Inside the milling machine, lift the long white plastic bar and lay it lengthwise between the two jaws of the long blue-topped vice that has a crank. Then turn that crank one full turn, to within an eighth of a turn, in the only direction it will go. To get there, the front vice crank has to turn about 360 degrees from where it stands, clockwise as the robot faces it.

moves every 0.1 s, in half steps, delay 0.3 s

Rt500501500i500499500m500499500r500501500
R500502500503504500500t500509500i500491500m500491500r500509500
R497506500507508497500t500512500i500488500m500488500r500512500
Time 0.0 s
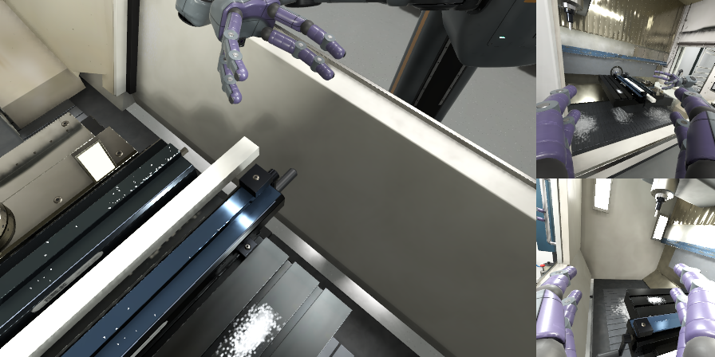C561 R509602352550507414417477450152t522413676i522587676m478587676r478413676e527654484 L662585338407507464463485592151t522588676i522412676m478412676r478588676e745680389

R495508504512514497500t500511500i500489500m500489500r500511500
R493512503516522495500t500508499i500490499m500490499r500510499
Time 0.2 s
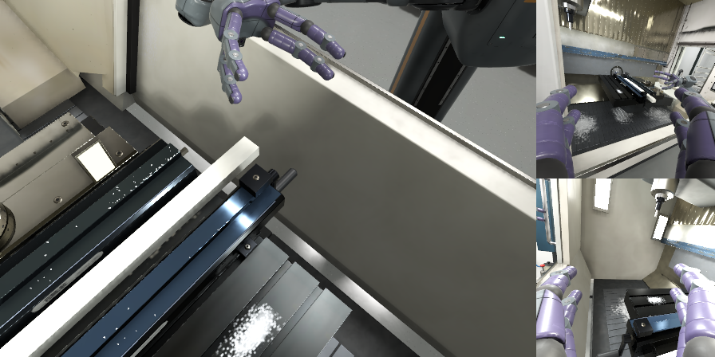C561 R509603352549507413416477451150t522415676i522585676m478585676r478415676e527654485 L662585338407507464463485592151t522588676i522412676m478412676r478588676e745680389

R493514503520524492500t500505500i500489500m500489500r500511500
R492514504522526494500t500505500i500489500m500489500r500511500
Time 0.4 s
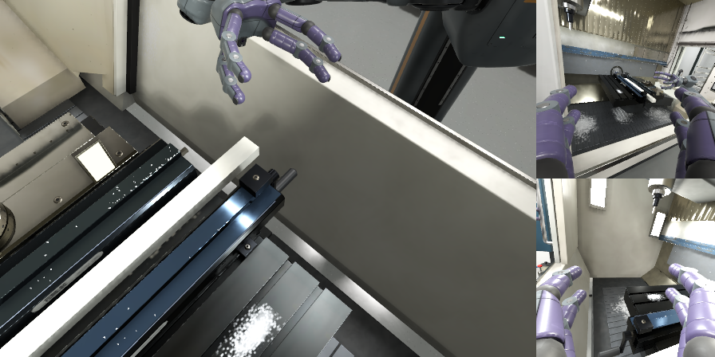C561 R508604352545511411413481454132t522424676i522576676m478576676r478424676e528652487 L662585338407507464463485592151t522588676i522412676m478412676r478588676e745680389

R493516503522526494500t500506500i500488500m500488500r500512500
R492516501522526494500t500508500i500489500m500489500r500511500
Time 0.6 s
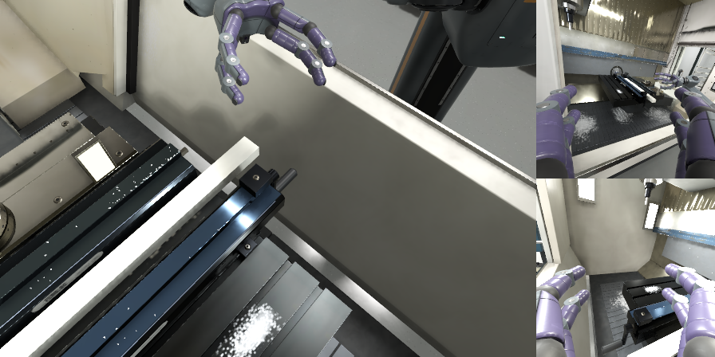C561 R507606352535518408408488463120t522429676i522568676m478568676r478432676e530649491 L662585338407507464463485592151t522588676i522412676m478412676r478588676e745680389

R492516501522526494500t500508500i500489500m500489500r500511500
R492516501522526494500t500508500i500488500m500488500r500512500
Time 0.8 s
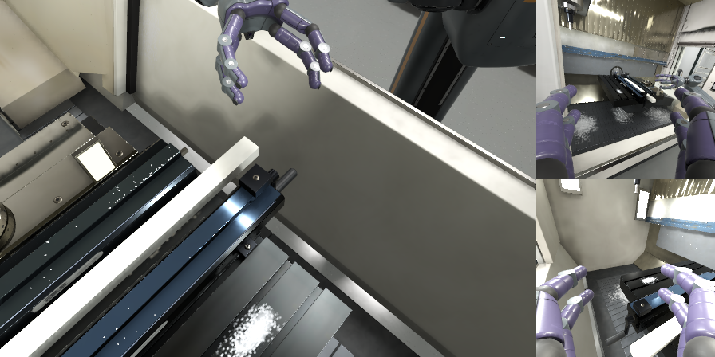C561 R506608353528523407405492470112t522431676i522563676m478563676r478437676e532645496 L662585338407507464463485592151t522588676i522412676m478412676r478588676e745680389

R492516501522526494500t500509500i500488500m500488500r500512500e508448520
R492516501522526494500t500509500i500488500m500488500r500512500e501460508
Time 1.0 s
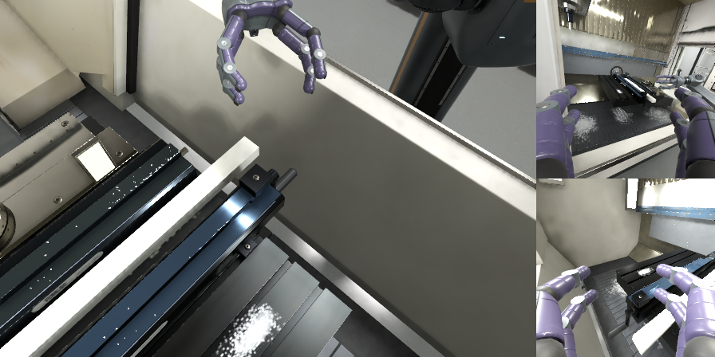C561 R505610353519531407402496479100t522437676i522556676m478556676r478444676e533639499 L662585338407507464463485592151t522588676i522412676m478412676r478588676e745680389

R490516500522526494500t500509500i500489500m500489500r500511500e498464503
R491516499522526494500t500509500i500495500m500495500r500505500e492464497
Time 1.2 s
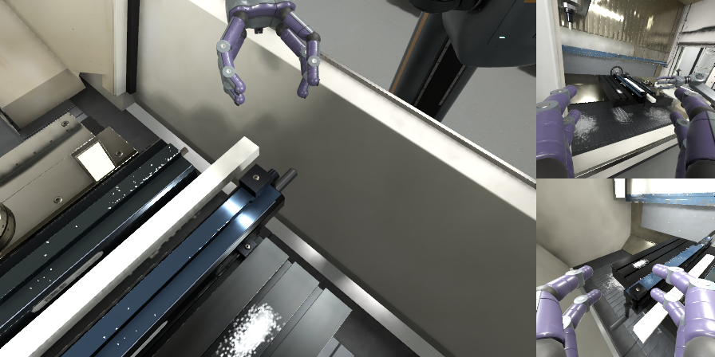C561 R504612353511538408401500488088t522442676i522549676m478549676r478451676e534633501 L662585338407507464463485592151t522588676i522412676m478412676r478588676e745680389

R493516500523526492500t500512500i500496500m500496500r500504500e487468491
R492514501523526492500t500512500e482474484
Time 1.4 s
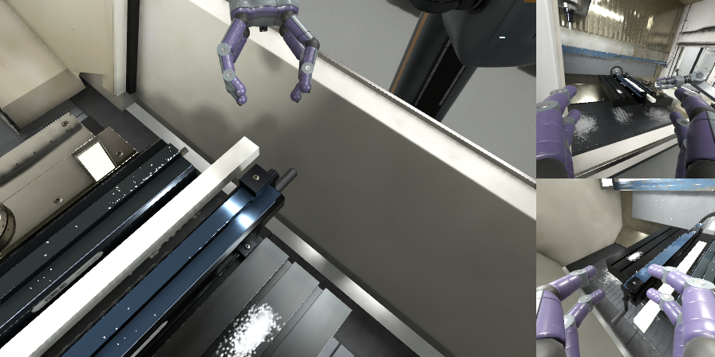C561 R502614353501547412400504501073t522449676i522541676m478541676r478459676e534629502 L662585338407507464463485592151t522588676i522412676m478412676r478588676e745680390

R490516500524528495500t500504499i500491498m500491498r500509498e480472480
R490518497524528495500t500513497i500476494m500476494r500524494e474472474
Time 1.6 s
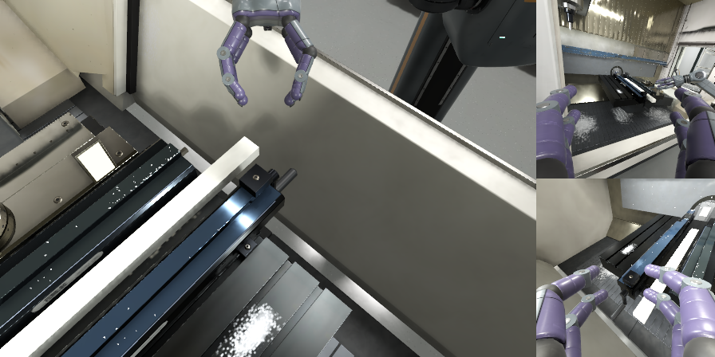C561 R501616353496553415401506509067t522454676i522540676m478540676r478460676e532626501 L662585338407507464463485592151t522588676i522412676m478412676r478588676e745680390

R490518497522526494500t500505499i500493499m500493499r500507499e477466474
R490520500522526494500t500501501i500507502m500507502r500493502e482456477
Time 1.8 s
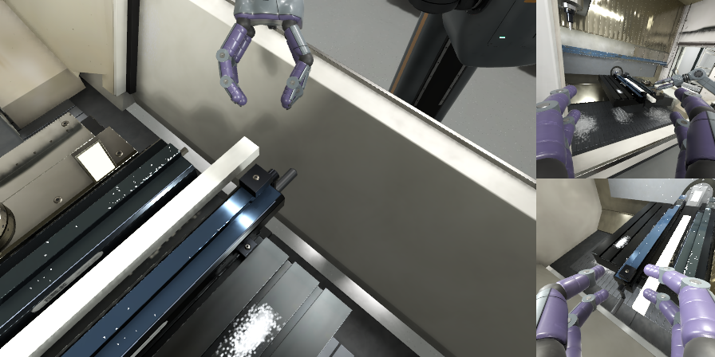C561 R499619353487562423403507522056t522460676i522535675m478535675r478465675e530623499 L662585338407507464463485592151t522588676i522412676m478412676r478588676e745680389

R490522500522526494500e483448473
R491524499523526492500e481448469
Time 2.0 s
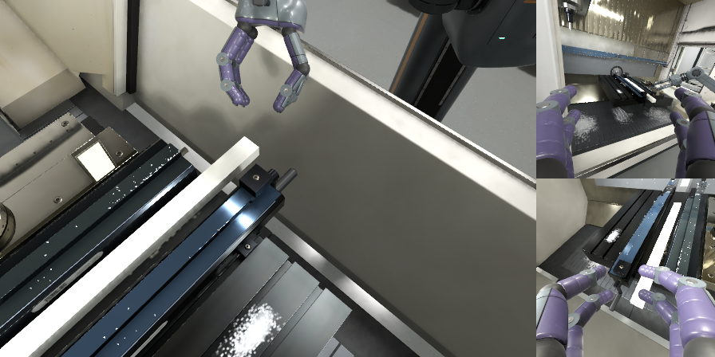C561 R498620353483567428405508530037t522467674i522523673m478523673r478477673e528620496 L662585338407507464463485592151t522588676i522412676m478412676r478588676e745680389

R490528497523528492500e480450466
R490532497524528495500e479454460
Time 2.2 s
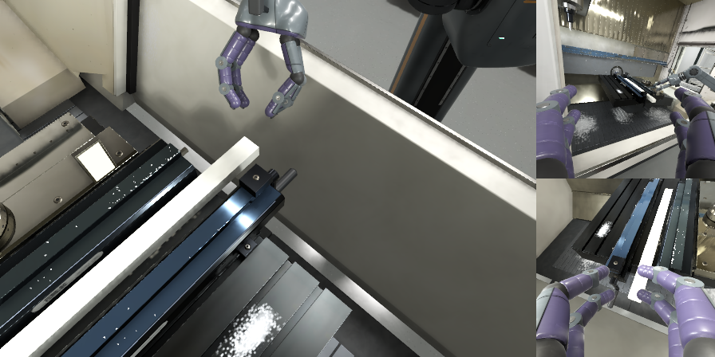C561 R496624354477575438410507542053t522463676i522535676m478535676r478465676e526614494 L662585338407507463463485592151t522588676i522412676m478412676r478588676e745680389

R490540497524526495500
R490548497522524494500
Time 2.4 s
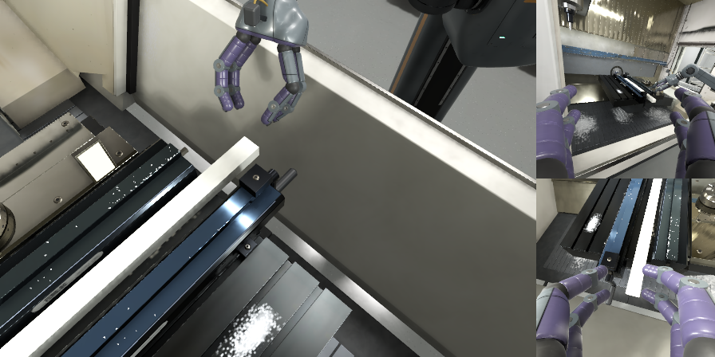C561 R495627354473580447415506552055t522463676i522537676m478537676r478463676e524609490 L662585338407507463463485592151t522588676i522412676m478412676r478588676e745680389

R491550499516520495500
R496546499510510497500
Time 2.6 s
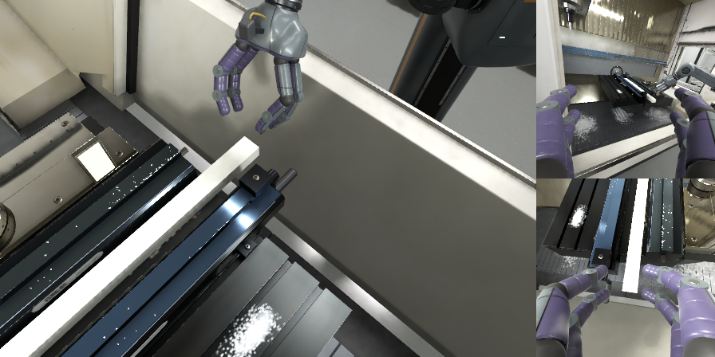C561 R494631354471584455419503559055t522463676i522537676m478537676r478463676e521605485 L662585338407507463463485592151t522588676i522412676m478412676r478588676e745680389

R499532502503504500500
hold
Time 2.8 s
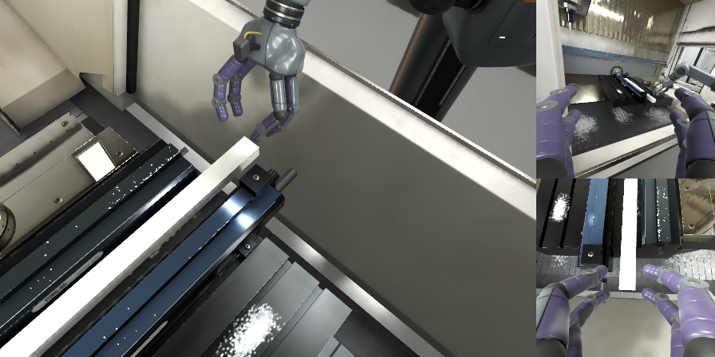C561 R493638354469588464425501566055t522463676i522537676m478537676r478463676e520602482 L662585338407507463463485592151t522588676i522412676m478412676r478588676e745680389

hold
hold
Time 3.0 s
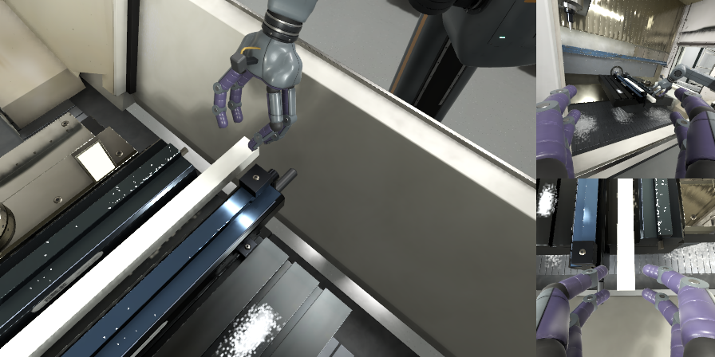C561 R493641354469588465425500566055t522463676i522537676m478537676r478463676e520601481 L662585338407507464463485592151t522588676i522412676m478412676r478588676e745680389

R501502498
R498516496
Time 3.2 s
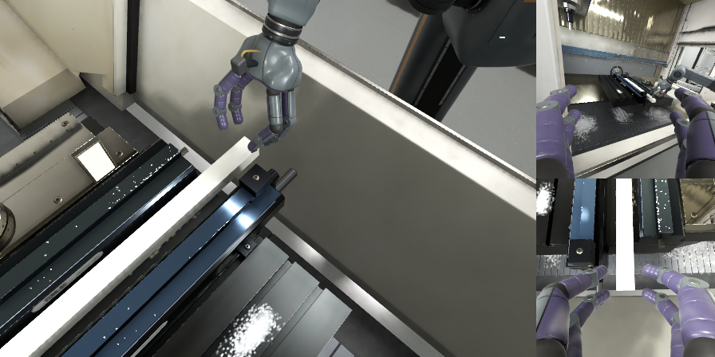C561 R493641354469588465425500567055t522463676i522537676m478537676r478463676e520601481 L662585338407507464463485592151t522588676i522412676m478412676r478588676e745680389

R496530495
R495536494
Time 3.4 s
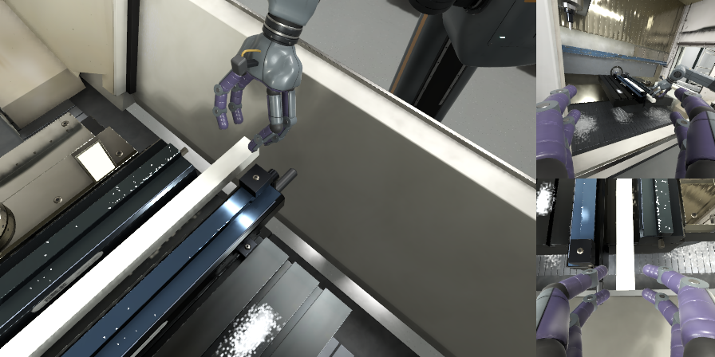C561 R493641354469588465425500566055t522463676i522537676m478537676r478463676e520601481 L662585338407507464463485592151t522588676i522412676m478412676r478588676e745680389

R493536493e496506495
R491534491e495508494
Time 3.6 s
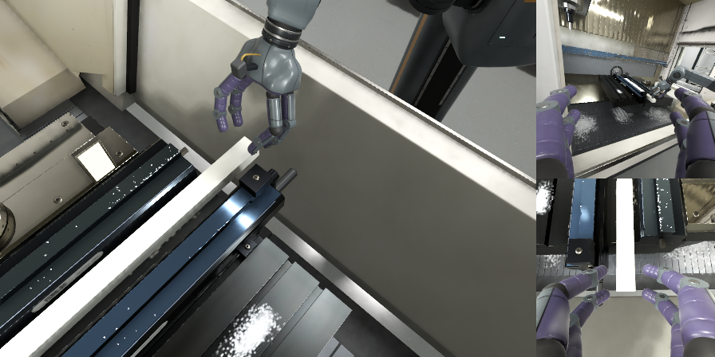C561 R492644353469588465425500566055t522463676i522537676m478537676r478463676e520601481 L662585338407507464463485592151t522588676i522412676m478412676r478588676e745680389

R491532491
R495530494
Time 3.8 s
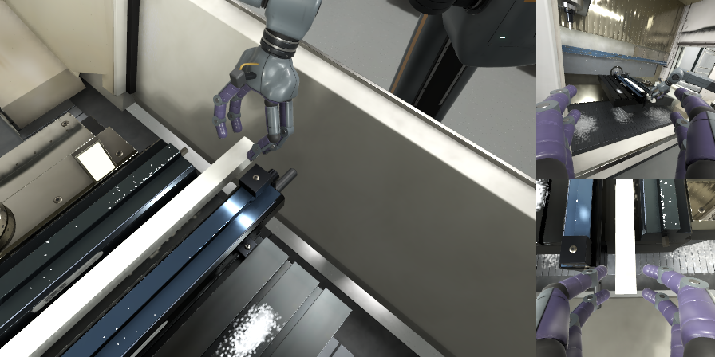C561 R492648352469588465425500567055t522463676i522537676m478537676r478463676e519602481 L662585338407507464463485592151t522588676i522412676m478412676r478588676e745680389

R496526495
R497516498
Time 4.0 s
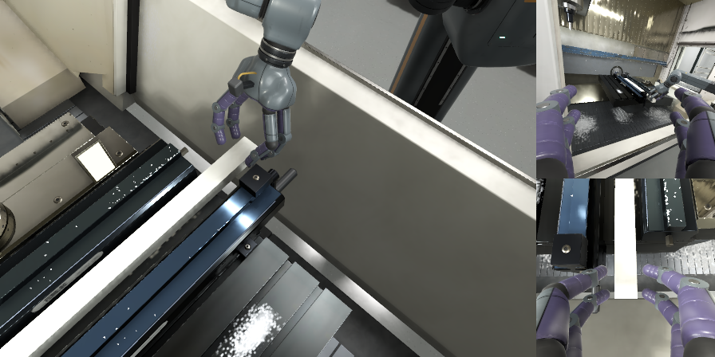C561 R491652351469588465425500566055t522463676i522537676m478537676r478463676e519602480 L662585338407507464463485592151t522588676i522412676m478412676r478588676e745680389

hold
hold
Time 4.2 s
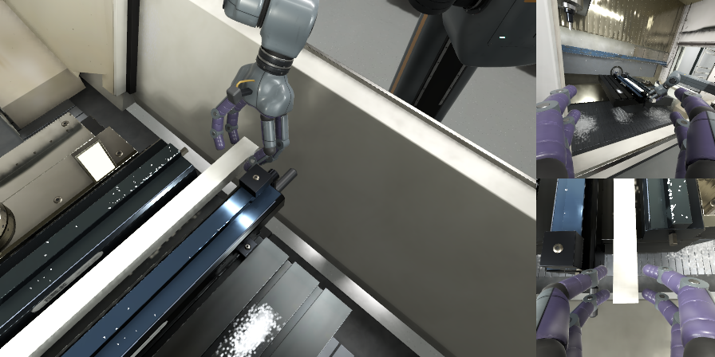C561 R490655351469588465425500566055t522463676i522537676m478537676r478463676e519602480 L662585338407507464463485592151t522588676i522412676m478412676r478588676e745680389

Rt500504500i500495500m500495500r500505500
Rt500505500
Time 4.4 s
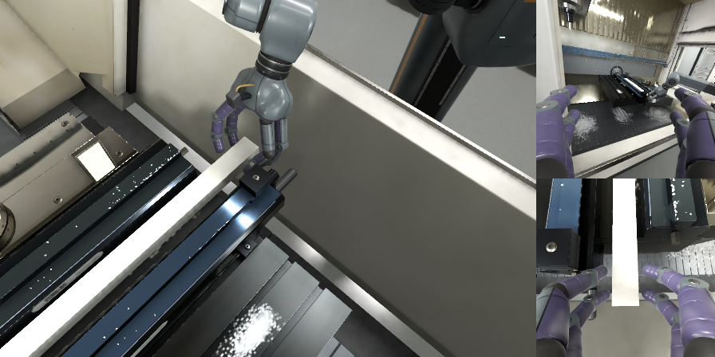C561 R490656351469588465425500566055t522463676i522537676m478537676r478463676e519602480 L662585338407507464463485592151t522588676i522412676m478412676r478588676e745680389

Rt500505500i500495500m500495500r500505500
Rt500505500i500494500m500494500r500506500
Rt500505500i500495500m500495500r500505500
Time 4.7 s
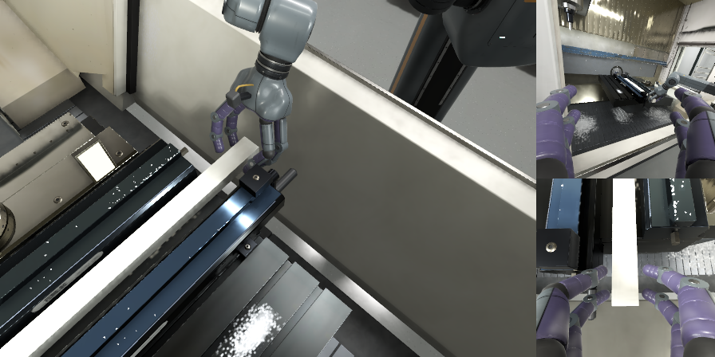C561 R490656351469588465425500566049t522466676i522534676m478534676r478466676e519602480 L662585338407507464463485592151t522588676i522412676m478412676r478588676e745680389

Rt500505500i500494500m500494500r500506500
Rt500505500i500494500m500494500r500501500
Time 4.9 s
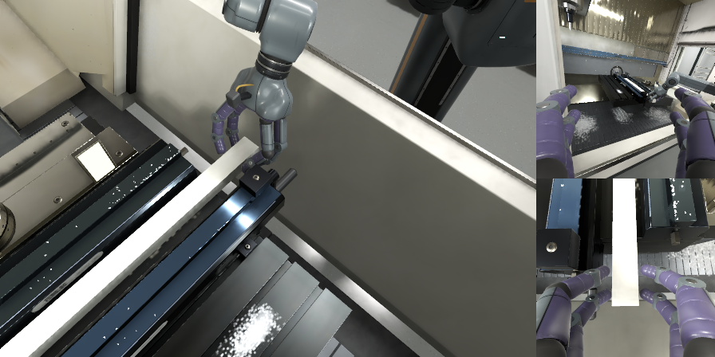C561 R490656351469588465425500566045t522468676i522532676m478532676r478468676e519602480 L662585338407507464463485592151t522588676i522412676m478412676r478588676e745680389

Rt500501500i500499500m500499500r500501500
Rt500512496i500482494m500482494r500518494
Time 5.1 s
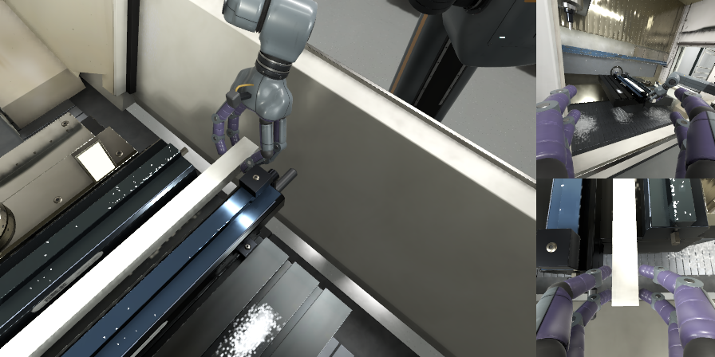C561 R490655351469588465425500566038t522471676i522529676m478528676r478471676e519602480 L662585338407507464463485592151t522588676i522412676m478412676r478588676e745680389

Rt500524490i500466485m500466485r500536485
Rt500533485i500455476m500455476r500546476
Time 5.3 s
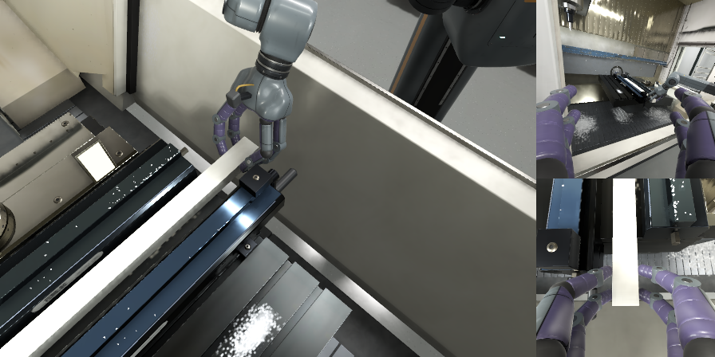C561 R490655351469588465425500566036t522472676i522527676m478527676r478472676e519602480 L662585338407507464463485592151t522588676i522412676m478412676r478588676e745680389

Rm500456477r500545477
hold
Ri500456478
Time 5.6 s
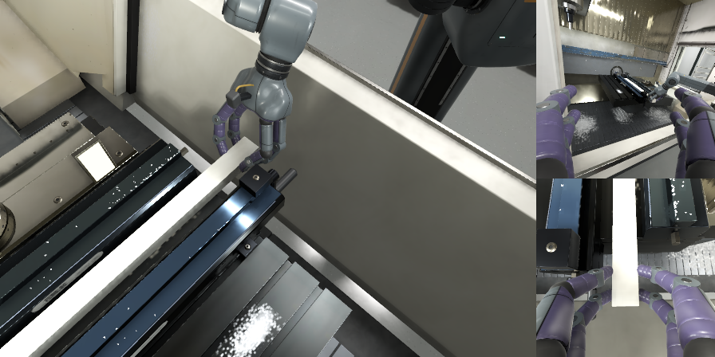C561 R490656351469588465425500566033t522474675i522526675m478526675r478474675e519602480 L662585338407507464463485592151t522588676i522412676m478412676r478588676e745680389

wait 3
R502496501
hold
hold
R509478509502500497500
R517462517506500495500
R522446524506500495500
R527434527507500493500e502500501
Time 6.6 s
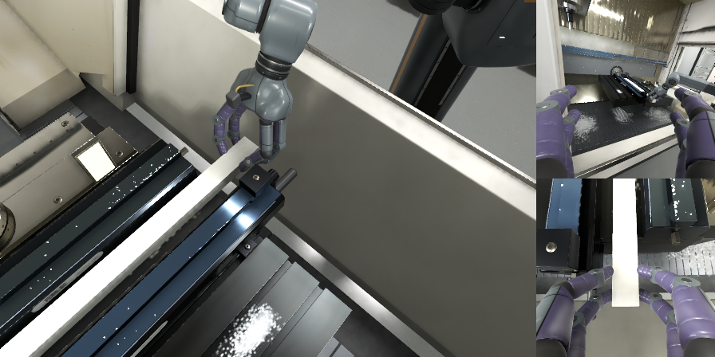C561 R491653352470589466425501566033t522474675i522526675m478526675r478474675e519602480 L662585338407507464463485592151t522588676i522412676m478412676r478588676e745680389

R530428530510502493500
R536430529511502491500
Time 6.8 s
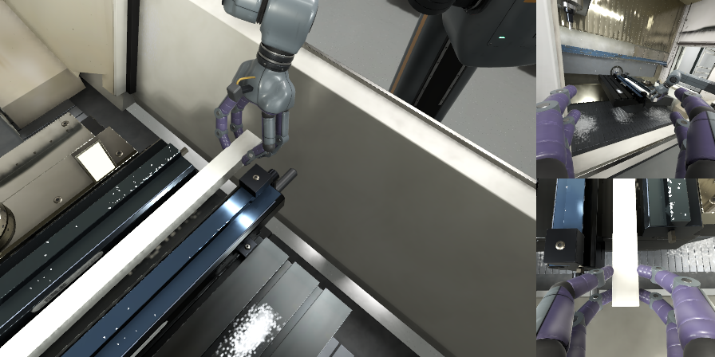C561 R493648354472591468425500566033t522474675i522526675m478526675r478474675e519601480 L662585338407507464463485592151t522588676i522412676m478412676r478588676e745680389

R549434521510504490500
R562438513509508491500
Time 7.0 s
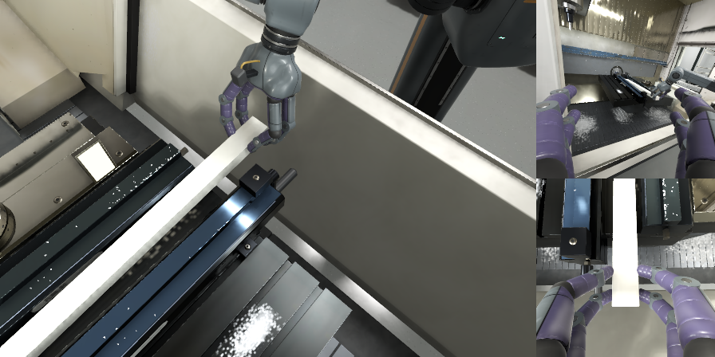C561 R497640358475593472426500567033t522474675i522526675m478526675r478474675e519601480 L662585338407507464463485592151t522588676i522412676m478412676r478588676e745680389

R575450502506510495500
R580464492505512496500e482494460
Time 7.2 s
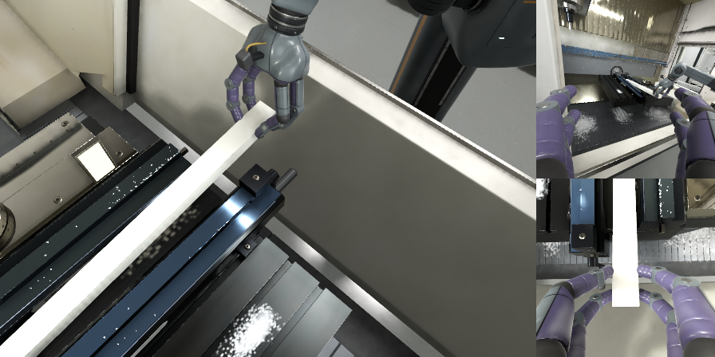C561 R501635359477594475426501568033t522474675i522526675m478526675r478474675e519600479 L662585338407507464463485592151t522588676i522412676m478412676r478588676e745680389

R581476484504514498500e478498452
R575484482501512498500e481498451
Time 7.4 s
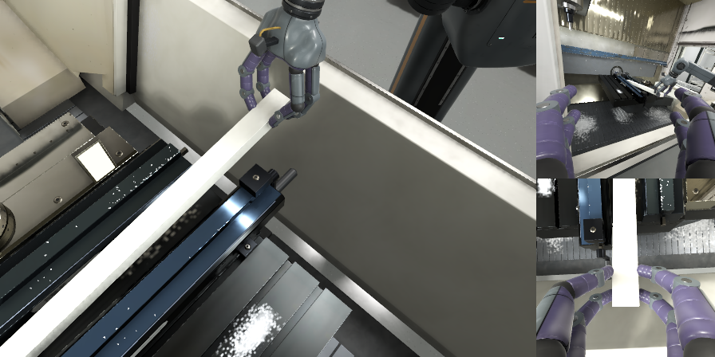C561 R509629360478595478429501570033t522474675i522526675m478526675r478474675e518598476 L662585338407507463463485592151t522588676i522412676m478412676r478588676e745680389

R562500486500510500500
R546514491496508502500
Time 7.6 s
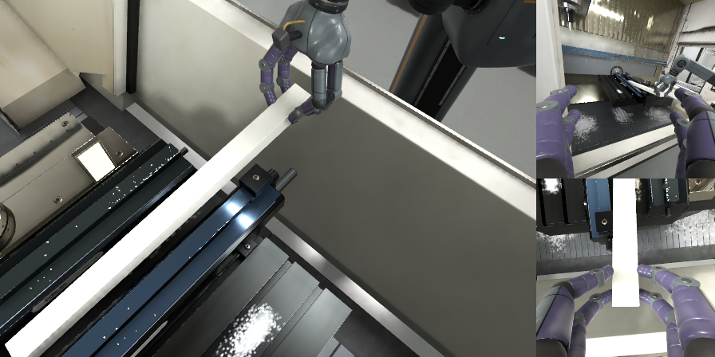C561 R517627358478596480433500574033t522474675i522526675m478526675r478474675e516598470 L662585338407507463463485592151t522588676i522412676m478412676r478588676e745680389

R527526497491504509500
R510534503487500515500
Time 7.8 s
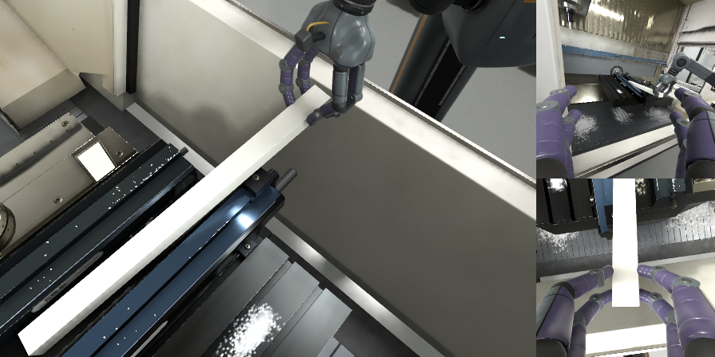C561 R526628356477595481437500577033t522474675i522526675m478526675r478474675e514598466 L662585338407507464463485592151t522588676i522412676m478412676r478588676e745680389

R504544508486496519500
R496540509485492517500
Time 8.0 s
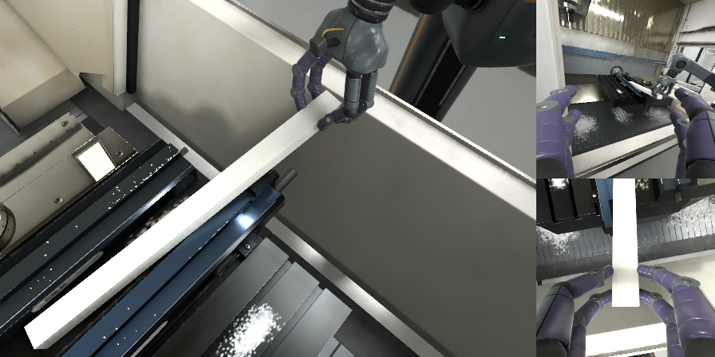C561 R527631356473594478438500578033t522474675i522526675m478526675r478474675e514598467 L662585338407507464463485592151t522588676i522412676m478412676r478588676e745680389

R481528516490484510500
R471514523494478505500
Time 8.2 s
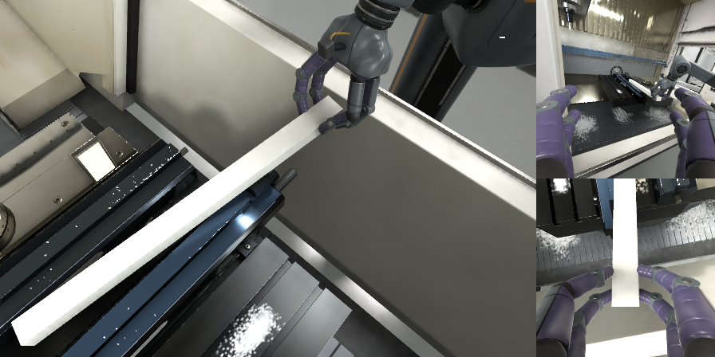C561 R527635357466590472437500577033t522474675i522526675m478526675r478474675e516597472 L663585339407507464463485592151t522588676i522412676m478412676r478588676e745680390

R467508525499476502500
R472506522500478500500
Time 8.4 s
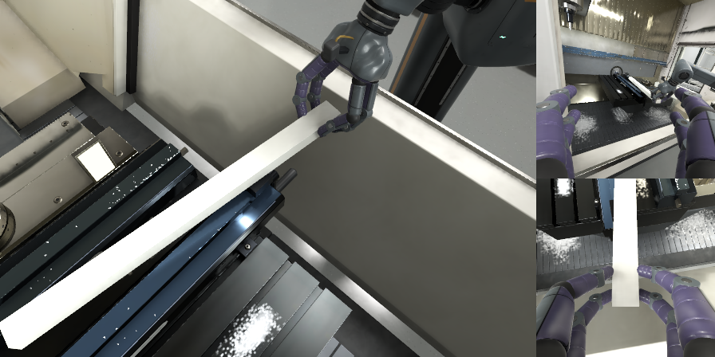C561 R526637358465588469433500575033t522474675i522526675m478526675r478473675e519598479 L663585338407507464463485592151t522588676i522412676m478412676r478588676e745680390

R482504511500486500500
hold
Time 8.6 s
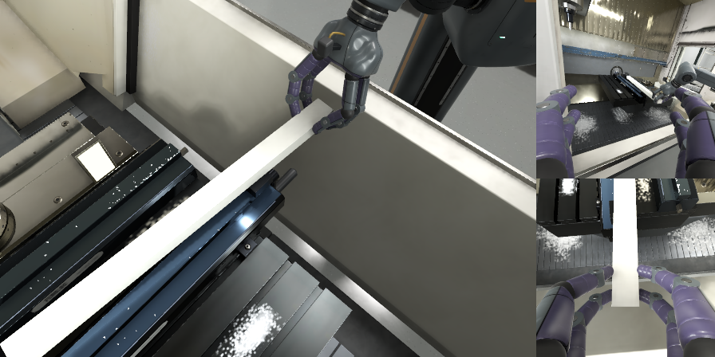C561 R523637361467588465427500569033t522474675i522526675m478526675r478474675e523600486 L662585339407507464463485592151t522588676i522412676m478412676r478588676e745680390

hold
hold
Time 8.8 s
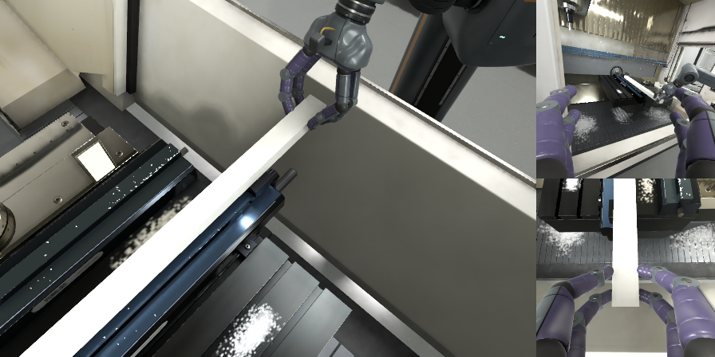C561 R521637362469588463423501564033t522474675i522526675m478526675r478474675e525601489 L662585339407507464463485592151t522588676i522412676m478412676r478588676e745680390

R496486499505498496500
R491470496510498493500
R484470478509500494500
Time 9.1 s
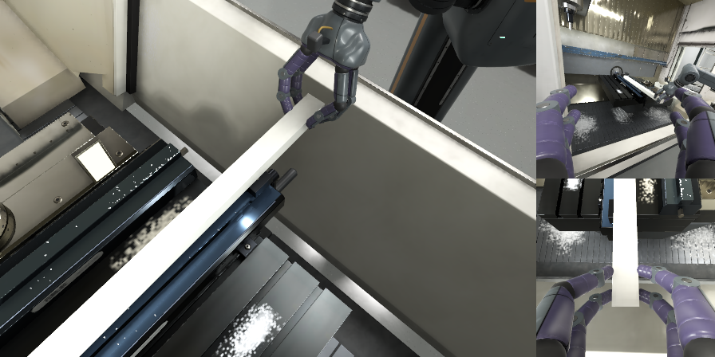C561 R521637362469588463423501564033t522474675i522526675m478526675r478474675e525601489 L662585338407507464463485592151t522588676i522412676m478412676r478588676e745680389

R476476455505502496500
R471484434e461496425
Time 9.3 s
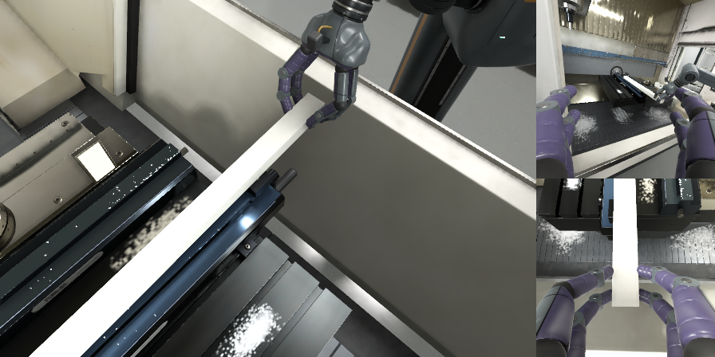C561 R520634362473590467423500564033t522474675i522526675m478526675r478474675e523600486 L662585338407507464463485592151t522588676i522412676m478412676r478588676e745680389

R463494421500504500500e461502417
R451500418e466506418
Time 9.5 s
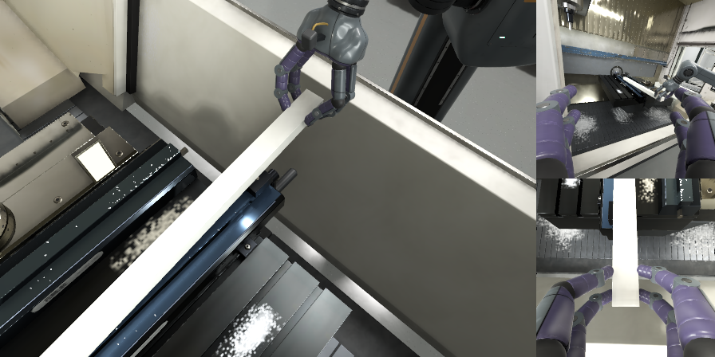C561 R519633360474591468423500564033t522474675i522526675m478526675r478474675e520599480 L662585338407507463463485592151t522588676i522412676m478412676r478588676e745680389

R440502419499502502500e470514422
R435504423
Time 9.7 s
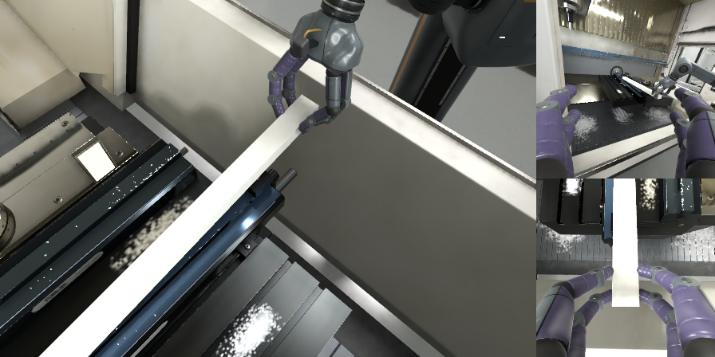C561 R515631352474592469424500565033t522474675i522526675m478526675r478474675e515599471 L662585338407507463463485592151t522588676i522412676m478412676r478588676e745680389

R435506426
R436504429496500502500
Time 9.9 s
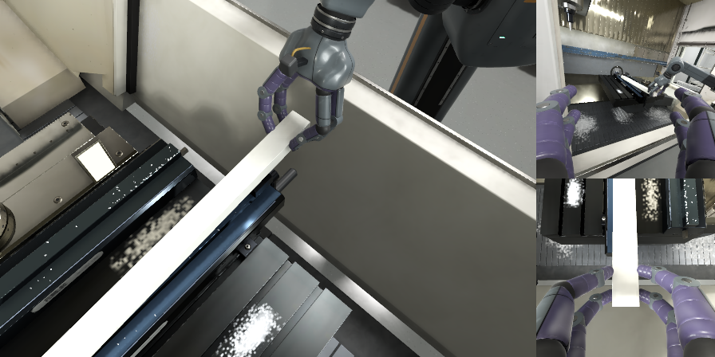C561 R509632343474592470425500566033t522474675i522526675m478526675r478474675e512600462 L662585338407507463463485592151t522588676i522412676m478412676r478588676e745680389

R439504434
R450506446498500503500
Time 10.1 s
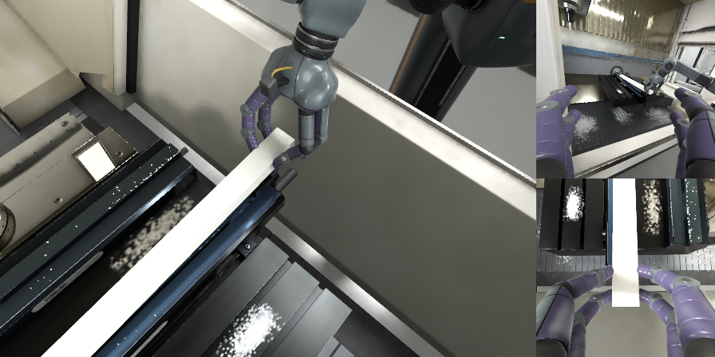C561 R502633334473591470425500566033t522474675i522526675m478526675r478474675e510603454 L662585338407507463463485592151t522588676i522412676m478412676r478588676e745680389

R463510459
R482518477495500504500
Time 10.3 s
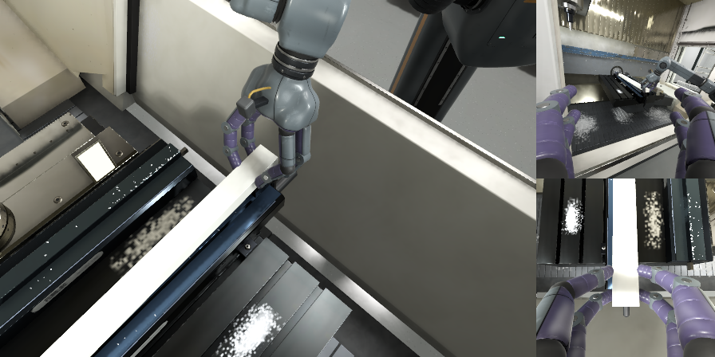C561 R495634326473591469425500566033t522474675i522526675m478526675r478474675e508606447 L662585338407507463463485592151t522588676i522412676m478412676r478588676e745680389

R496524495495500504500
R502524504496500505500
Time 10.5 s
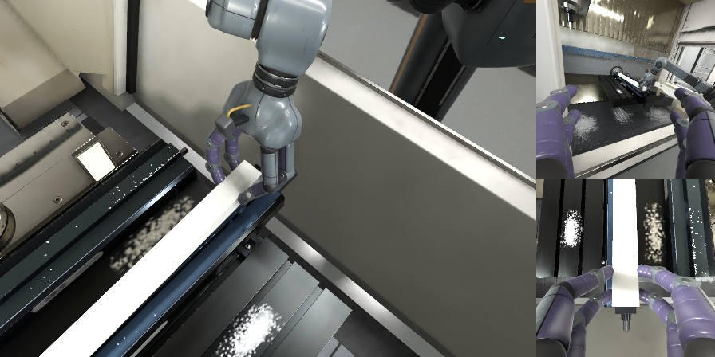C561 R489636319472591468425500566033t522474675i522526675m478526675r478474675e508608442 L662585338407507463463485592151t522588676i522412676m478412676r478588676e745680389

R505522504495500504500
R503512502
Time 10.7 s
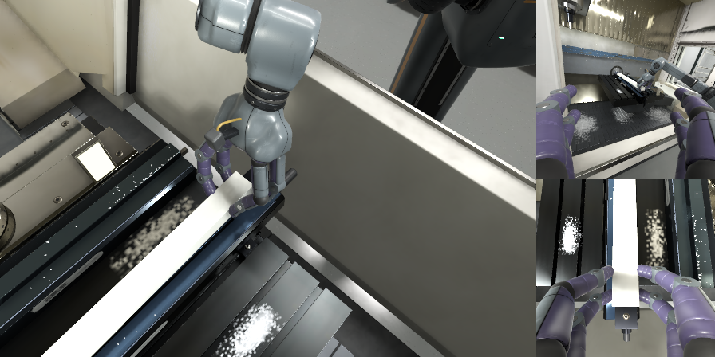C561 R488638318471590467425500566033t522474675i522526675m478526675r478474675e508607443 L662585338407507464463485592151t522588676i522412676m478412676r478588676e745680389

hold
hold
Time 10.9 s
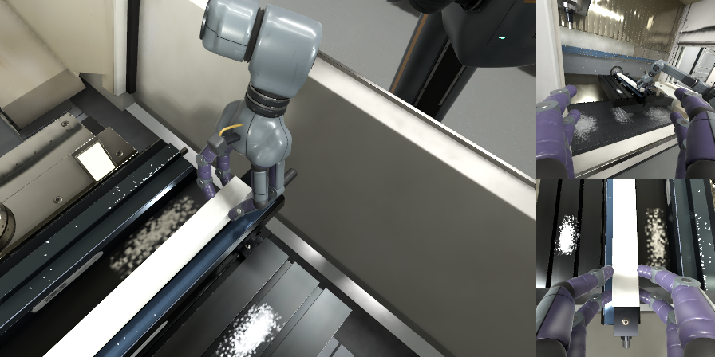C561 R488641318469589465425500566033t522474675i522526675m478526675r478474675e508606445 L662585338407507464463485592151t522588676i522412676m478412676r478588676e745680389

R502498501t500524491i500465485m500466486r500534486
Rt500508498i500487497m500488497r500512497
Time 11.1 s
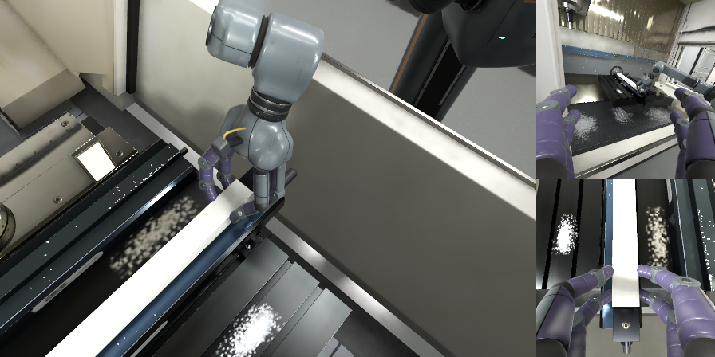C561 R488642318469588464425500566033t522474675i522526675m478526675r478474675e508606446 L662585338407507464463485592151t522588676i522412676m478412676r478588676e745680389

Rt500499500i500501500m500501500r500499500
Rt500498500i500502500m500502500r500498500
Rt500497500i500503500m500503500r500498500
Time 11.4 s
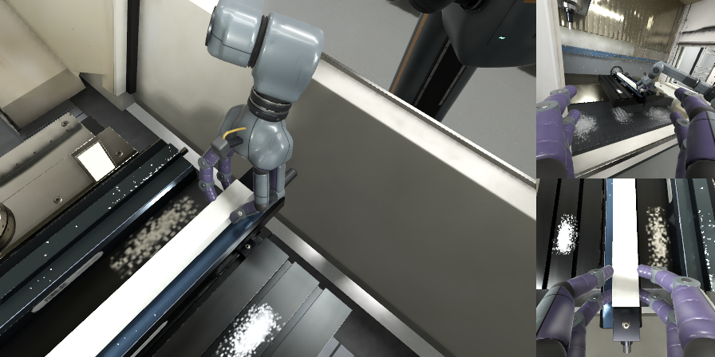C561 R488642318469588464425500566034t522473675i522526676m478526676r478473676e508606446 L662585338407507464463485592151t522588676i522412676m478412676r478588676e745680389

Rt500497500i500503500m500503500r500497500
Rt500492500i500509500m500509500r500491500
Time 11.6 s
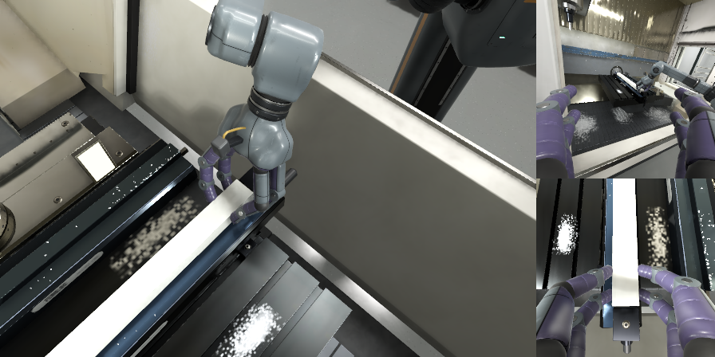C561 R488642318469588464425500566038t522472676i522528676m478528676r478471676e508606446 L662585338407507464463485592151t522588676i522412676m478412676r478588676e745680389

Ri500508500m500508500r500492500
hold
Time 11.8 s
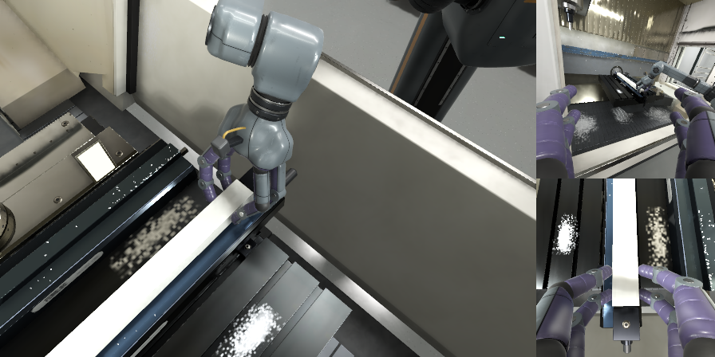C561 R488642318469588464425501566042t522469676i522530676m478530676r478470676e508606446 L662585338407507464463485592151t522588676i522412676m478412676r478588676e745680389

hold
R500496503
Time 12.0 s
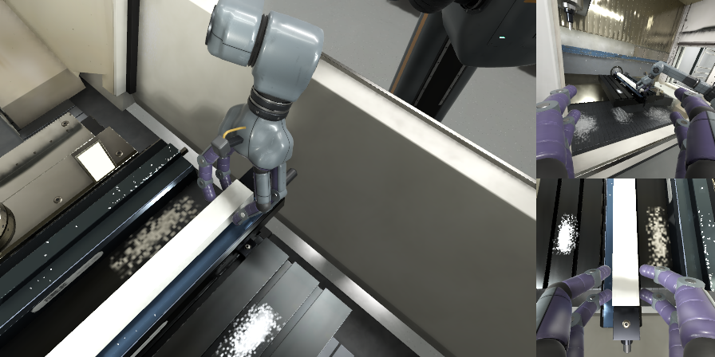C561 R488642318469588464425501566052t522464676i522536676m478535676r478464676e508606446 L662585338407507464463485592151t522588676i522412676m478412676r478588676e745680389

R505480506
R512460514
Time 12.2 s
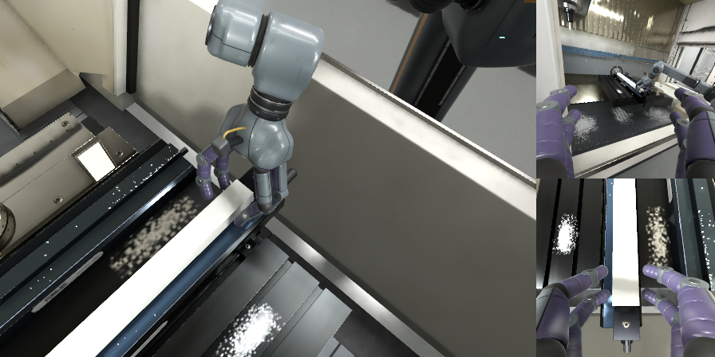C561 R488642318469588464425501566056t522463676i522538676m478537676r478463676e508606446 L662585338407507464463485592151t522588676i522412676m478412676r478588676e745680389

R523446526498500503500
R536444539495500506500t500502500i500497500m500497500r500503500e507484537
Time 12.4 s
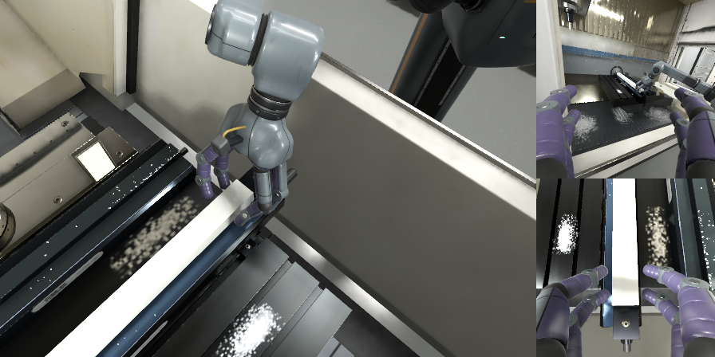C561 R488641319469588464425501566056t522463676i522538676m478538676r478462676e508605446 L662585338407507464463485592151t522588676i522412676m478412676r478588676e745680389

R552460555489500512500t500506499i500490498m500491498r500509498e517476572
R561480569482500514500t500502500i500497500m500497500r500503500e531468604
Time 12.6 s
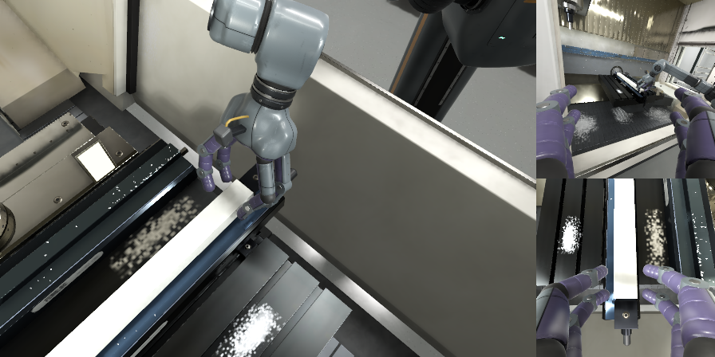C561 R492633323468587463425500566056t522463676i522538676m478538676r478462676e509604448 L662585338407507464463485592151t522588676i522412676m478412676r478588676e745680389

R567498578480500518500t500508499i500489498m500489498r500511498e541474617
R570512578480500518500t500503501i500498501m500498501r500502501
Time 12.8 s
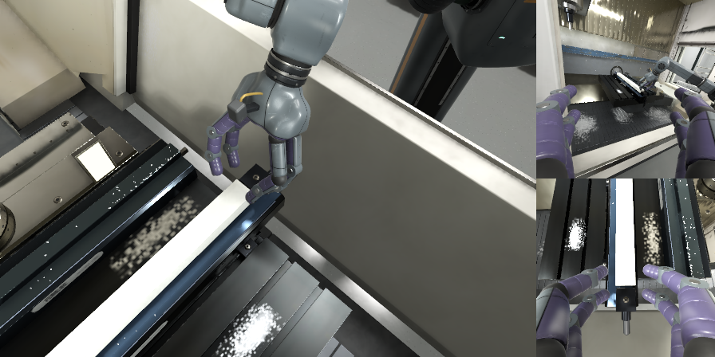C561 R496630327465585460425500566051t522465676i522535676m478535676r478465676e510602455 L662585338407507464463485592151t522588676i522412676m478412676r478588676e745680389

R566534570481500516500t500504501i500496501m500496501r500504501
R554556559485500514500t500502500i500498500m500498500r500502500
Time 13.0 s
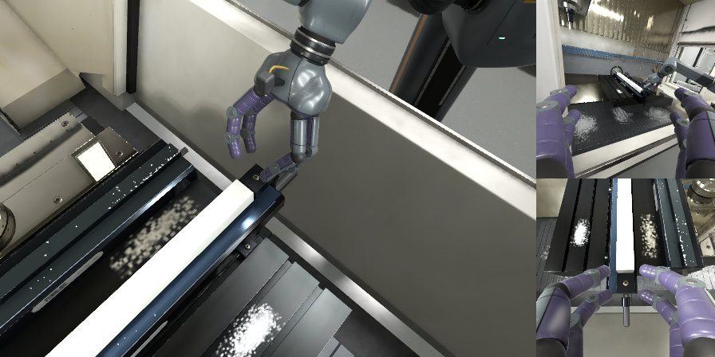C561 R505630337457577452425500566041t522469675i522529675m478529675r478471675e515598469 L662585338407507464463485592151t522588676i522412676m478412676r478588676e745680389

R533576536491500509500t500511496i500484495m500484495r500516495
R514588515496500502500t500501500i500499500m500499500r500501500e515502523
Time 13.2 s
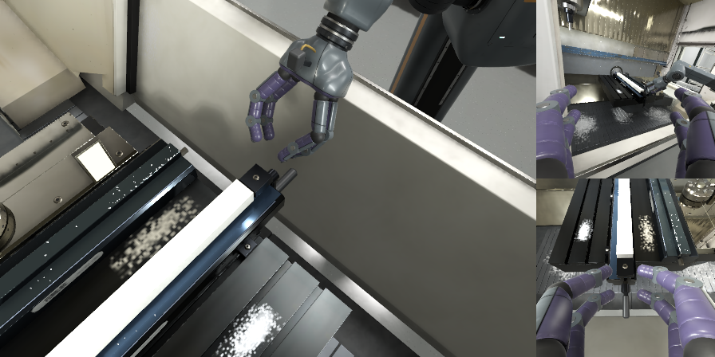C561 R510632343453571448425500567039t522470676i522529676m478529676r478471676e521597481 L662585339407507464463485592151t522588676i522412676m478412676r478588676e745680389

R500594503i500503501e502500501
R497592498m500508503r500492503e493498490
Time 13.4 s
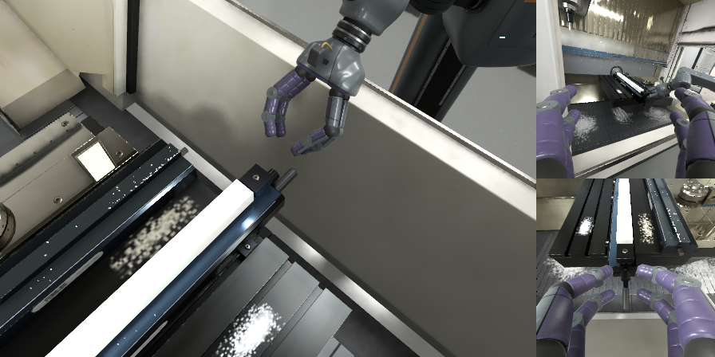C561 R514640348450567445425500567032t522474675i522524675m478525675r478475675e525597488 L662585339407507464463485592151t522588676i522412676m478412676r478588676e745680389

R498580496
R498564496
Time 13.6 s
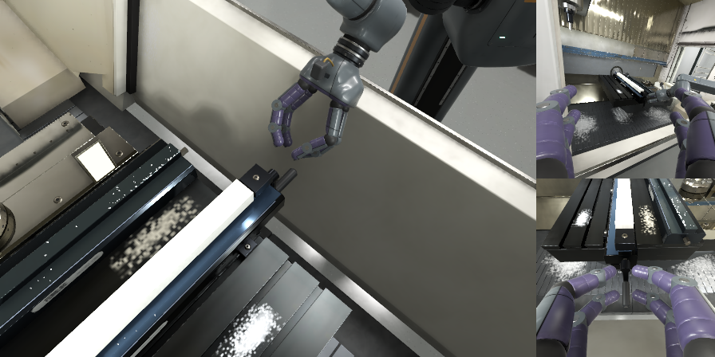C561 R514653348450567445426500567033t522473676i522525675m478525675r478475675e525597488 L662585338407507464463485592151t522588676i522412676m478412676r478588676e745680389

R498552499
R498544499
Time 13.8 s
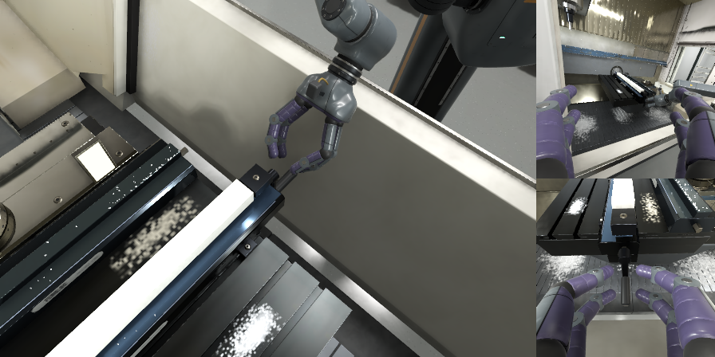C561 R514661347450567445426500567036t522472676i522527676m478527676r478473676e524597486 L662585338407507464463485592151t522588676i522412676m478412676r478588676e745680389

R498540499
R498534499
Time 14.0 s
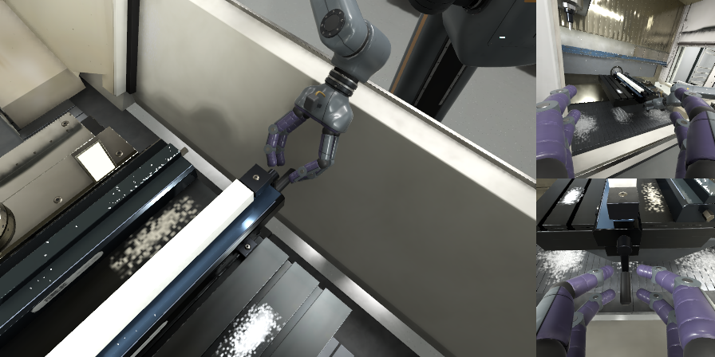C561 R513666347450567445426500567036t522472676i522527676m478527676r478473676e523597484 L662585338407507464463485592151t522588676i522412676m478412676r478588676e745680389

R498520499
hold
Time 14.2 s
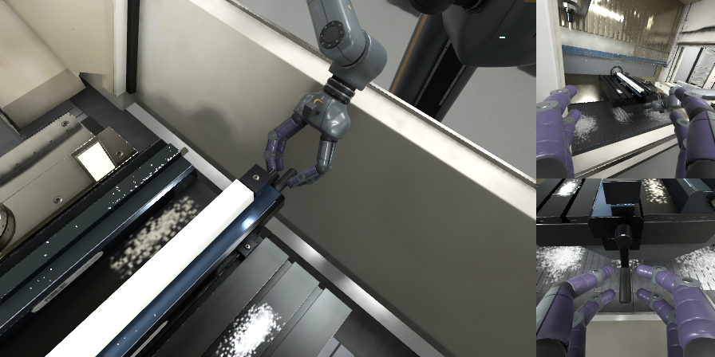C561 R513670347451567445425500567036t522472676i522527676m478527676r478473676e522596483 L662585338407507464463485592151t522588676i522412676m478412676r478588676e745680389

hold
hold
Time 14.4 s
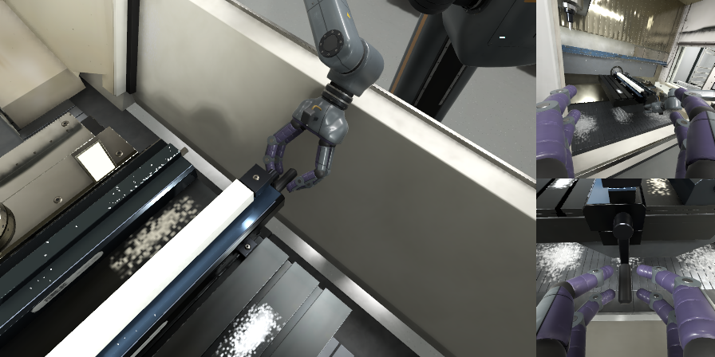C561 R513673347451567445425500567036t522472676i522527676m478527676r478473676e522596482 L662585338407507464463485592151t522588676i522412676m478412676r478588676e745680389

Rt500509500i500492500m500491500r500509500
Rt500512500i500489500m500488500r500512500
Rt500512500i500489500m500487500r500513500
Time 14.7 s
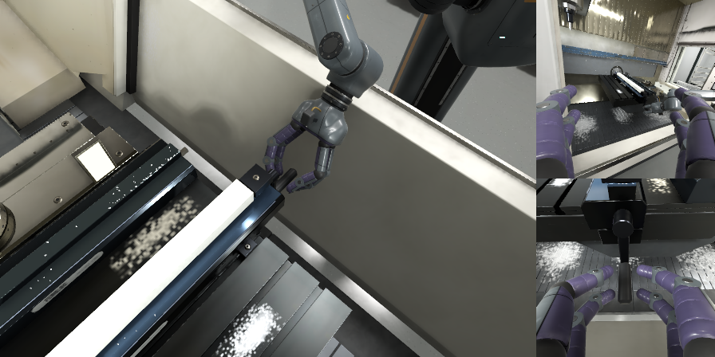C561 R513673347451567445426500567036t522473676i522527676m478527676r478473676e522596482 L662585338407507464463485592151t522588676i522412676m478412676r478588676e745680389

Rt500501499i500499499m500498499r500502499
Rt500509497i500488496m500487495r500513495
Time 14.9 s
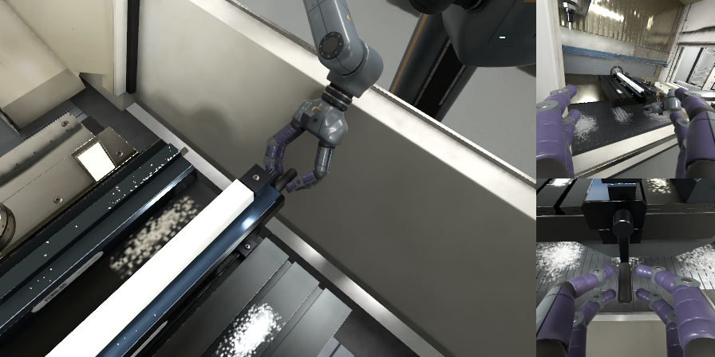C561 R513673347451567445426500567019t522482676i522520676m478519676r478481676e522596482 L662585338407507464463485592151t522588676i522412676m478412676r478588676e745680389

Rt500504500i500497500m500496500r500504500
Rt500503501i500498501m500497501r500499501
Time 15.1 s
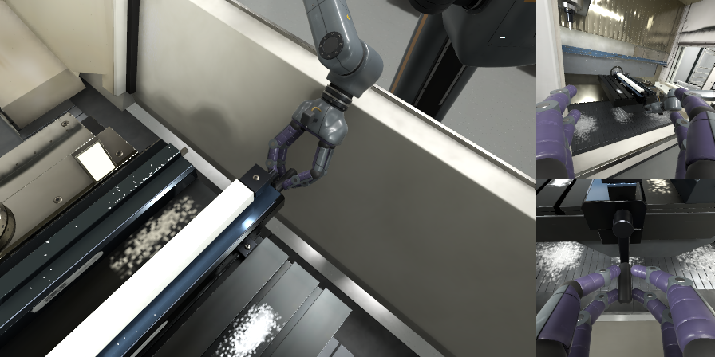C561 R513673347451567445426500567015t522483676i522518675m478516676r478484676e521596482 L662585338407507464463485592151t522588676i522412676m478412676r478588676e745680389

R500498500t500499501i500500502m500505501r500496501
Rt500508496i500488495m500487494r500514494
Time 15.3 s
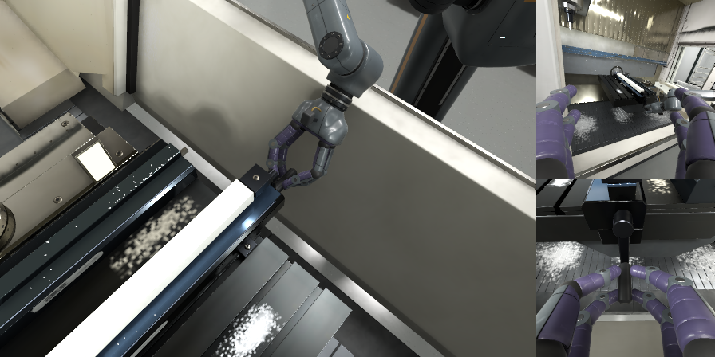C561 R513673347451567445426500567005t522489675i522512674m478512675r478487675e521597482 L662585338407507464463485592151t522588676i522412676m478412676r478588676e745680389

Rt500519491i500473487m500473486r500529486
R509498491t500519490i500473485m500470485r500531484
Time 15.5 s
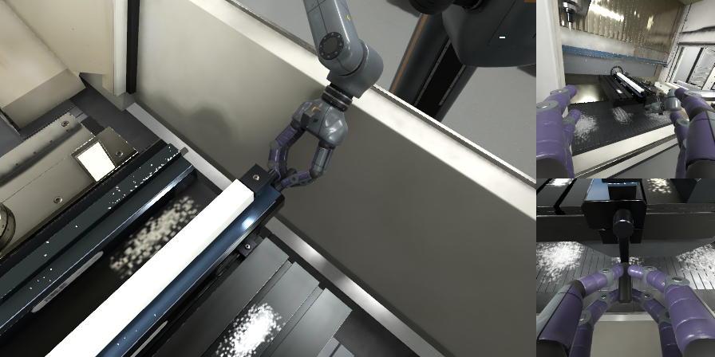C561 R513673347451567445426500567007t522488676i522514675m478513676r478485676e521597482 L662585338407507464463485592151t522588676i522412676m478412676r478588676e745680389

R526496477t500513494i500480490m500477489r500525488
R540486465t500506497i500489495m500486494r500516493e470524456
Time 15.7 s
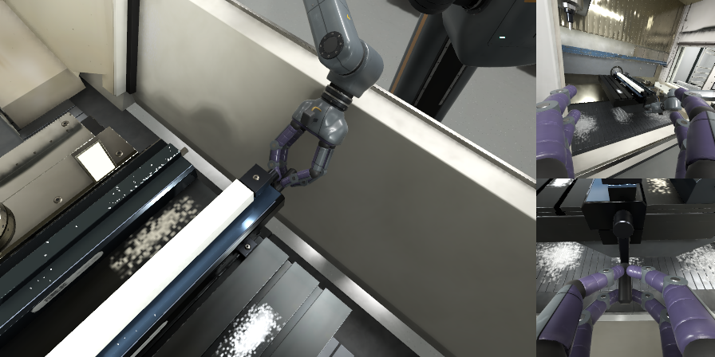C561 R513673347450567445426500567000t522493673i522508673m478510674r478488675e521597482 L662585338407507464463485592151t522588676i522412676m478412676r478588676e745680389

R548472458t499505498i500488495
R548456458t499503499i500489495m500488494r500514494
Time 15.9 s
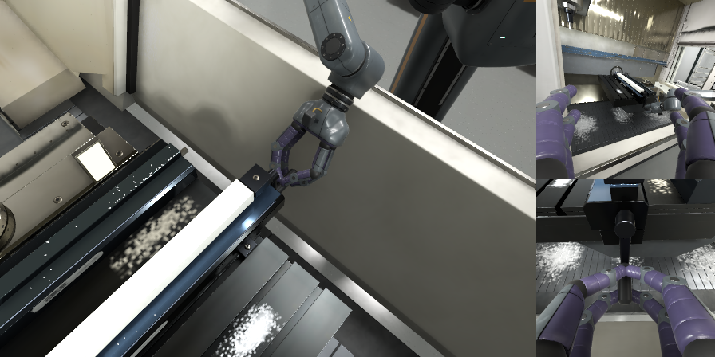C561 R516672344450567445426500567000t523495672i522509673m478509675r478489675e520598479 L662585339407507464463485592151t522588676i522412676m478412676r478588676e745680389

R541444463t498501500i500489496m500490495r500511495
R532428473t498499501i500492497m500494496r500508497
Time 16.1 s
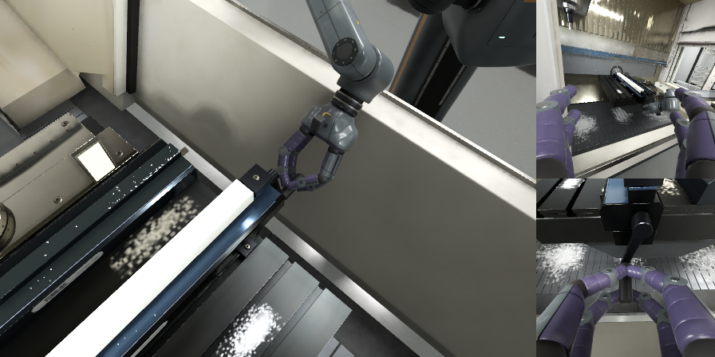C561 R520671340450566444426500567000t524496672i522511674m478508675r478490674e516601473 L662585338407507464463485592151t522588676i522412676m478412676r478588676e745680389

R522422484t498498501i500493497m500495496r500506497
R509422494t499497501i500495498m500496497r500505498e494514491
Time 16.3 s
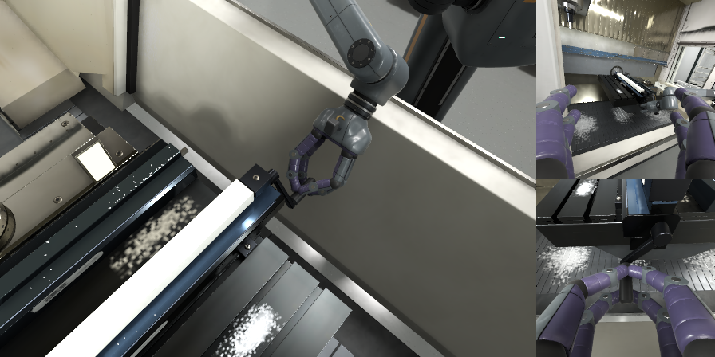C561 R525666336450566444426501567000t524496672i522512675m478508675r478491674e514602468 L662585338407507463463485592151t522588676i522412676m478412676r478588676e745680389

R498424503t499498501i500496499m500498498r500503499
R486428512i500495498m500497498r500504498
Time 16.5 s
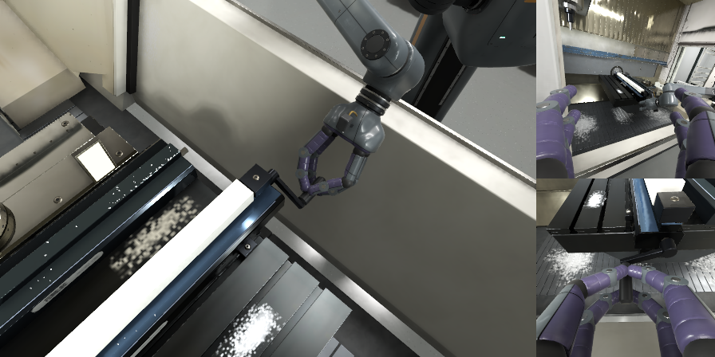C561 R527658334450566444426501567000t523494673i522511675m478509675r478490675e512603465 L662585338407507463463485592151t522588676i522412676m478412676r478588676e745680390

R478434521t500501500i500494498m500495498r500505498
R469442529t500502499i500493497m500494497r500507497
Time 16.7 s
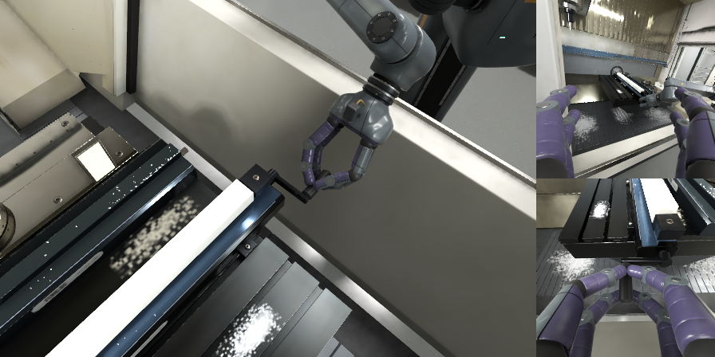C561 R527650334450567444426500567000t523492673i522512675m478509675r478490674e512605466 L662585338407507464463485592151t522588676i522412676m478412676r478588676e745680389

R461450536t500503499i500491496m500493496r500508496
R455462542r500508497e529506563
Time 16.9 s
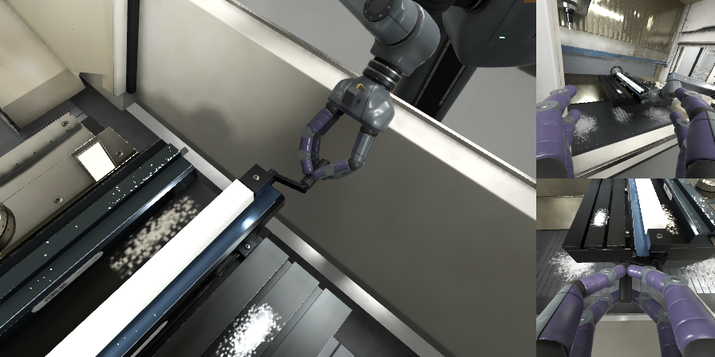C561 R524643336450567445426500567001t522492674i522512675m478509675r478490674e514604470 L662585338407507464463485592151t522588676i522412676m478412676r478588676e745680389

R452472546r500507497
R450486548t499501500i500492497m500494497r500506498
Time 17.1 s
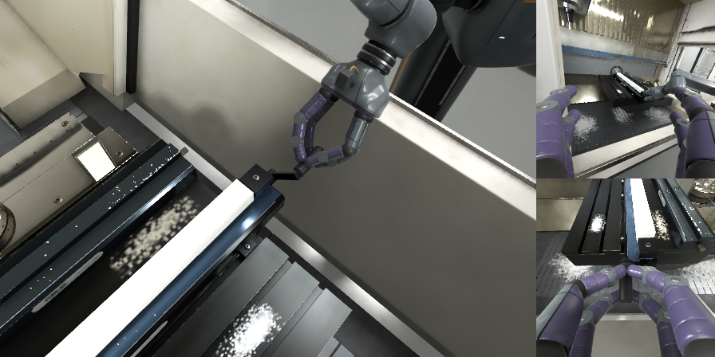C561 R520638340451567445426500567000t523493673i522513675m478508675r478491674e517604476 L662585338407507464463485592151t522588676i522412676m478412676r478588676e745680389

R448500548t499500501i500494498m500495498
R449512550t499500500r500507497
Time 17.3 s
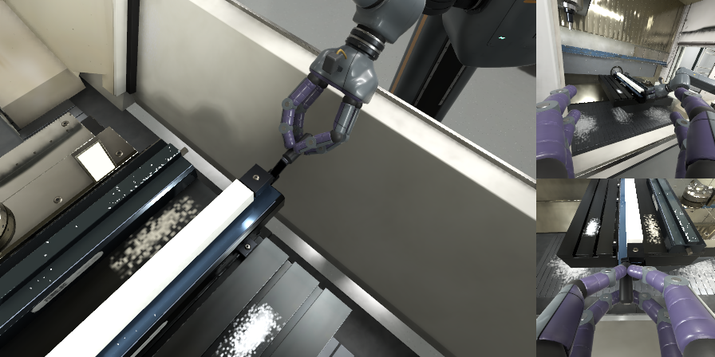C561 R515635345451567444425501567000t523494673i522511674m478509675r478490675e520605483 L662585338407507464463485592151t522588676i522412676m478412676r478588676e745680389

R452528546i500496499r500507497
R458544541t500499500i500499499m500497498r500506497
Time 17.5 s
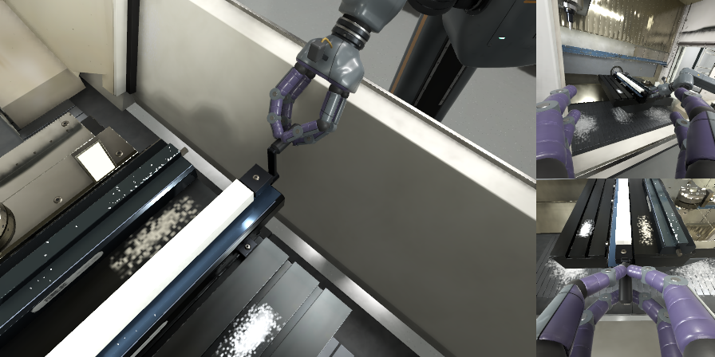C561 R510635350451567444425501566000t523493674i522510674m478509675r478488675e525606490 L662585338407507464463485592151t522588676i522412676m478412676r478588676e745680389

R465556534i500501500m500499499r500505498e530512534
R475564524e519512521
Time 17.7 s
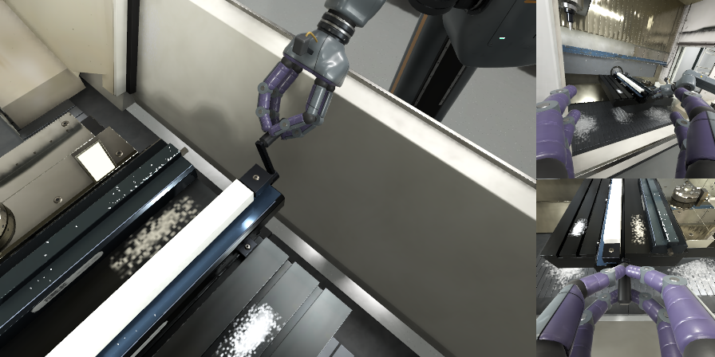C561 R503640355451567444425501566000t522492674i522509674m478509675r478487676e529607496 L662585338407507464463485592151t522588676i522412676m478412676r478588676e745680389

R487572515t500502500i500498499m500496498r500508497e512504511
R499574504t499504499i500494498m500493497r500511496e502498501
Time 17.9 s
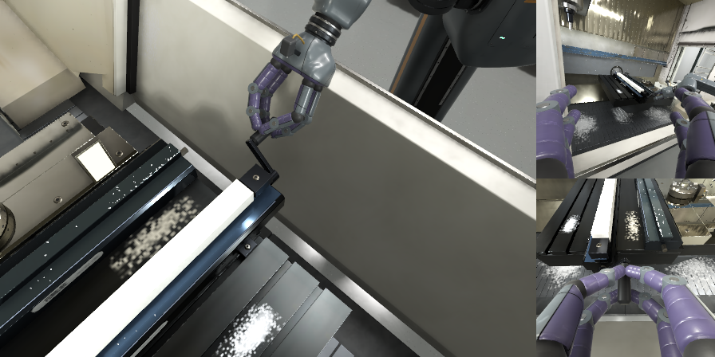C561 R500646358451566444425501567000t523491674i522509674m478509675r478487676e533608501 L662585338407507464463485592151t522588676i522412676m478412676r478588676e745680389

R510574493t499505498i500493497m500492496e488496486
R522570484t499502499i500495498m500496498r500506497e476500475
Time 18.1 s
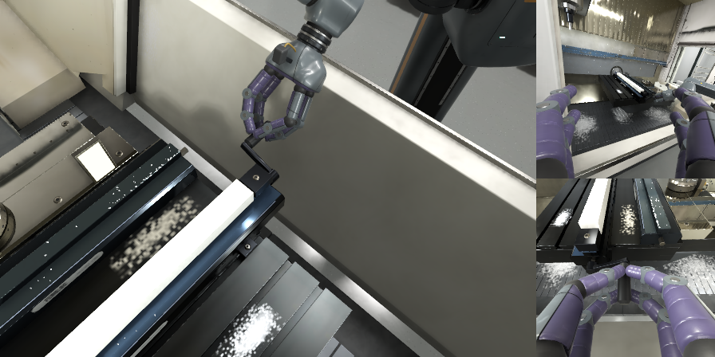C561 R499653359451567444425501567000t523491674i522510674m478509675r478489675e535609502 L662585338407507464463485592151t522588676i522412676m478412676r478588676e745680389

R532564473t499501500i500495498m500497498r500504498e466502465
R542552466t499499500i500495498m500499499r500502499e458504455
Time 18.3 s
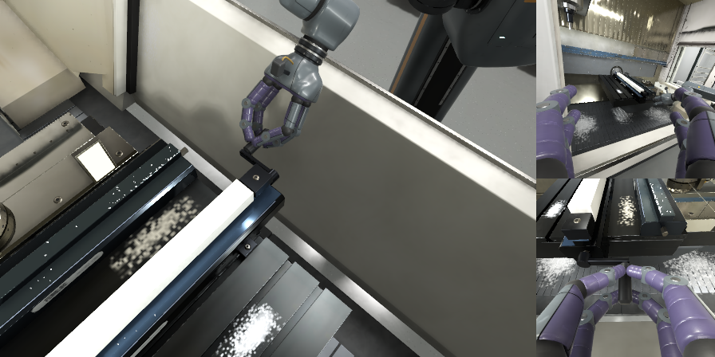C561 R500661358450566444426501567001t523492674i522512675m478508674r478491674e534609502 L662585339407507464463485592151t522588676i522412676m478412676r478588676e745680389

R551540458
R552524456t500498501r500501500
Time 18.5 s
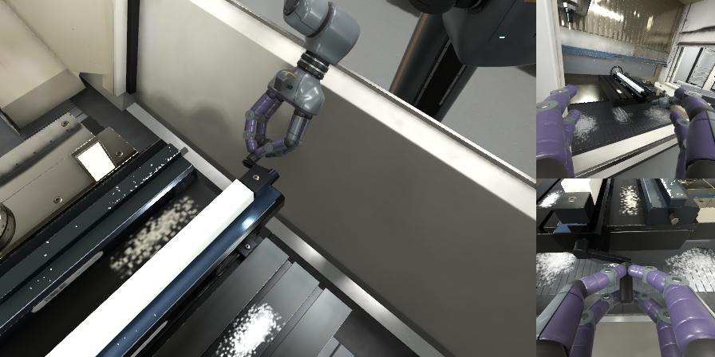C561 R503667355450566444426500567002t522493674i522514676m478508674r478492674e531609498 L662585339407507464463485592151t522588676i522412676m478412676r478588676e745680390

R549508459t500501500i500489496m500495498r500503499
R537504470t500504498i500485494m500490495r500507497
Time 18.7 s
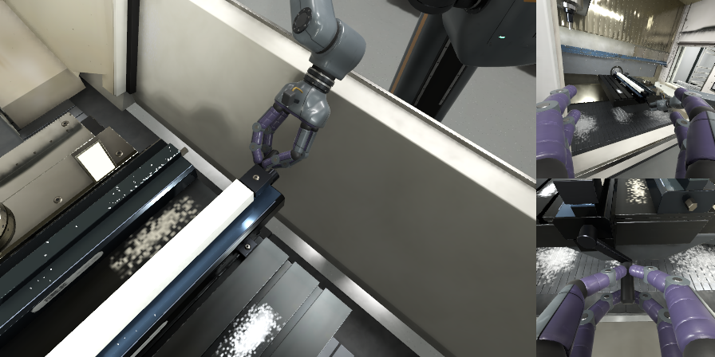C561 R506671352450567445426500567006t522492674i522517676m478510675r478492674e526610493 L662585338407507464463485592151t522588676i522412676m478412676r478588676e745680390

Rt500496501i500495499m500501500r500495502
Rt500495502i500496500r500494502
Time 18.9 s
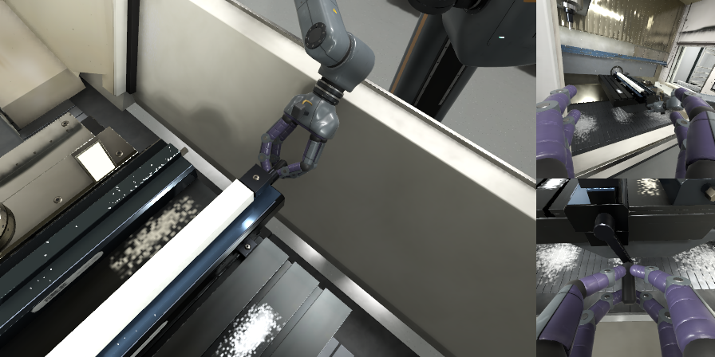C561 R512673347450567445426500567004t522492674i522515676m478511676r478493674e521610487 L662585338407507463463485592151t522588676i522412676m478412676r478588676e745680390

R504494501t500494503m500504501r500494502
Rt500498502i500496500
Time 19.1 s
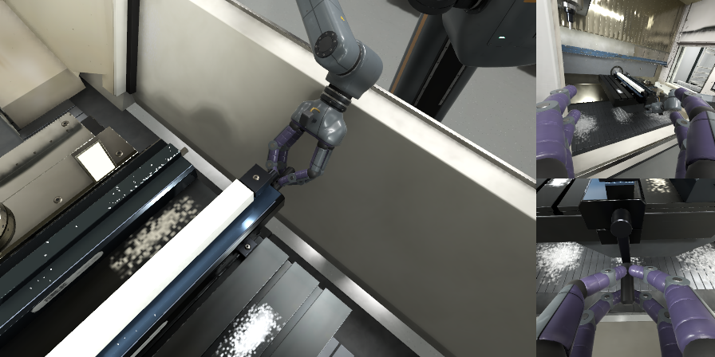C561 R513673346450567445426500567002t522493673i522514676m478509675r478492674e520610484 L662585338407507463463485592151t522588676i522412676m478412676r478588676e745680390

R503498500t500490501i500506500m500510500r500490501
R503498500500500500500t500485500i500515499m500518499r500485500
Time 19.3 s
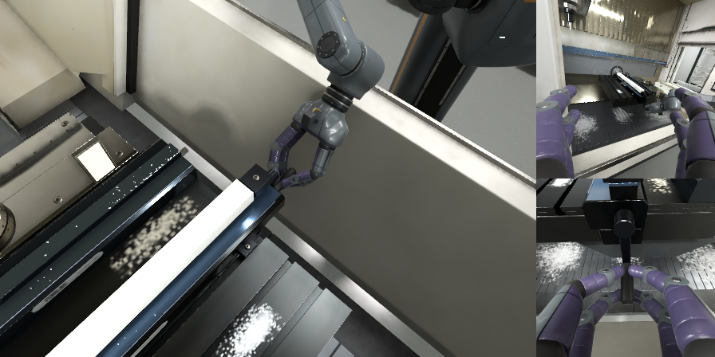C561 R513673346450567445426500567006t522488675i522514676m478513676r478488676e520610484 L662585338407507463463485592151t522588676i522412676m478412676r478588676e745680390

Ri500516499m500519499r500487500
Ri500510500m500509500
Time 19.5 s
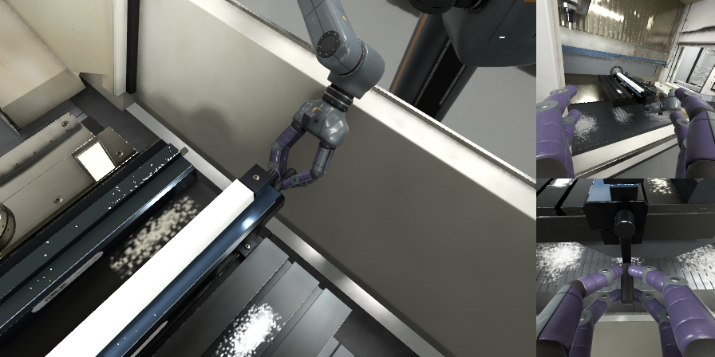C561 R513673346450567445426500567009t522486676i522514677m478516677r478485676e520610484 L662585338407507464463485592151t522588676i522412676m478412676r478588676e745680390

Rm500501500
Rm500496500
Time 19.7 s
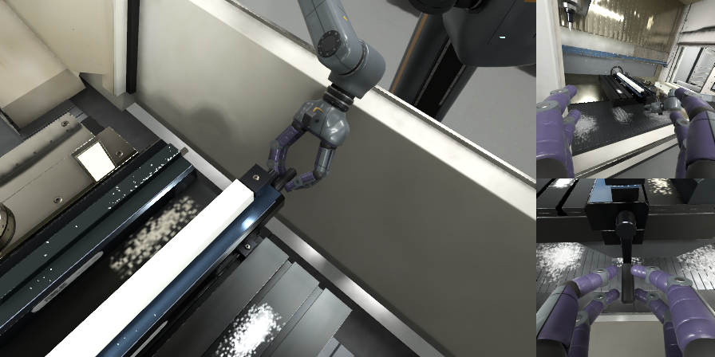C561 R514673346450567445426500567031t522475676i522524676m478528676r478475676e520610484 L662585338407507464463485592151t522588676i522412676m478412676r478588676e745680390

R502492501t500491500i500508500m500505500r500491500
R505476506t500483500i500516500m500515500r500483500
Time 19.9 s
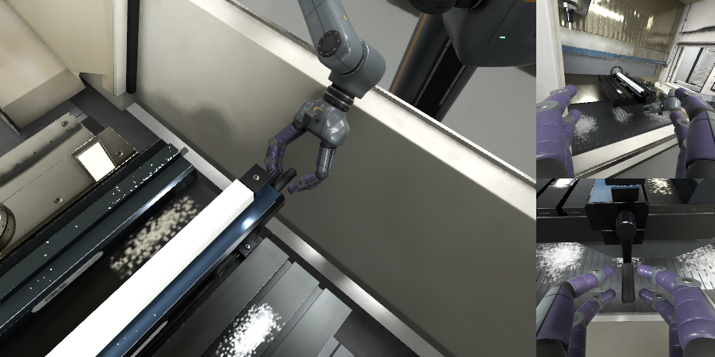C561 R514673346450567445426500567036t522473676i522528676m478531676r478472676e520610484 L662585338407507464463485592151t522588676i522412676m478412676r478588676e745680390

R509456511e511504518
R512440514i500510500e512510521
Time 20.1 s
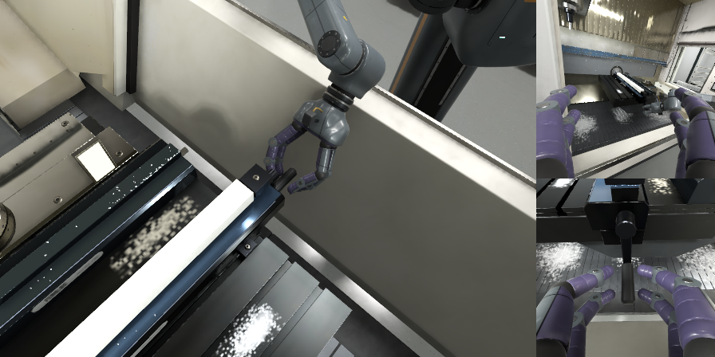C561 R514671346450567445426500567045t522468676i522531676m478532676r478468676e520610484 L662585338407507464463485592151t522588676i522412676m478412676r478588676e745680390

R514428515e511510518
R512424514e509504514
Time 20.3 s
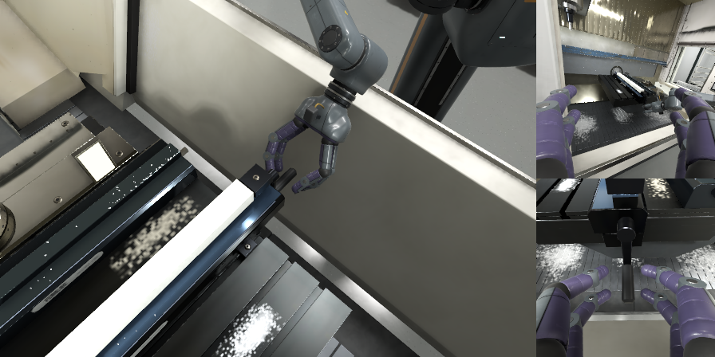C561 R515668347451567445426500567063t522458676i522540676m478541676r478459676e521611486 L662585338407507464463485592151t522588676i522412676m478412676r478588676e745680389

R511420513e505506506
R510414510e498510499
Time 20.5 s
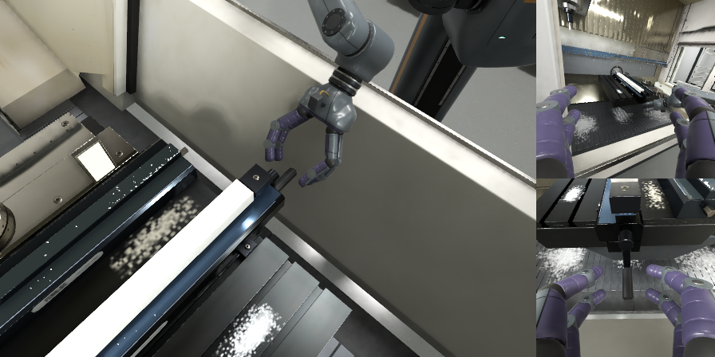C561 R517658350451567445426500567069t522456676i522544676m478544676r478456676e522612488 L662585338407507464463485592151t522588676i522412676m478412676r478588676e745680389

R509414509e495508494
R507422507e491506489
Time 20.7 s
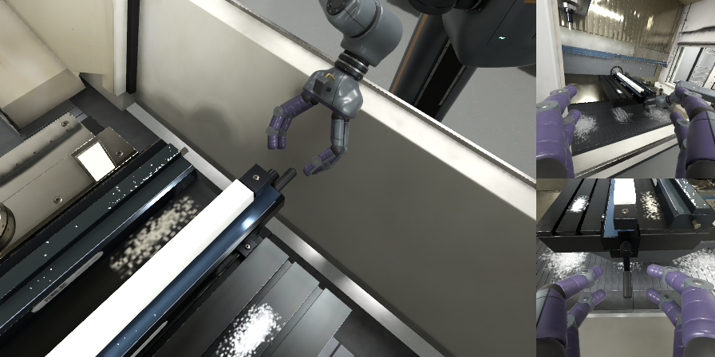C561 R518649351451567445426500567069t522456676i522544676m478544676r478456676e523612490 L662585338407507464463485592151t522588676i522412676m478412676r478588676e745680389

R504436505
R502452504
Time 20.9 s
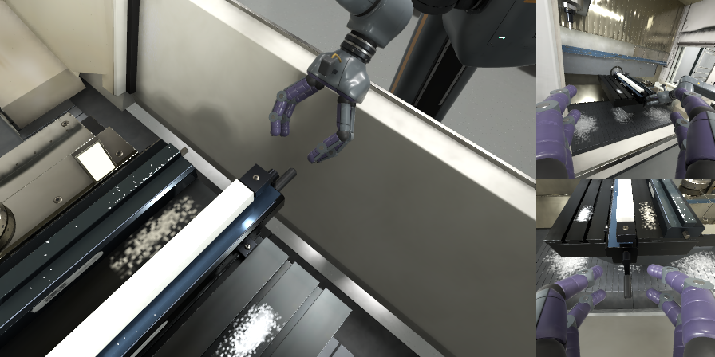C561 R519641352451567444425500567069t522456676i522544676m478544676r478456676e523613489 L662585338407507464463485592151t522588676i522412676m478412676r478588676e745680389

R502470501
hold
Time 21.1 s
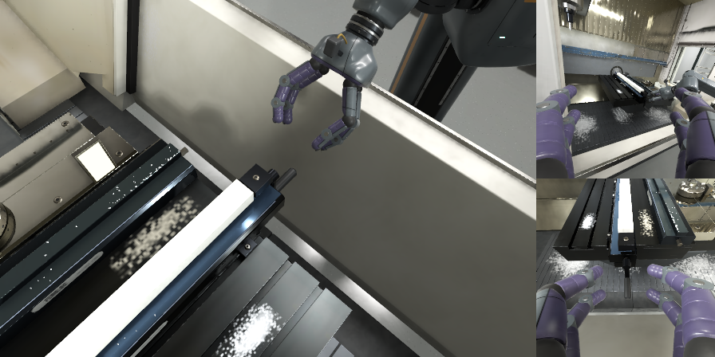C561 R519634352451567445425500567069t522456676i522544676m478544676r478456676e522614488 L662585338407507464463485592151t522588676i522412676m478412676r478588676e745680389

R500498500
hold
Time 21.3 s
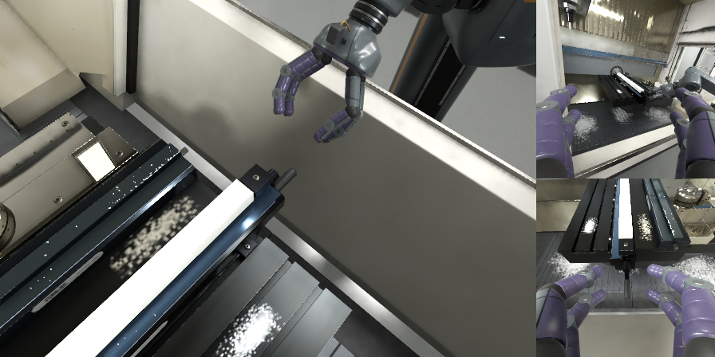C561 R519630353451567445425500567069t522456676i522544676m478544676r478456676e521614487 L662585338407507464463485592151t522588676i522412676m478412676r478588676e745680389

hold
hold
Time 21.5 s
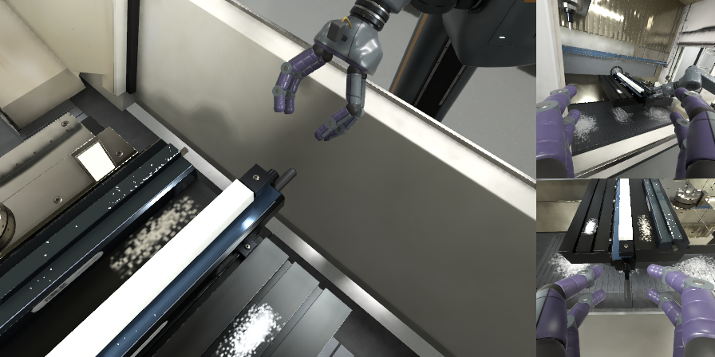C561 R519630353451567445426500567069t522456676i522544676m478544676r478456676e521614487 L662585338407507464463485592151t522588676i522412676m478412676r478588676e745680389

hold
R501502498
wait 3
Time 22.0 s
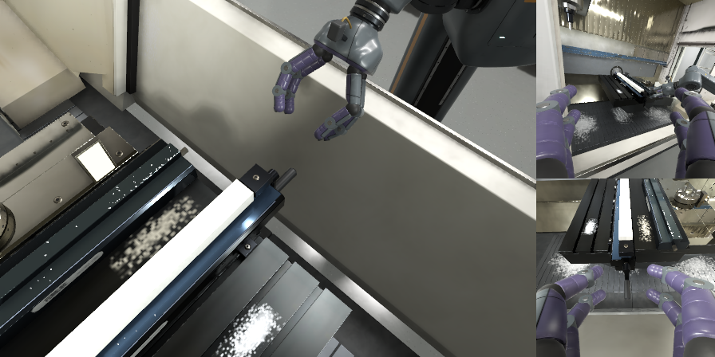C561 R519630353451567445426500567069t522456676i522544676m478544676r478456676e521614487 L662585338407507464463485592151t522588676i522412676m478412676r478588676e745680389

hold
hold
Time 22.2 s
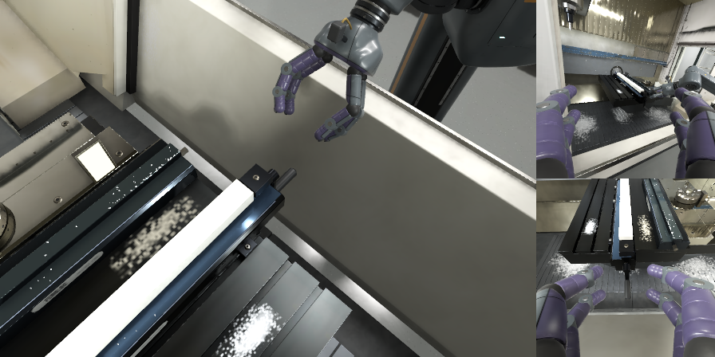C561 R519631352451567445426500567069t522456676i522544676m478544676r478456676e521614487 L662585338407507464463485592151t522588676i522412676m478412676r478588676e745680389

hold
hold
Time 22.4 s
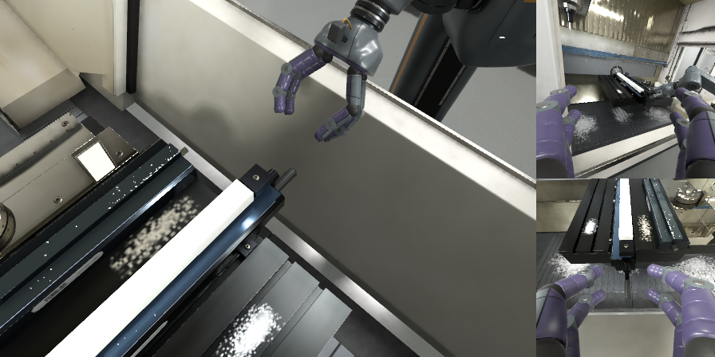C561 R519631353451567445426500567069t522456676i522544676m478544676r478456676e521614487 L662585338407507464463485592151t522588676i522412676m478412676r478588676e745680389

hold
hold
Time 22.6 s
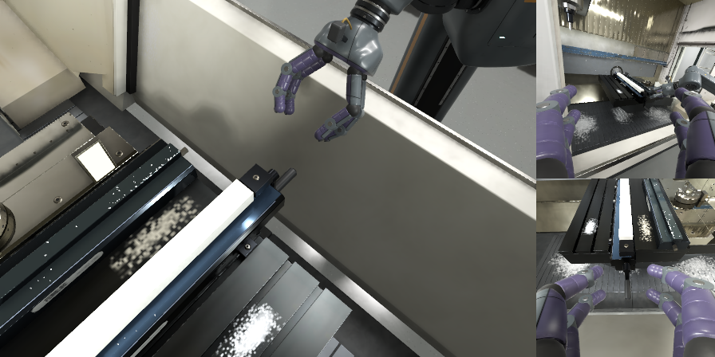C561 R519631352451567445426500567069t522456676i522544676m478544676r478456676e521614487 L662585338407507464463485592151t522588676i522412676m478412676r478588676e745680389

hold
hold
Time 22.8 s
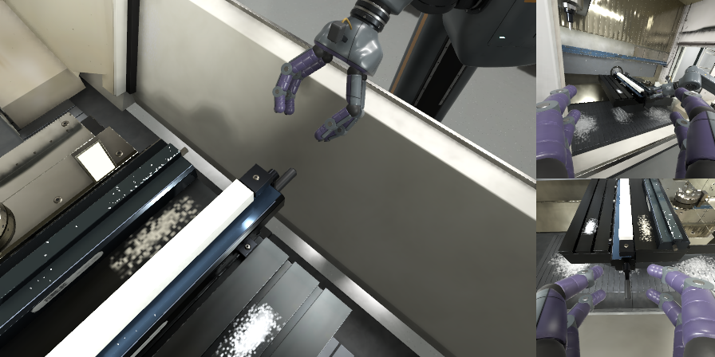C561 R519631352451567445426500567069t522456676i522544676m478544676r478456676e521614487 L662585338407507464463485592151t522588676i522412676m478412676r478588676e745680389

done
